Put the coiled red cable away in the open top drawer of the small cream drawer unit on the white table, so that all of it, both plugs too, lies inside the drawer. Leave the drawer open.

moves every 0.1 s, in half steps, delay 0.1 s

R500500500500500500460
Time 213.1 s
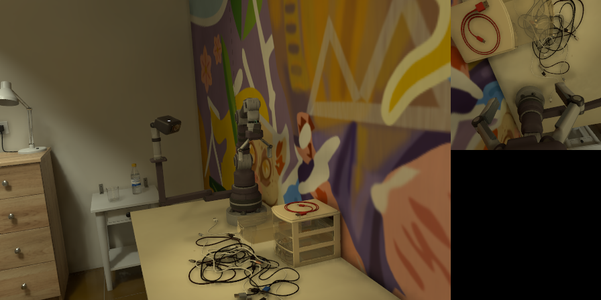C510 R524564560500600500405500470092e518531605

R518510490497500499460
R543526473493500499460
R569544458488500497500
R588554445485500495460
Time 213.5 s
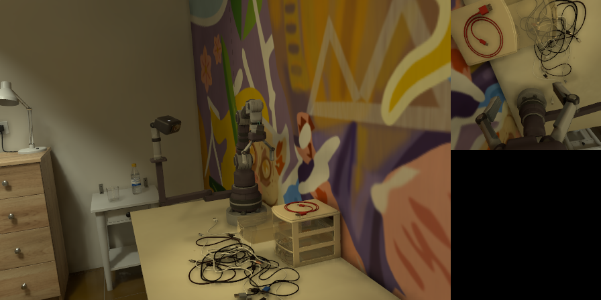C510 R529567556500600497405499470079e519532603

R599558441484500494462
R605558436482500493500
R606558438482500493500
R604560438482500493500
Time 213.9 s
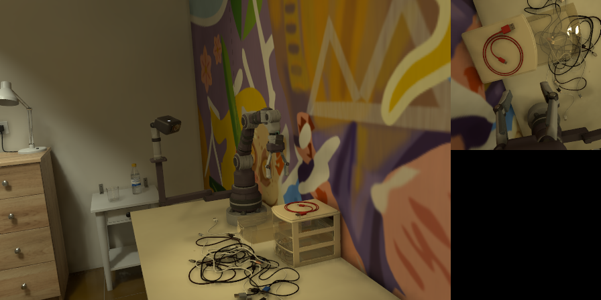C510 R543575548503599490405499470047e524534598

R600562444482500493500
R595562447482500494500
R584556453484500494500
R572550459487498495500
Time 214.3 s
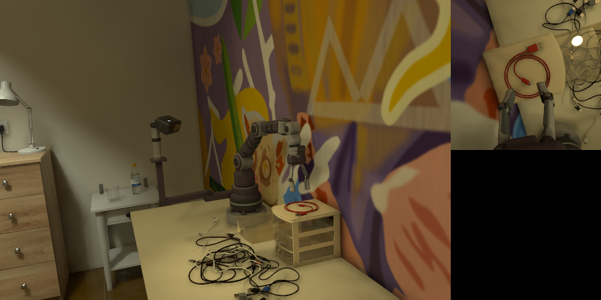C510 R561586538506598480405499470041e535544589

R553538471490498496500
R532524482
hold
hold
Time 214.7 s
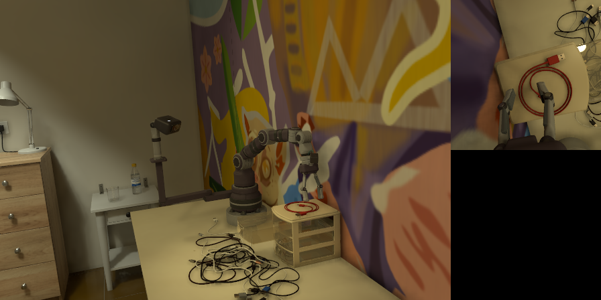C510 R567591534507597475405499470041e539549586

R502500499
hold
R500500500
R502504499
R501508497
R503512497
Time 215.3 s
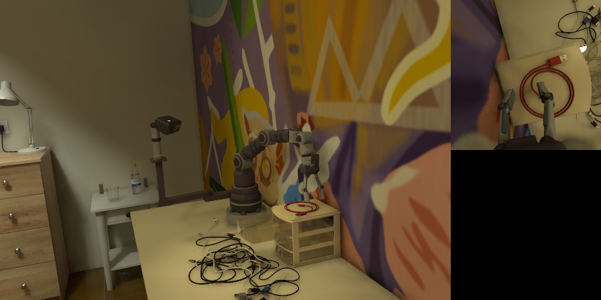C510 R568592534508597475405500470041e539549586

R503512497501502497500
R502514499
R500514500
R500512500500500500500
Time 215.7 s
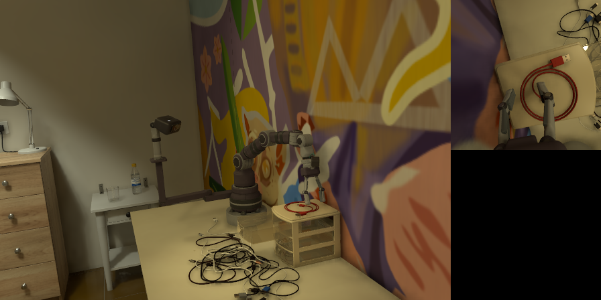C510 R568594534508597476405501470041e539550586

R500512500
R500512500
R500510500
R500510500
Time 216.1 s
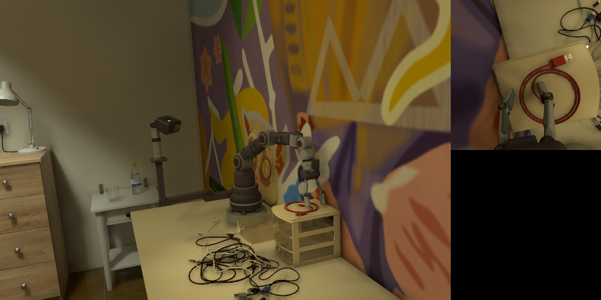C510 R568596534508597475405501470041e539550586

R500510500
R500510500
R500508500
R500500500
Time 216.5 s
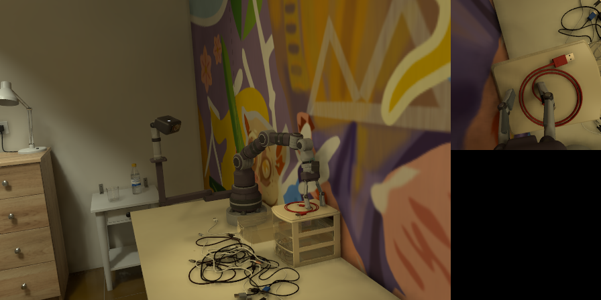C510 R568597534508597475405500470041e539550586

hold
hold
hold
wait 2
R500498500500500500460
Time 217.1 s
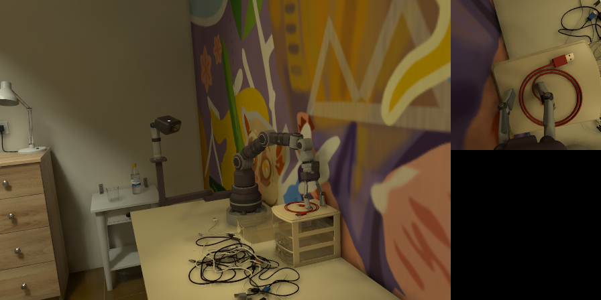C510 R568597534508597475405501470041e539550586

hold
hold
R500498500
hold
hold
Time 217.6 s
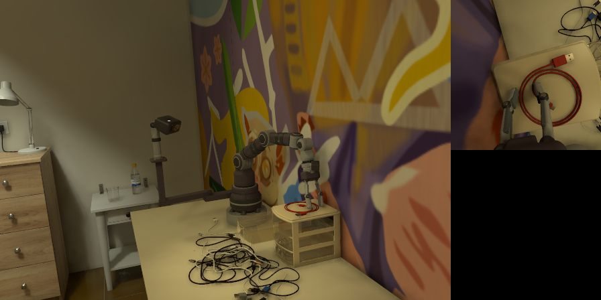C510 R568596534508597475405500470022e539550586

hold
hold
hold
hold
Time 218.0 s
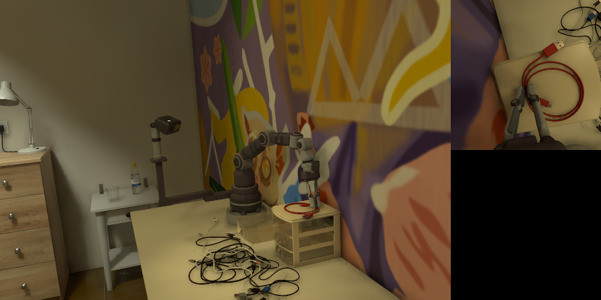C510 R568596534508597475405501470005e539550586

hold
hold
hold
hold
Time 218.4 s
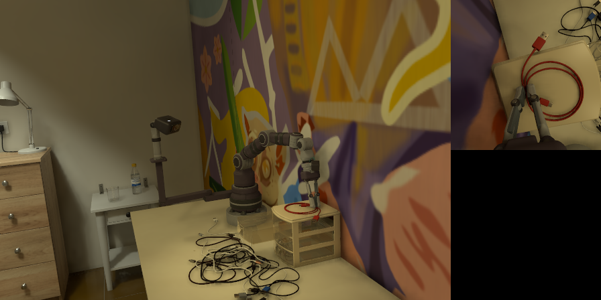C510 R568596534508597475405501470005e539550586

R497476499
R490450498498500501500
R481422495493500499500
R466406491490500498500
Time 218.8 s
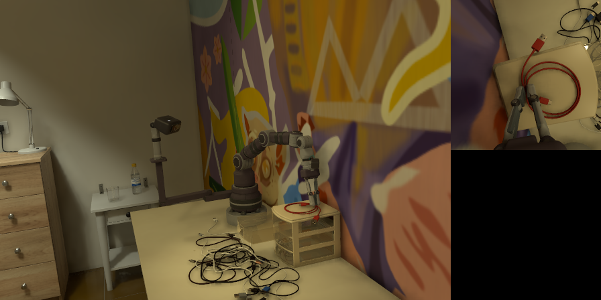C510 R567593534508597475405500470003e538550586

R443400487488502497500
R421400483488502497500
R399412478488502497500
R384428473488502498500
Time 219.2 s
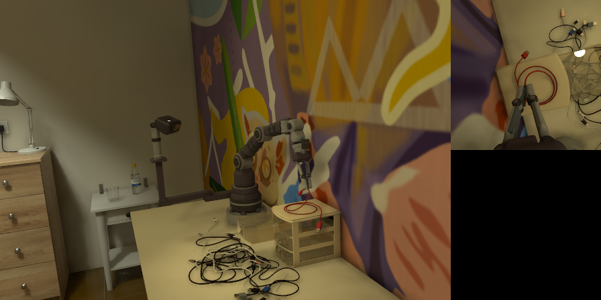C510 R558576531510594469404501471002e532544588

R375450471491502499500
R369466469491502499500
R371482468493502499500
R376492470493502499500
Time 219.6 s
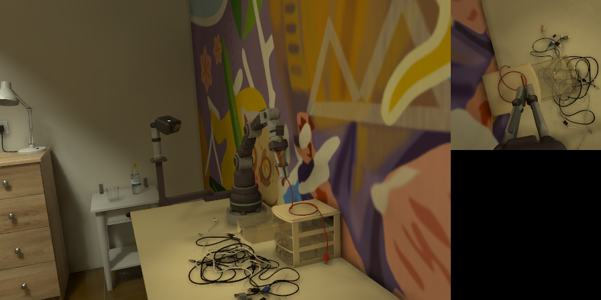C510 R538568527511593464404500471002e521541587

R389502473
R408508478494502501500
R439508485
hold
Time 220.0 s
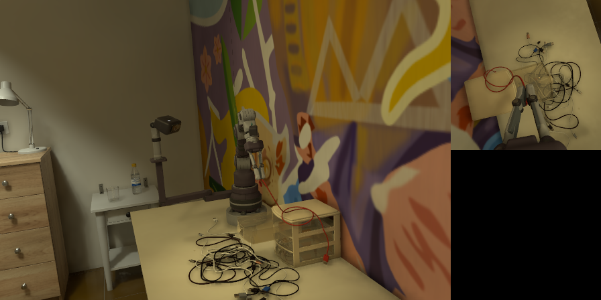C510 R521568522512591461404500472002e514542585

R488502497
hold
hold
hold
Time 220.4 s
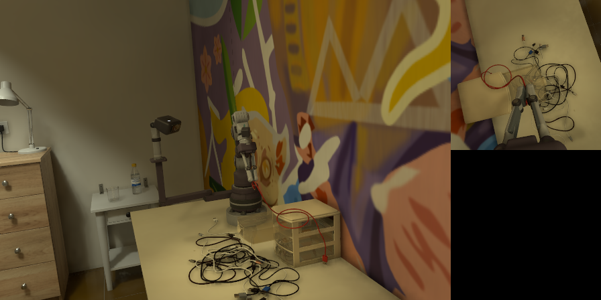C510 R518568522511591460404500472002e513542585

hold
hold
R496526502502500499500
R494552502506500499500
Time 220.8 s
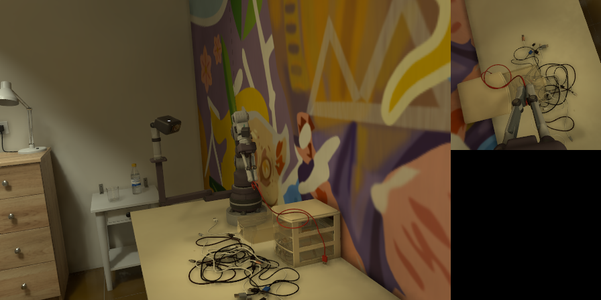C510 R518568522511591460404500472002e513542585

R493580503509500501500
R495594504510500502500
R496604506512500503500
R499606507512500503500
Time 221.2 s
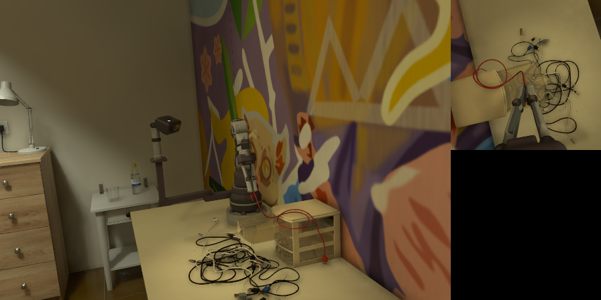C510 R517579522511592463404500472002e512541587

R503602507512500503500
R506592508510500504500
R508580508508500503500
R507564506507500501500
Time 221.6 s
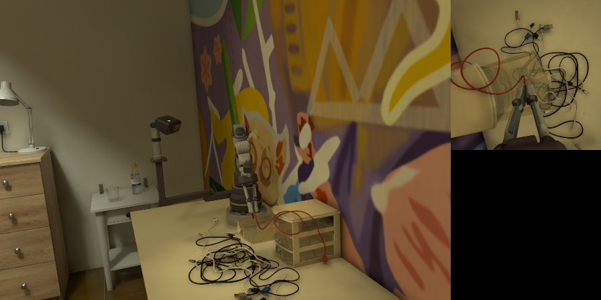C510 R518595523509595470404500472002e513543584

R506542504
R503522501503500501500
hold
R500502500
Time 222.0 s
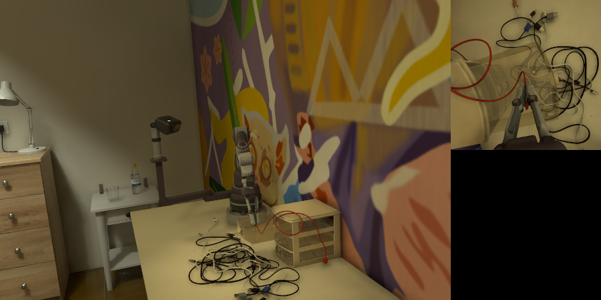C510 R519604524508596473404500472002e514545582

hold
hold
hold
hold
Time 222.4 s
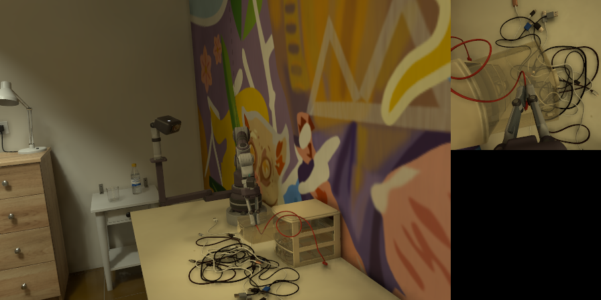C510 R519604524508596473404500472002e514545582

hold
hold
hold
hold
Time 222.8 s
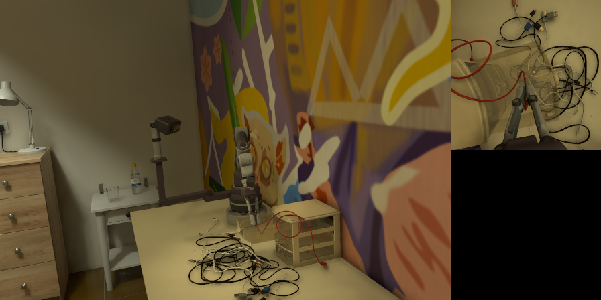C510 R519604524508596473404500472002e514545583

hold
hold
hold
hold
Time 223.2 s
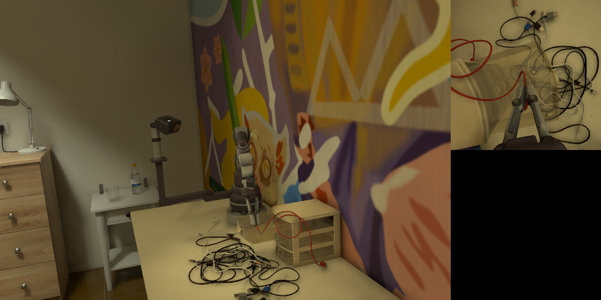C510 R519604524508596473404500472002e514545583

hold
hold
hold
hold
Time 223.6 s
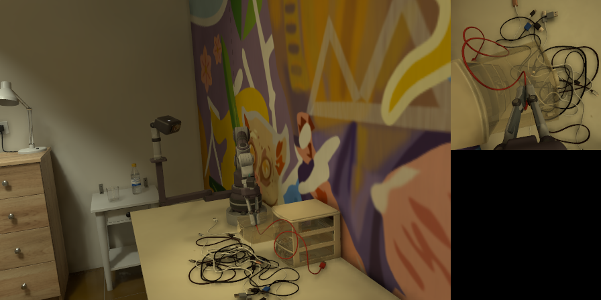C510 R519604524508596473404500472002e514545583

hold
hold
hold
hold
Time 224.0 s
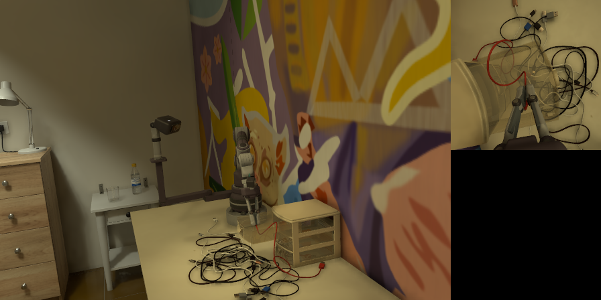C510 R519604524508596473404500472002e514545583

hold
hold
R503472503497500499500
R506444508495500498500
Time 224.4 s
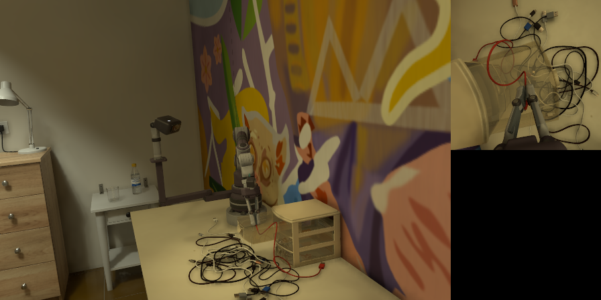C510 R519604524508596473404500472002e514545583

R506418515490500498500
R505406522490500498500
R504398529488500497500
R503394538485500495500
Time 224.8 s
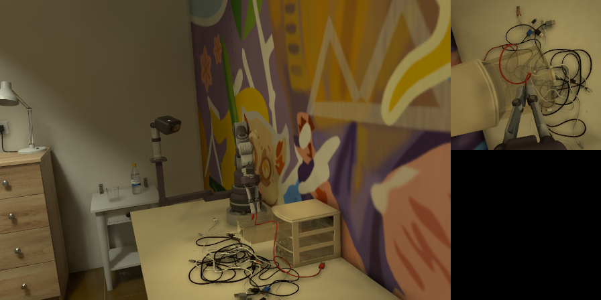C510 R520591526509594468404500473002e514538590

R501394548483502496500
R497396560482506494500
R495402570482508494500
R492406577482510494500
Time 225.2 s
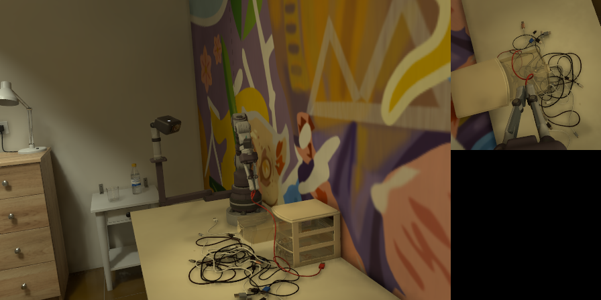C510 R520576533511591460404500474002e514533599

R489410583481512495500
R487412586481512497500
R487414588481512497500
R487414588483510496500
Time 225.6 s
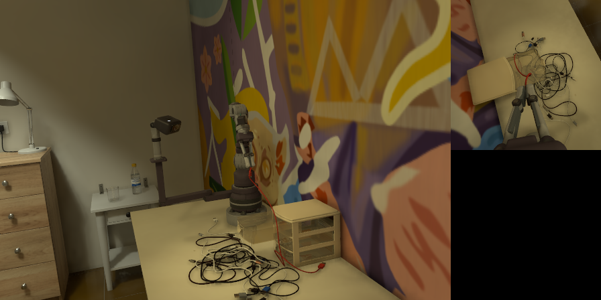C510 R518559547510585448402500480002e517529619

R487416588483510496500
R487418586483510496500
R486424584483510496500
R485428582483508496500
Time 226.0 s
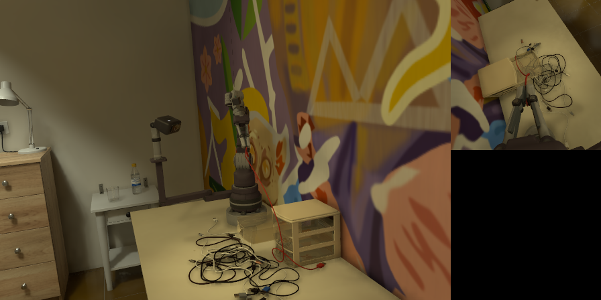C510 R516547560509580441401500485002e517530627

R486434580484508498500
R486440575486508497500
R487446571487508499500
R488452564488506498500
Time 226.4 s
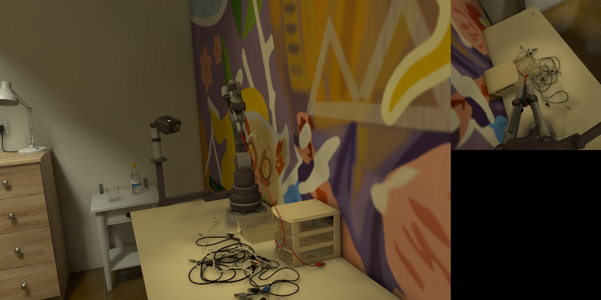C510 R514534574507573432400500491002e511533637

R492466547
hold
hold
hold
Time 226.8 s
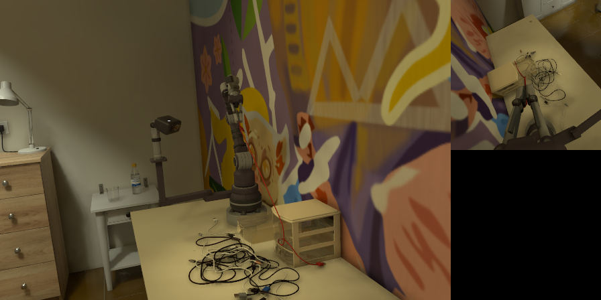C510 R513529581506570429400500492002e509534639

hold
R499530498504500500500
R498560494512500502500
R496588491518498501500
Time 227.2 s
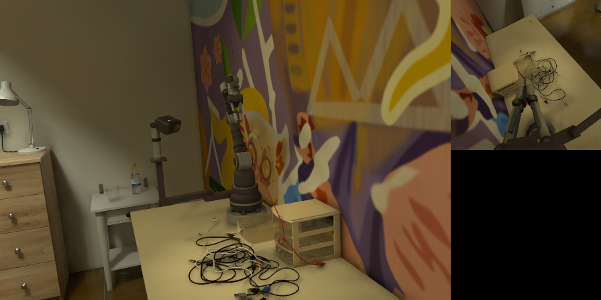C510 R512531581505571430400500493002e510535641

R495600487522498501500
R495608483524496501500
R495610478525494502500
R496610469525494502500
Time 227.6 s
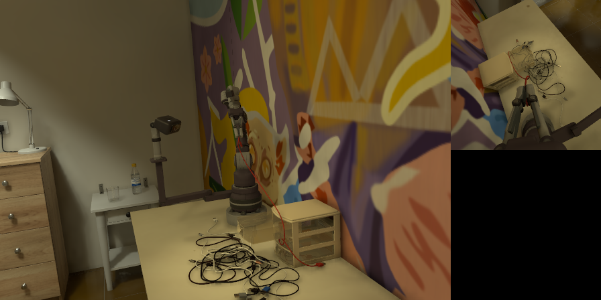C510 R512547579505579439400500491002e520535642

R496608460525492502500
R499598446522492501500
R502584434520490502500
R507568423517490504500
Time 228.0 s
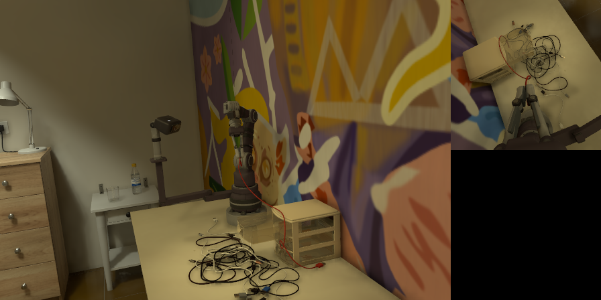C510 R511562573507586449401500487002e526534636

R509554420514490503500
R511542419512490502500
R512532425510492502500
R510518448505494502500
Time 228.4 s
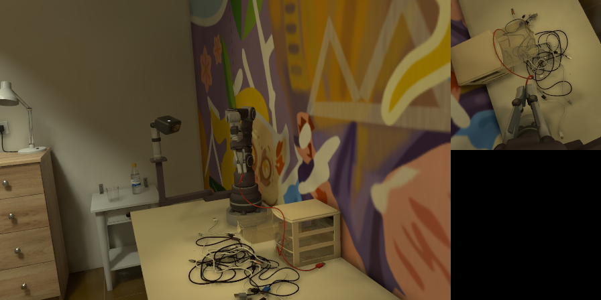C510 R513573559508591459402500481002e521529622

R507508471
hold
hold
hold
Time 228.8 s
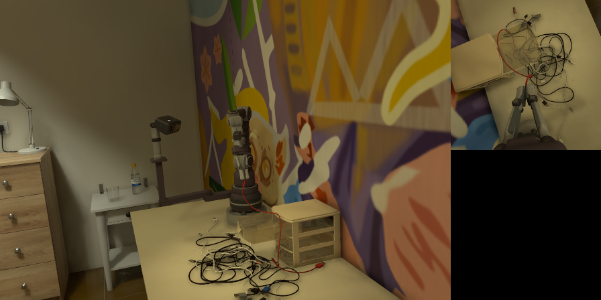C510 R514575554508591460402500479002e519529619

hold
hold
hold
R490502522503500501500
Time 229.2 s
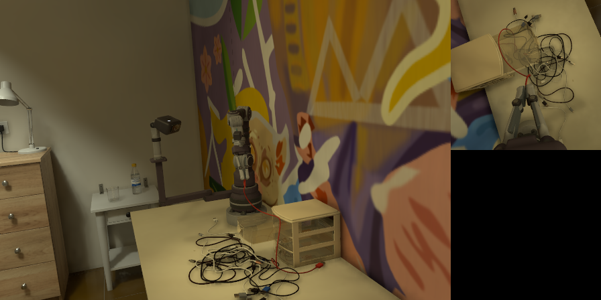C510 R514575554508591460402500479002e519529619

R478504544504500500500
R470506563507500501500
R466508569510500502500
R463510572512500502500
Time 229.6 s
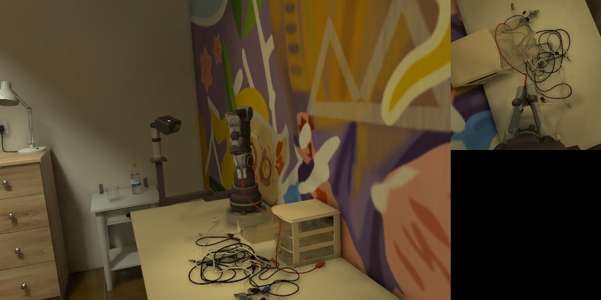C510 R510576561508592462402500479002e522530623

R462512575512500503500e512506534
R460514575514500503500
R458518574514500503500
R453524563517500504500e501502513
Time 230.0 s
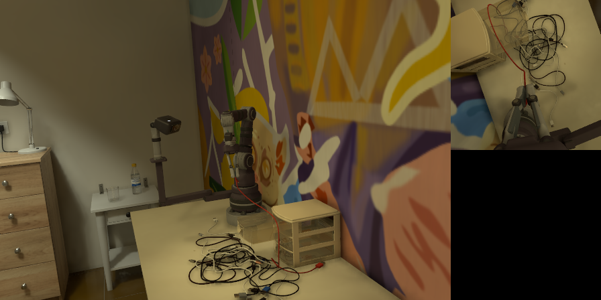C510 R504577572507594468402500479002e524531628

R452532544519500503500e490498498
R465534500517500504500e473492477
R484532457512500503500
R500528424508500503500
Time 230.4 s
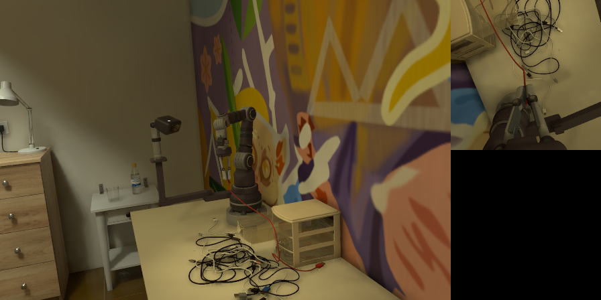C510 R497582578506597477402501479002e521530626

R511522408
R516518400
R519516396500500500500
R516512395
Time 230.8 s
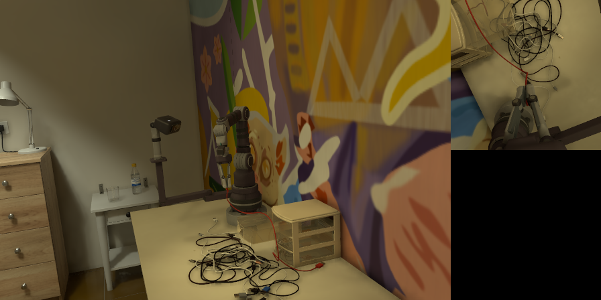C510 R499586564504598480402500479002e514529614

R514510394497500499500
R511506393493500499500
R509504394491500499500
R514504394488500498500
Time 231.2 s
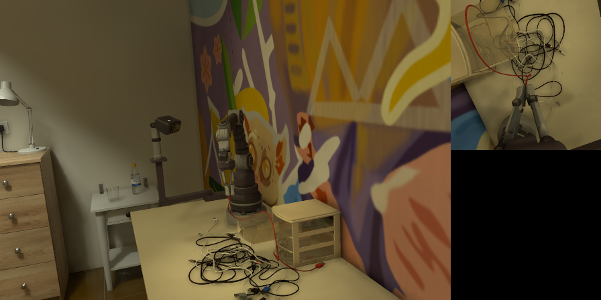C510 R500587549505598480402500479002e510532604

R522504397488500498500
R531506400488500498500
R540510405488500498500
R548516412490500498500
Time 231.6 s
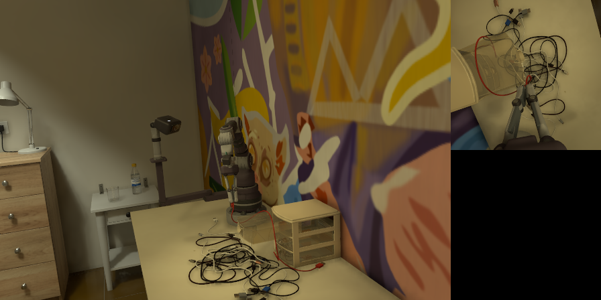C510 R504588531505596474402500479002e509540589

R552522424492500497500
R553534441
R551546457
R547554472
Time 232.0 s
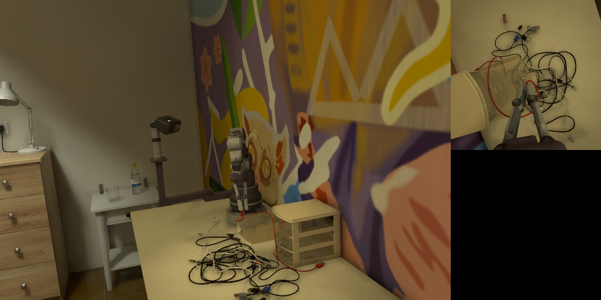C510 R512592519506595471402500479002e512548580

R541556483500500500500
R533554490
R527548497503500501500
R517534499
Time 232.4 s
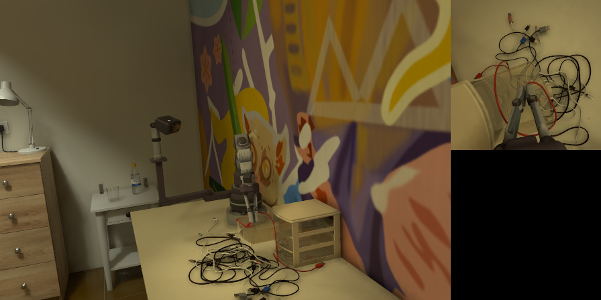C510 R518601516506595470402500479002e515552577

R511518500
hold
hold
hold
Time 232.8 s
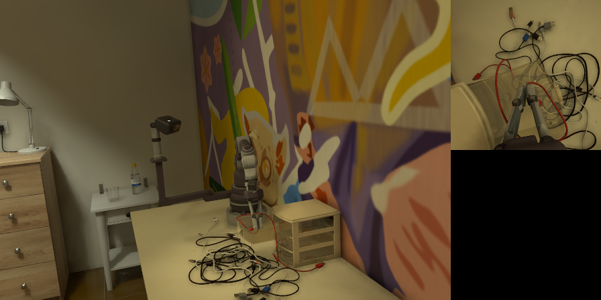C510 R520604516506596471402500479002e516553577

hold
R500500500500500500521
hold
hold
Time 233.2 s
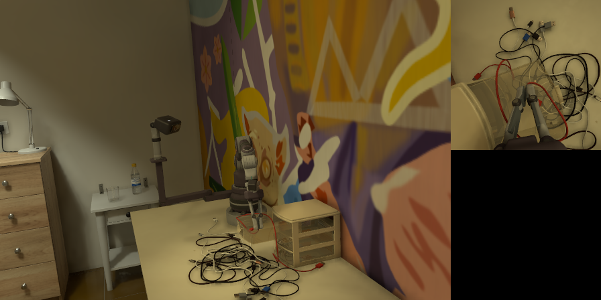C510 R520604516506596471402500479004e516553577

hold
hold
hold
R499496503
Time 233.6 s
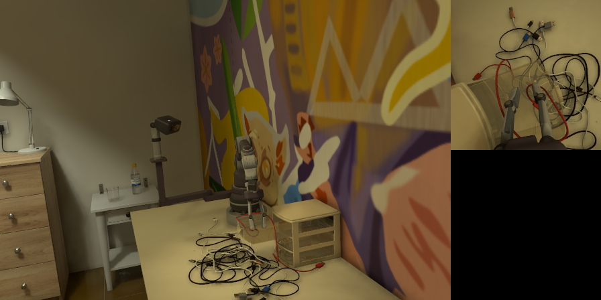C510 R520604516506596471402500479023e516553577

R498480505
R498460510
R503440507497500499500
R510434502495500498500
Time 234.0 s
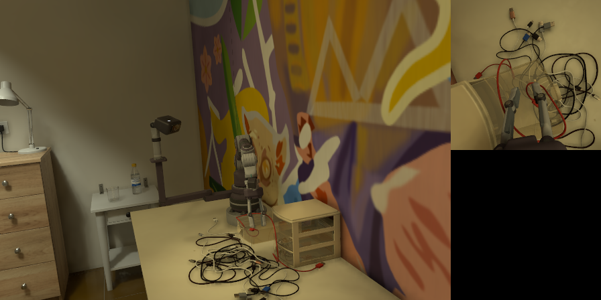C510 R520600517506596471402500479023e515550578

R525444494490500498500
R540462487488500497500
R551482487488500498500
R551496492490500498500
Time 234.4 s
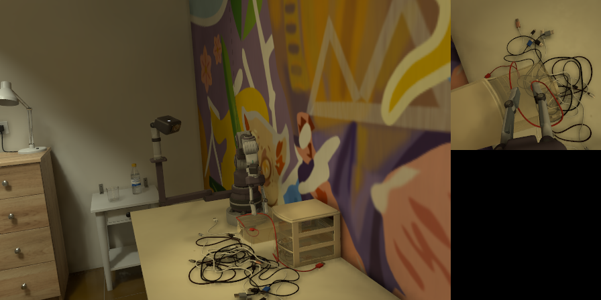C510 R524592516507594466402500479023e518549580

R537502495
hold
hold
hold
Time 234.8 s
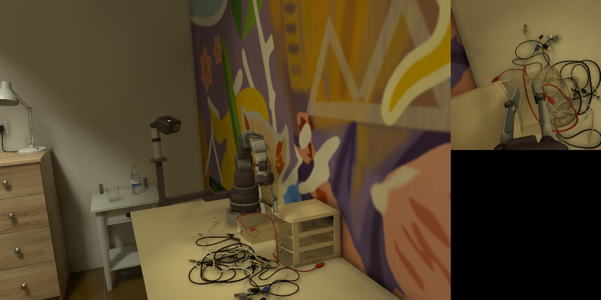C510 R530592515508593463402500479023e520548580

hold
R503520497
R504538494
R504554494
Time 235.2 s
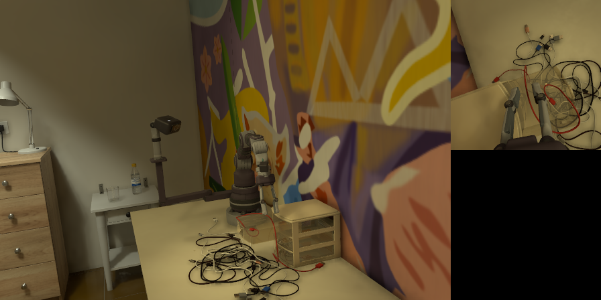C510 R530593515508593463402500479023e520549580

R502554495
R500538496
hold
hold
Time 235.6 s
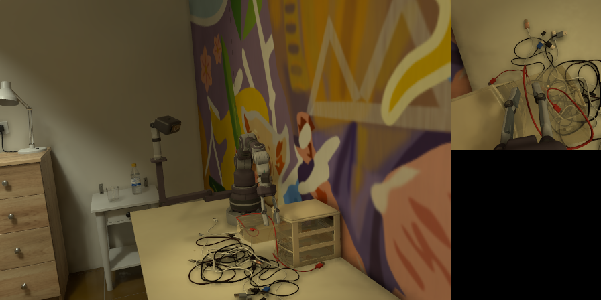C510 R530601514508593463402500479023e520551578

R500502500
hold
hold
R500500500500500500477
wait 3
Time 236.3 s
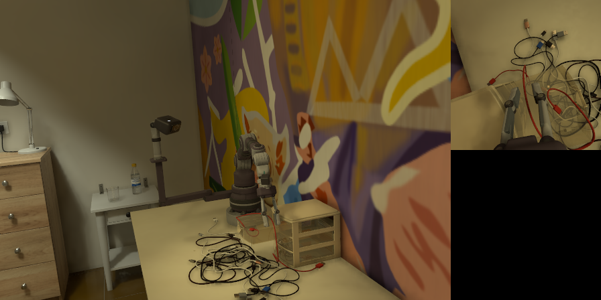C510 R530602514508593463402500479023e520551578

hold
hold
hold
hold
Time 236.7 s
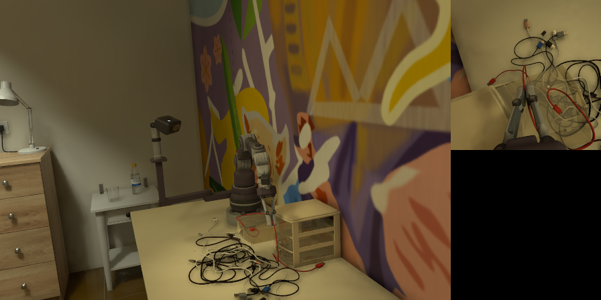C510 R530602514508593463402500479002e520551578

hold
hold
hold
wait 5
R503488486491500499500
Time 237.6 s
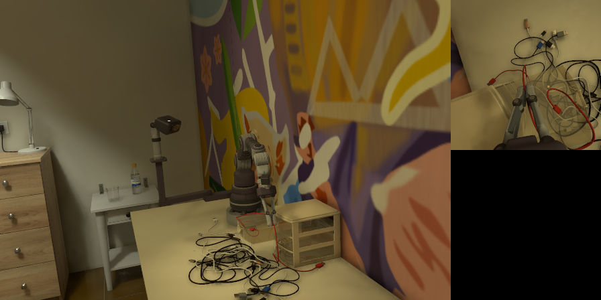C510 R530602514508593463402500479001e520551578

R506476469482500499500
R507456449472500495500
R507442440464500491500
R505428446461500490500
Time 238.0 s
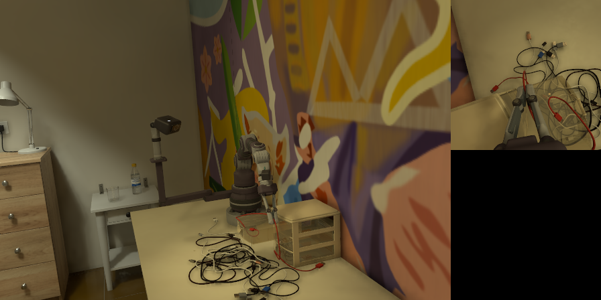C510 R531596508510587452402500479001e520552577

R502418458462500492500
R498404470463500494500
R494398481466500493500
R495406487472500495500
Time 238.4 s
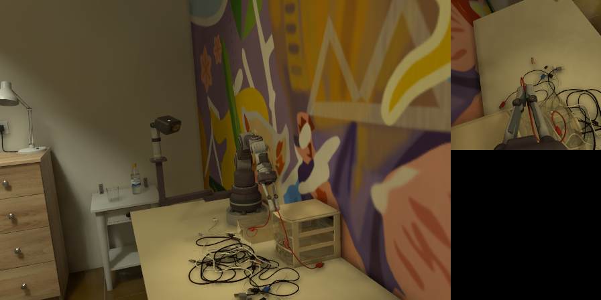C510 R531584502513577437402499479001e519550579

R494424492479500496500
R498452494
R498474496493500499500
hold
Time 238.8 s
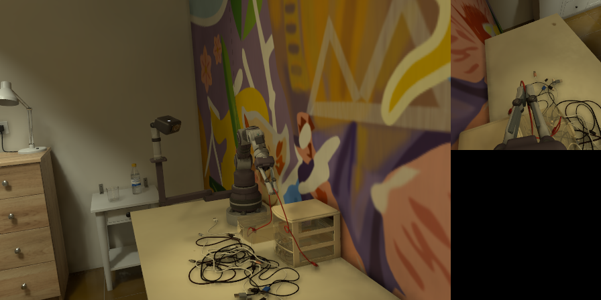C510 R531572501515568429402499479001e518546581

R500498500
hold
hold
hold
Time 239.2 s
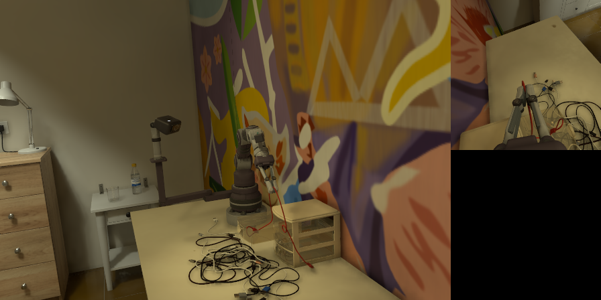C510 R531572501515568428402499479001e518546582

hold
hold
hold
hold
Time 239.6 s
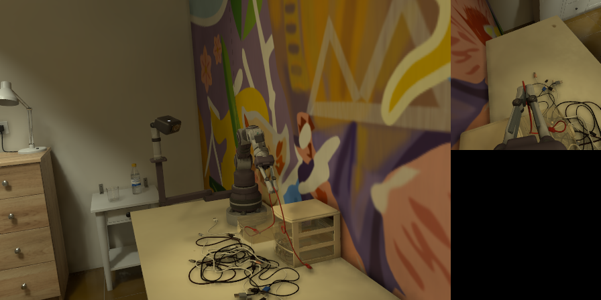C510 R531572501515568428402499479001e518546582

hold
hold
hold
hold
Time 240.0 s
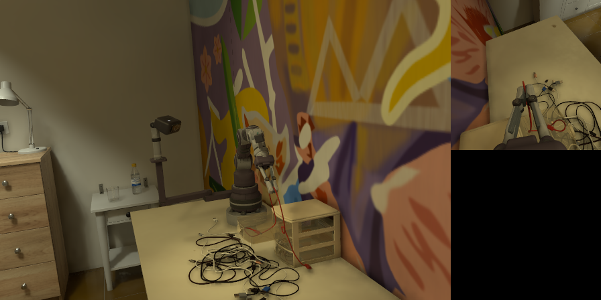C510 R531572501515568428402499479001e518546582

hold
hold
hold
hold
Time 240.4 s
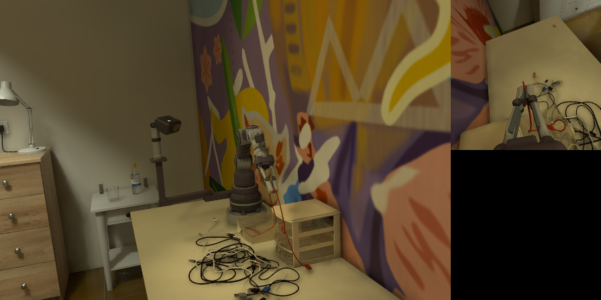C510 R531572501515568428402499479001e518546582

hold
hold
R498484501497506493500
R497464503493512483500
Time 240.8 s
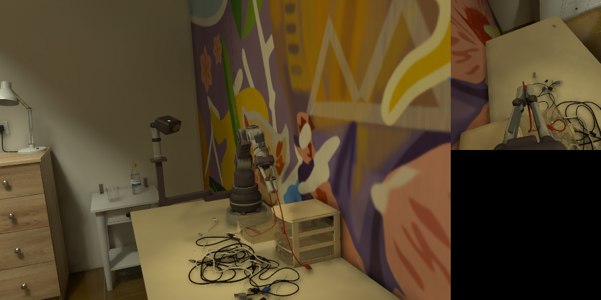C510 R531572501515568428402499479001e518546582

R495434509489522470500
R494410511485528459500
R494394516483534451500
R494390518483534444500
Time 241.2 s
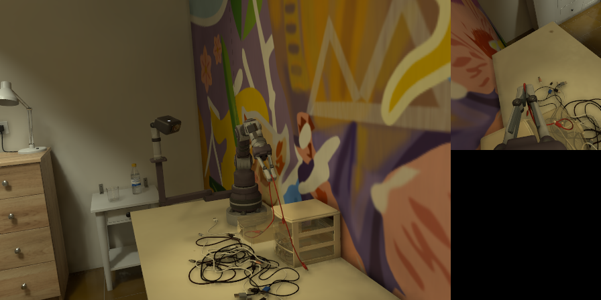C510 R530561502517561422402515491001e517543584

R492394521484536442500
R490398524487534438500
R488402529490534435500
R485406532492534430500
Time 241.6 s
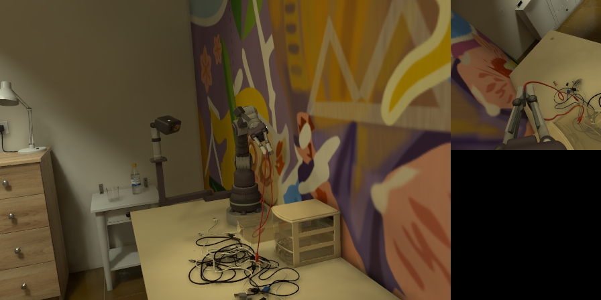C510 R529544506518548414412546507001e515538590

R485412537496534428500
R484418539500532428500
R484424544503530429500
R481428547506528428500
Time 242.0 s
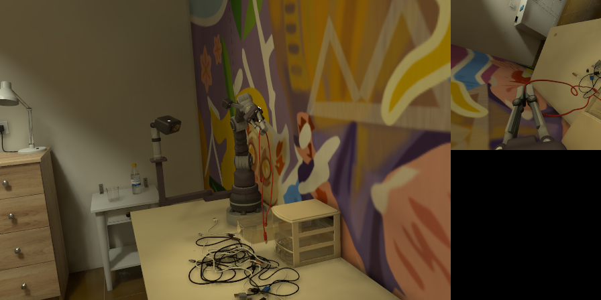C510 R526528512519538410443579521001e513535596

R481434552509528429500
R480440554510526431500
R484452548508522442500
R488464538505518456500
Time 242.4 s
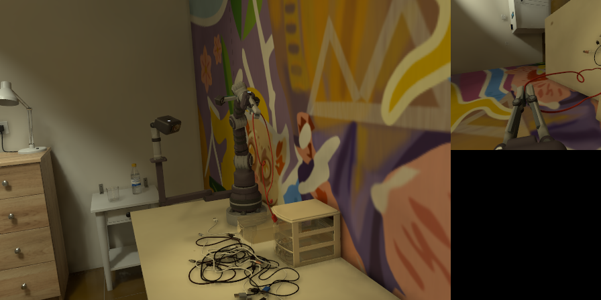C510 R523518521520535408481593531001e512533599

R492480523504510474500
hold
R497496503500502496500
hold
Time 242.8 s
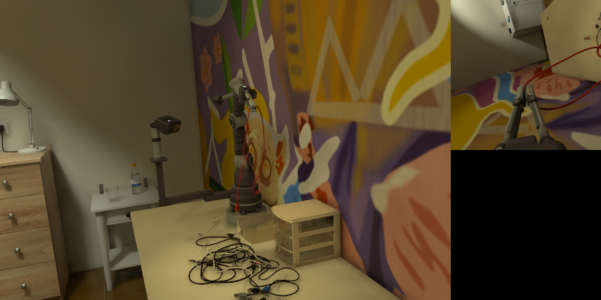C510 R522515524520534408493594534001e513533600

R500500500
hold
hold
hold
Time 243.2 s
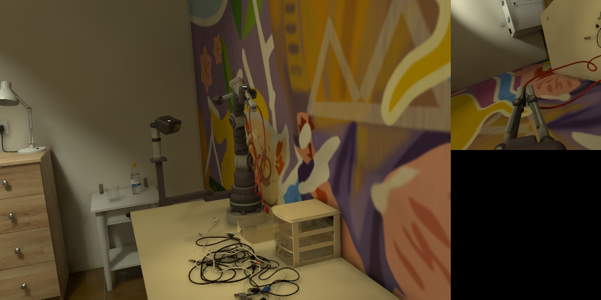C510 R522515524519534408493594533001e512532601

hold
hold
hold
hold
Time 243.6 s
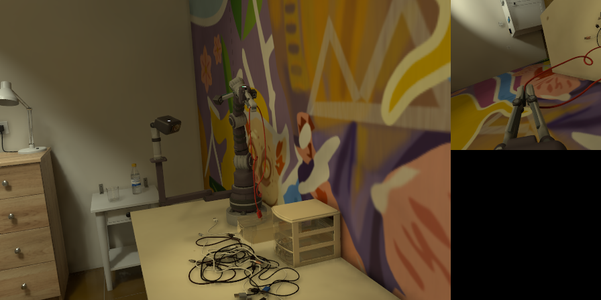C510 R522515524519534408493594533001e512532601

hold
hold
hold
hold
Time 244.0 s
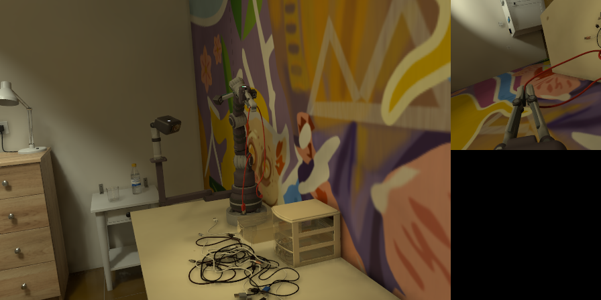C510 R522515524519534408493594533001e512532601

hold
hold
hold
hold
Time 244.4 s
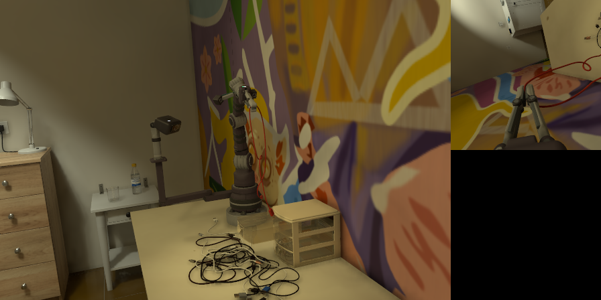C510 R522515524519534408493594533001e512532601

hold
hold
hold
hold
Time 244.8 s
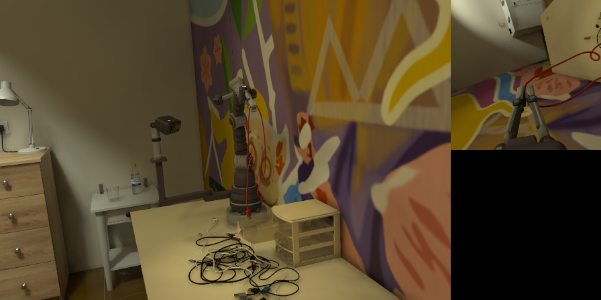C510 R522515524519534408493594533001e512532601

hold
hold
hold
hold
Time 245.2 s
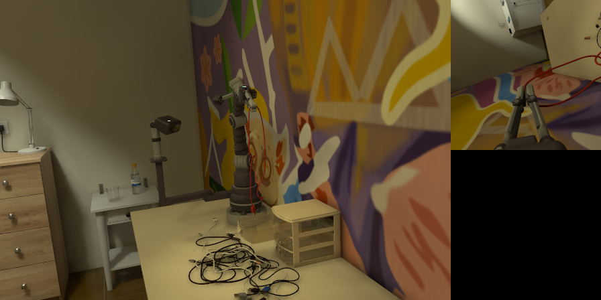C510 R522515524519534408493594533001e512532601

hold
hold
hold
hold
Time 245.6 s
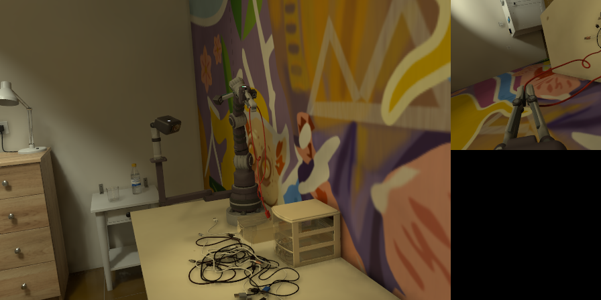C510 R522515524519534408493594533001e512532601

hold
hold
hold
hold
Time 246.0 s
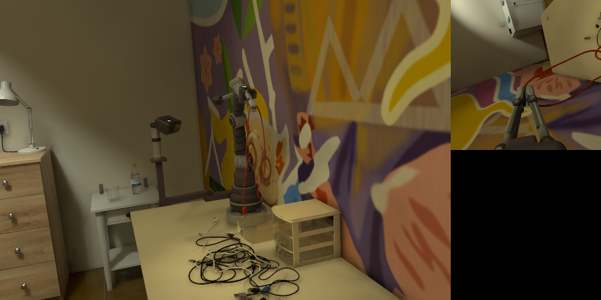C510 R522515524519534408493594533001e512532601

hold
hold
hold
hold
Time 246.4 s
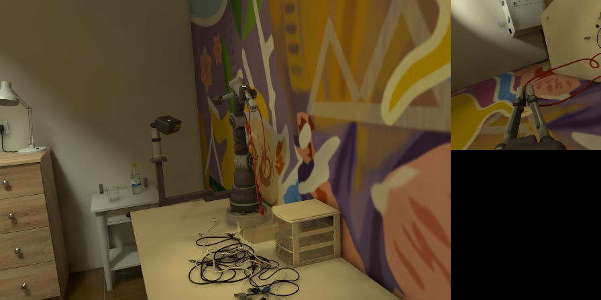C510 R522515524519534408493594533001e512532601

hold
hold
hold
hold
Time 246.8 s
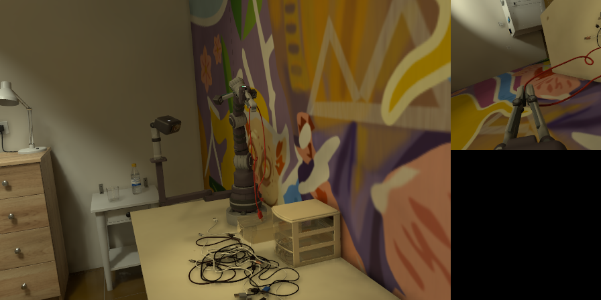C510 R522515524519534408493594533001e512532601

hold
hold
hold
hold
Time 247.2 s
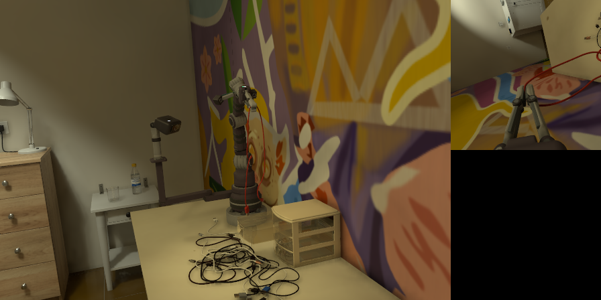C510 R522515524519534408493594533001e512532601

hold
hold
hold
hold
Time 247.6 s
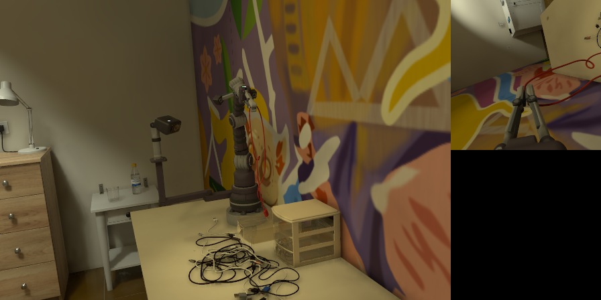C510 R522515524519534408493594533001e512532601

hold
hold
hold
hold
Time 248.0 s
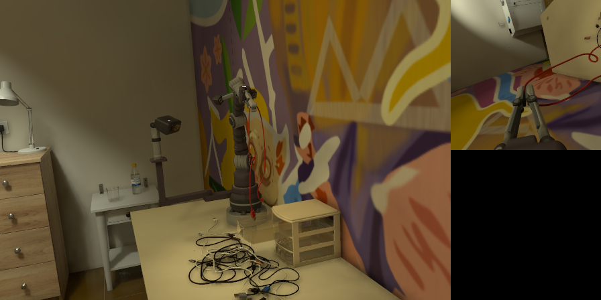C510 R522515524519534408493594533001e512532601

hold
hold
hold
hold
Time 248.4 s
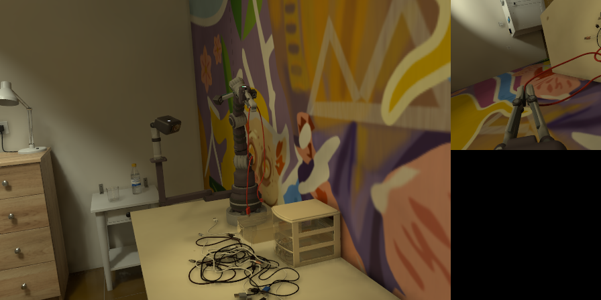C510 R522515524519534408493594533001e512532601

hold
hold
hold
hold
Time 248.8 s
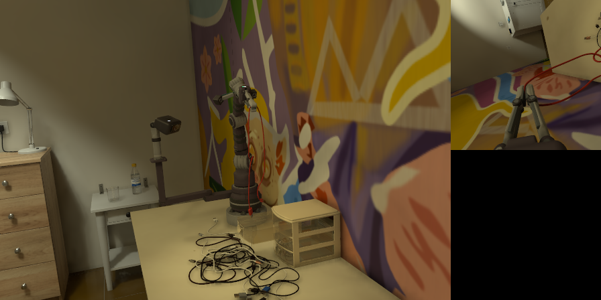C510 R522515524519534408493594533001e512532601

hold
hold
hold
hold
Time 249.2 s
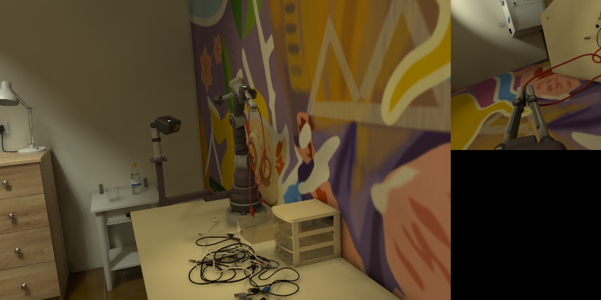C510 R522515524519534408493594533001e512532601

hold
hold
hold
hold
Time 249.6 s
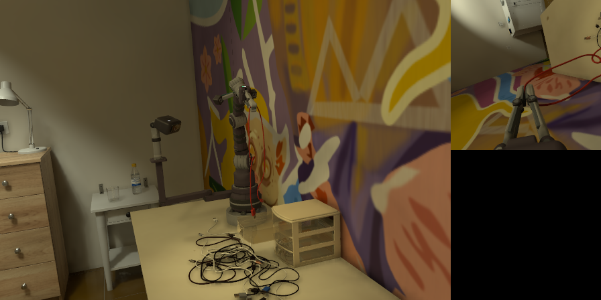C510 R522515524519534408493594533001e512532601

hold
hold
hold
hold
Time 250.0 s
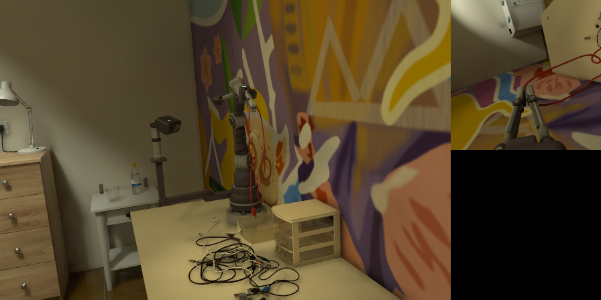C510 R522515524519534408493594533001e512532601

hold
hold
hold
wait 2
R502504499
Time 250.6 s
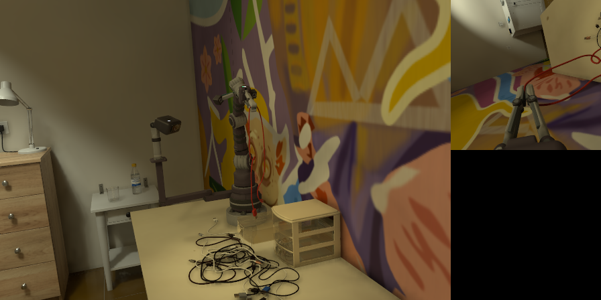C510 R522515524519534408493594533001e512532601

R505522496506498504500
R507546491514498507500
R511576485523496512500
R516598482531498511500
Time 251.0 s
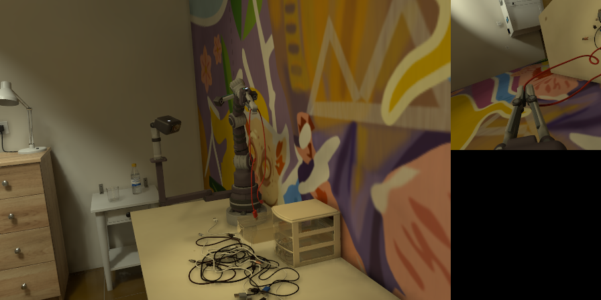C510 R522520523519538410491592537001e512532601

R527604482536504502500
R535600485538512488500
R545594488541522474500
R547590493545530468500
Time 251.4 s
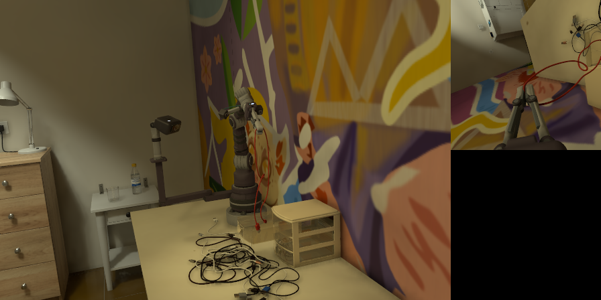C510 R527536520517555418493584554001e514534597

R539590499544526475500
R523590508541516489500
R500596526536498509500
R481596543534482525500
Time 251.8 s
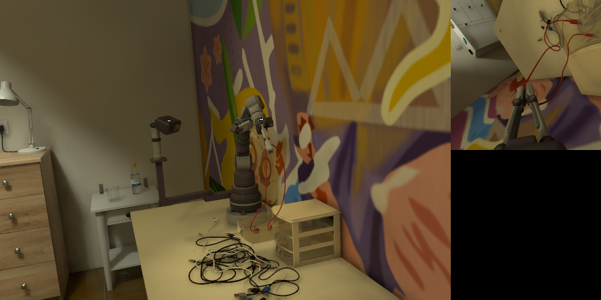C510 R532548519515569429510570570001e518536593

R472586553528472530500
R474568550522470527500
R481544536514478518500
R489524520508488509500
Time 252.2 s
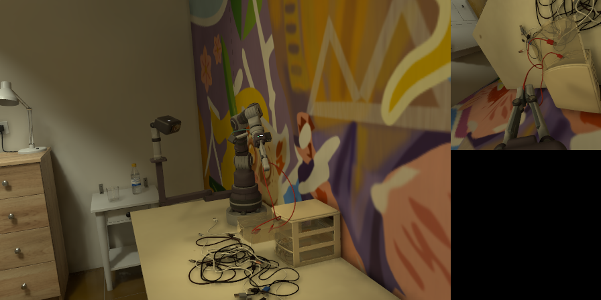C510 R529563526512581443493558581001e513534597

hold
hold
hold
hold
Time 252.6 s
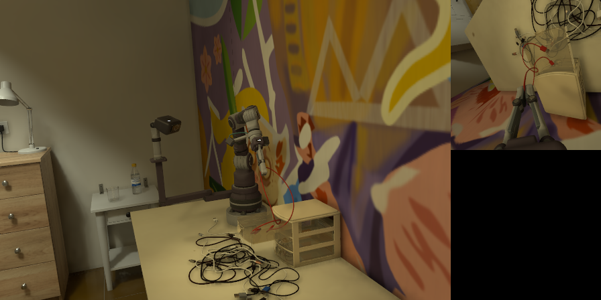C510 R527566529512584446486555582001e512534598

hold
hold
hold
hold
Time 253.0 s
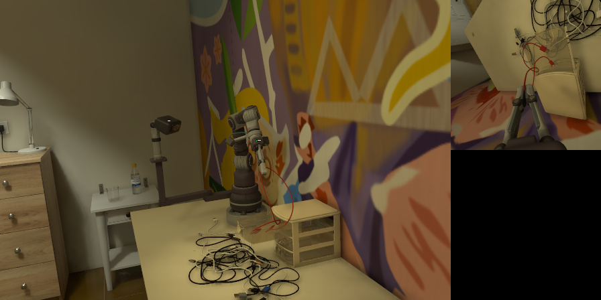C510 R527566529512584447486555583001e512534598

hold
hold
R491506510500486511500
R480512524501466523500
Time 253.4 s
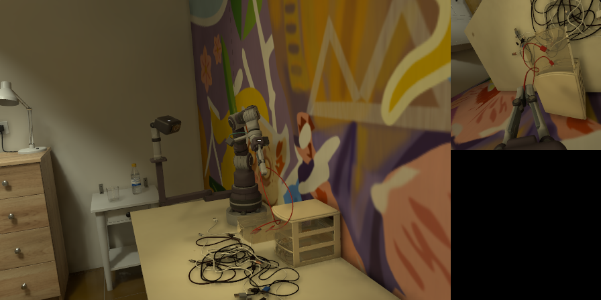C510 R527566529512584447486555583001e512533598

R463522540500436541500
R452532551500410556500
R448542552501392565500
R452546546504386566500e512490534
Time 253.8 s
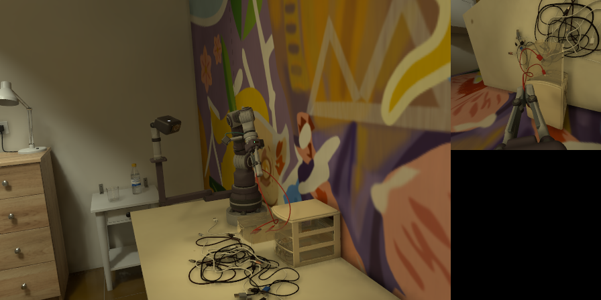C510 R522569534510586450446547570001e510531606

R464548528504388561500e510496509
R476546510505392557500
R485548495507394551500
R487550486507396547500
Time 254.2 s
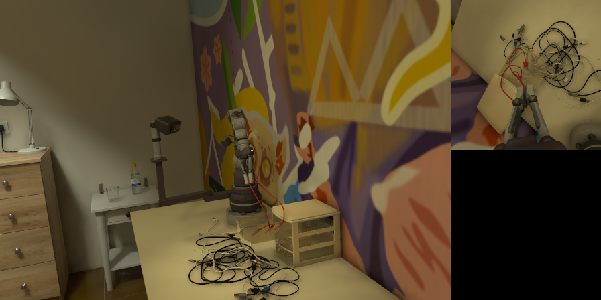C510 R516577539509590458404519522001e511531606

R484550478506398545500
R477550471505400542500
R463548459504404540500
R451546447502406536500
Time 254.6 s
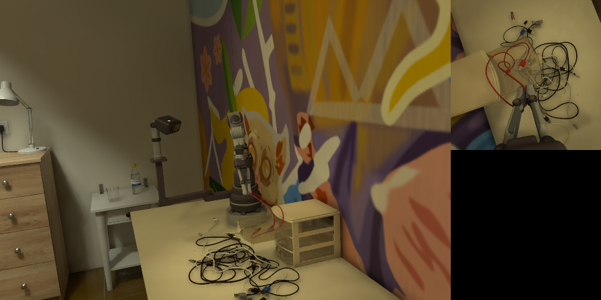C510 R514584536508593465404498473001e509533600

R446544440501408534500
R451540440501408532500
R470534450501404532500
R492528460499398533500
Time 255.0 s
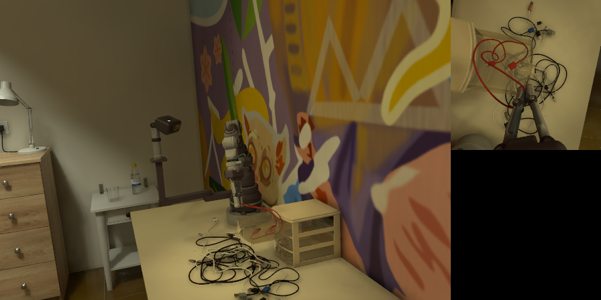C510 R506591527507595470431483429001e507541588

R511524469497392534500
R523522473497386534500
R530520479497382534500
R535518481496382532500
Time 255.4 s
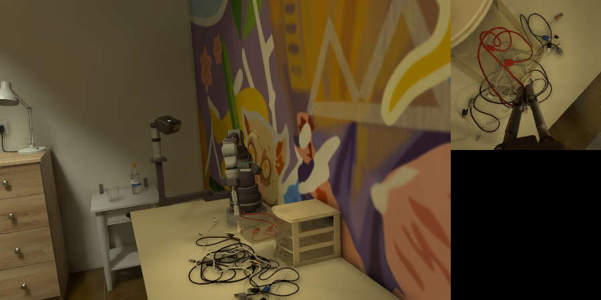C510 R506596521506596474494474404001e510549580

R538516486495384530500
R539516490496390528500
R538516497498400525500
R536518502499410522500
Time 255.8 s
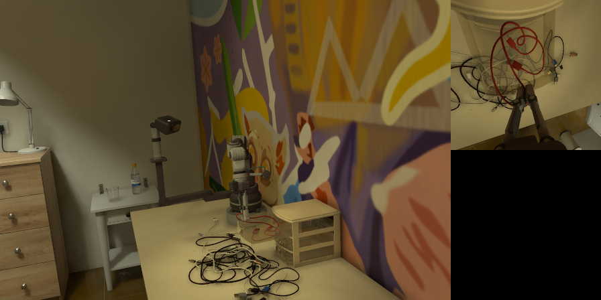C510 R513599518505597476557477421001e512553577

R536520513500420520500
R538522523499426518500
R538524534500432515500
R539524540500436515500
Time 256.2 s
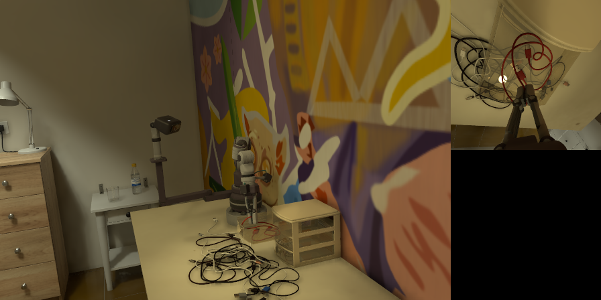C510 R518601520504597477586485451001e515553577

R536522543501442513500
R533520542500450511500
R526516535501462508500
R518512527501472506500
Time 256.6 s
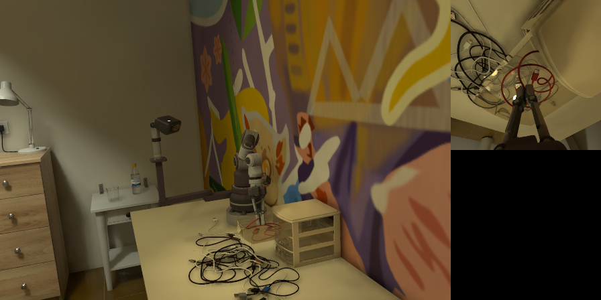C510 R524605526504598479598492482001e523548581

R511506517
R506504508501492502500
hold
hold
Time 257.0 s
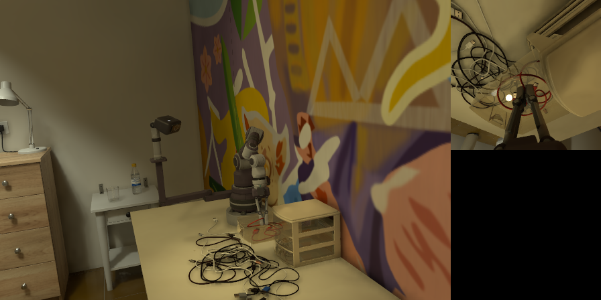C510 R526607530504598480600495495001e526546583

hold
R500500500500500500514
hold
hold
hold
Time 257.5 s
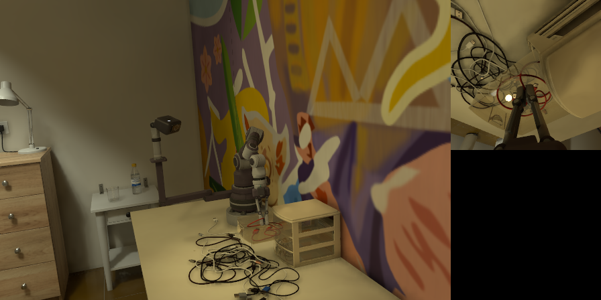C510 R526607530504598480600495495004e526546583

hold
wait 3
R500498500
R499488503
R499476503499498498500
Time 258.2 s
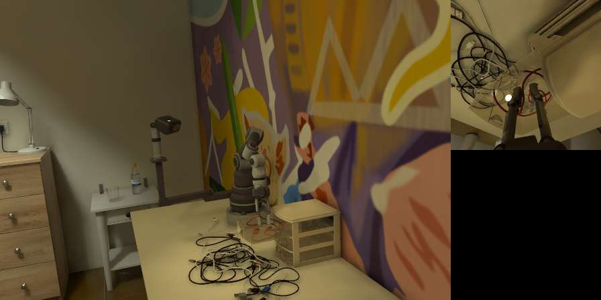C510 R526607530504598480600495495015e526546583

R496458506
R495442509497500499500
R492426512497500499500
R488414518497500499500
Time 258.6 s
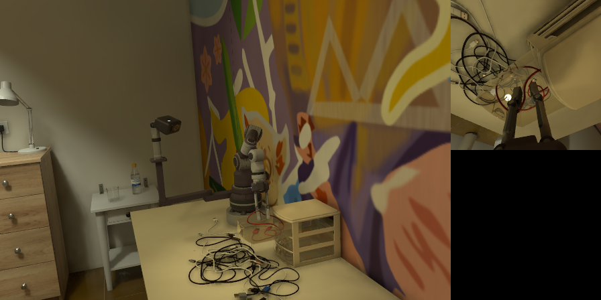C510 R526601531505598479600494496015e525544585

R482398525497500499500
R478388531
R478396529497500499500
R480414526498500501500
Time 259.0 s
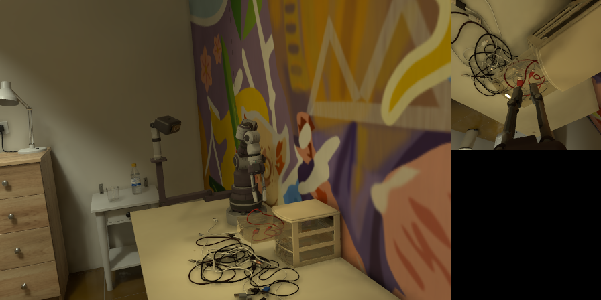C510 R524586534506597478600493496015e520539589

R487446516498500501500
R493472509
hold
hold
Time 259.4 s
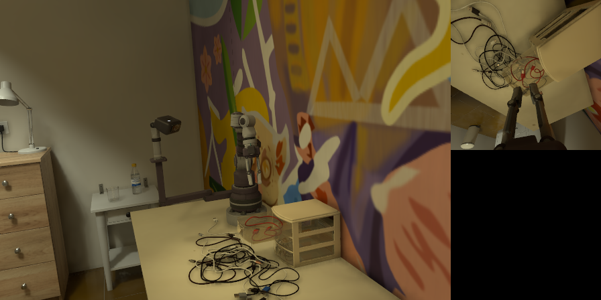C510 R521575537505597476600494496015e516537592

hold
hold
R499510492503516497505
R496520484506536493500
R493534473510566487500
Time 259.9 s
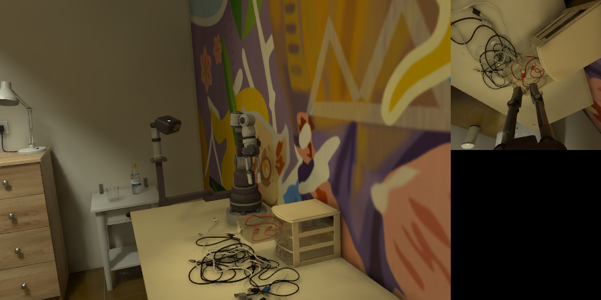C510 R521575537505597477600493494015e516537592

R490548465513592484500
R487558460516608482500
R486566458517614484500
R489566463516604487500
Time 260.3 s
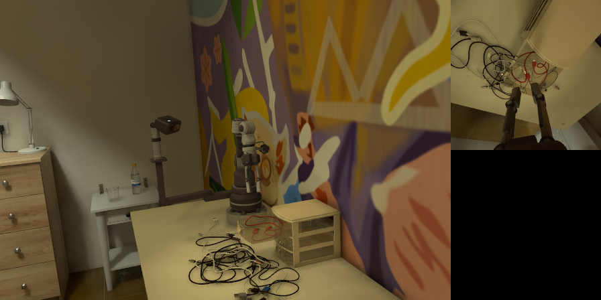C510 R519583532504598482583487445020e515543585

R493562473515590489500
R494560481512570493500
R497556488511552495500
R499548492510538498500
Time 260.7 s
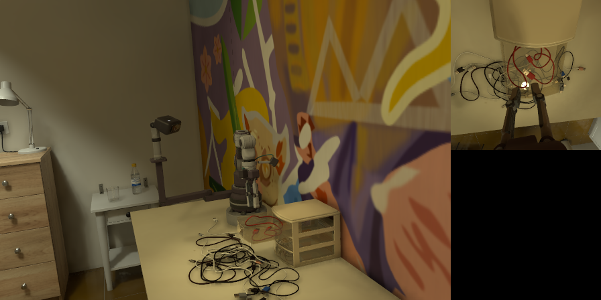C510 R518593527503599489546489412020e515550579

R500538496506526499500
R501524497504516500500
hold
hold
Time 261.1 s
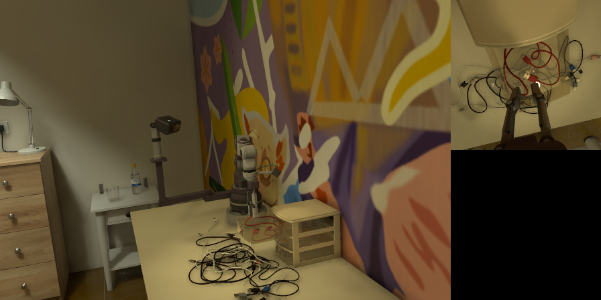C510 R518599526502600493533493406020e515552577

hold
hold
R500500500500500500480
hold
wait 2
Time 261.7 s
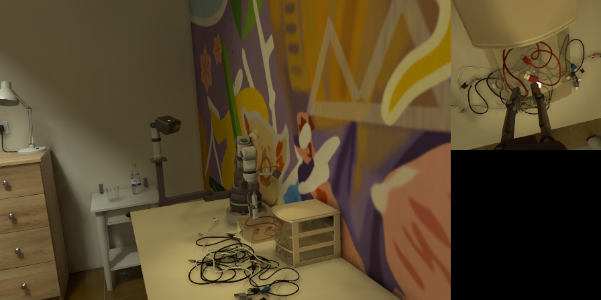C510 R518599526502600493532493405015e515552577

hold
hold
hold
hold
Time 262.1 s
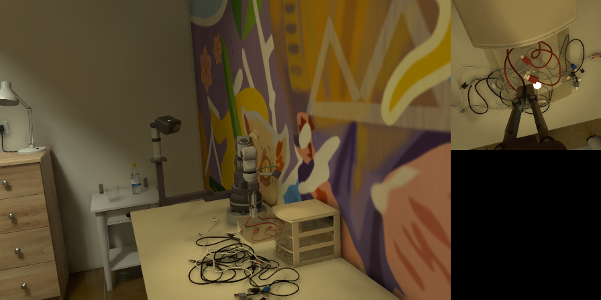C510 R518599526502600493532493406002e515552577

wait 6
R497502499
R494508501501498502500
R486516504503498501500
R478526505505498502500
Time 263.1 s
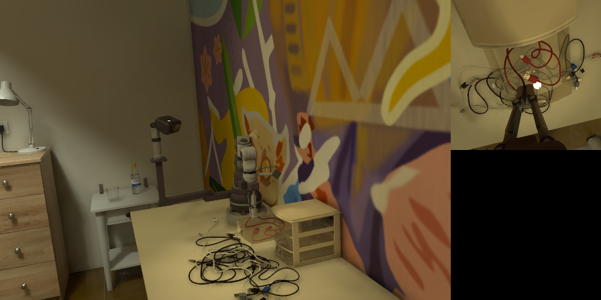C510 R517600526501600493532493406002e515553577

R473532507505500502500
R469536509505500502500
R471532508505500502500
R476526506
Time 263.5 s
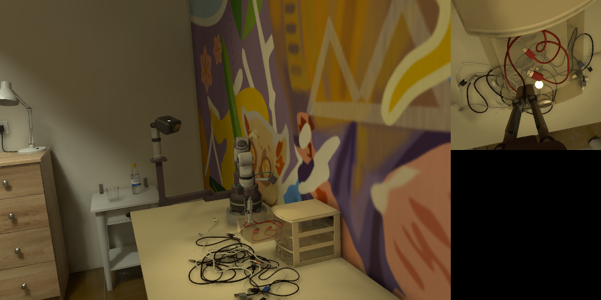C510 R514604527501600496533496406002e514553577

R484518504504500500500
hold
hold
R498502501500500500500
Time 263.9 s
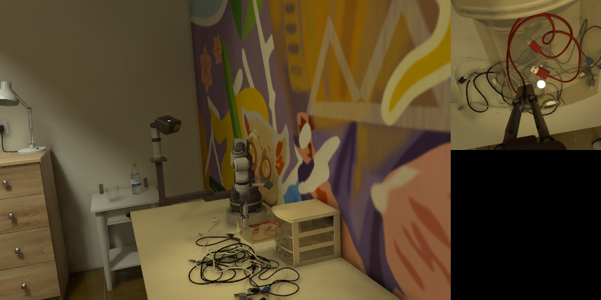C510 R511608528500600498533498406001e513555576

hold
hold
hold
R500500500500500500511
hold
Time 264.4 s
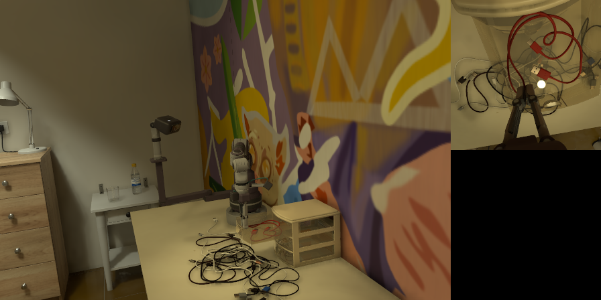C510 R510608528500600498533498406002e513555576

hold
hold
hold
hold
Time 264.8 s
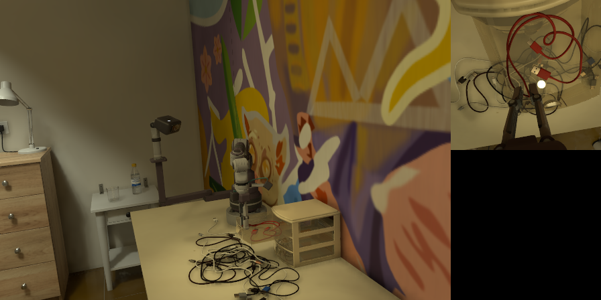C510 R510608528500600498533498406013e513555576

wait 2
R500498500
R501486497498500501500
R501472497
R502452499496500500500
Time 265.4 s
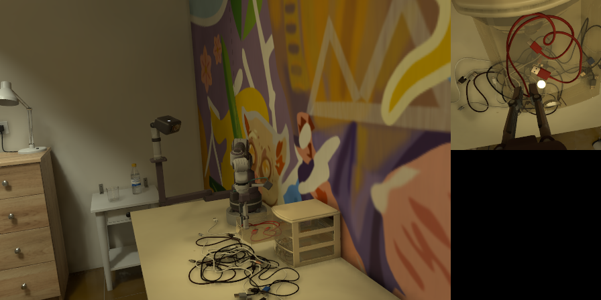C510 R510607528500600498533498406013e513555576

R503434501495500498500
R503420503493500499500
R504408509492500497500
R504396520490500498500
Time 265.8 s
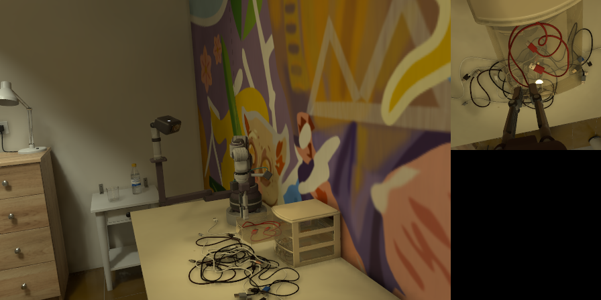C510 R511596528501600495533495406013e512551578

R503388532488500497500
R502398536488500498500
R503418533490500498500
R503448523
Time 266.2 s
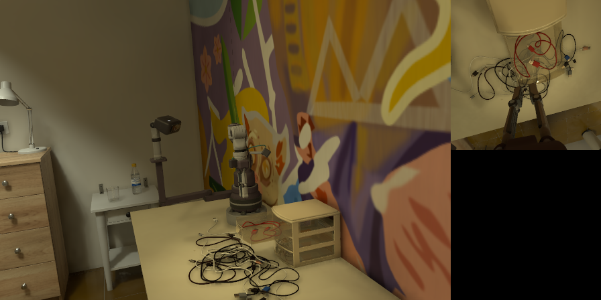C510 R511579533502599488533488406013e511543585

R501474513497500499500
hold
hold
hold
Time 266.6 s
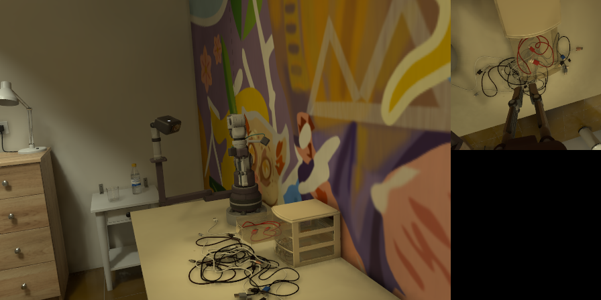C510 R512574535503599486533486406013e511541587

hold
hold
hold
hold
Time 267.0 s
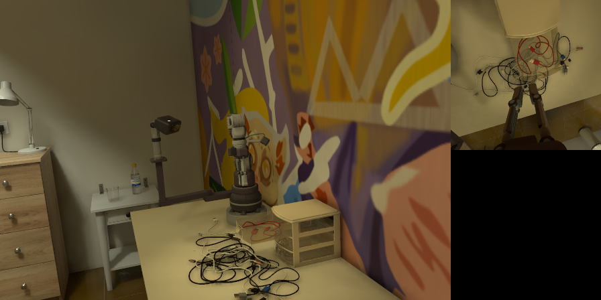C510 R512574535503599486533486406013e511541587

hold
hold
hold
hold
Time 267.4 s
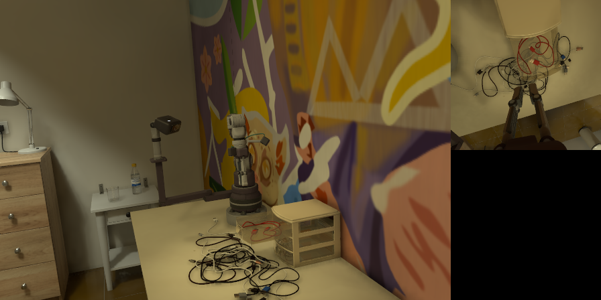C510 R512574535503599486533486406013e511541587

done
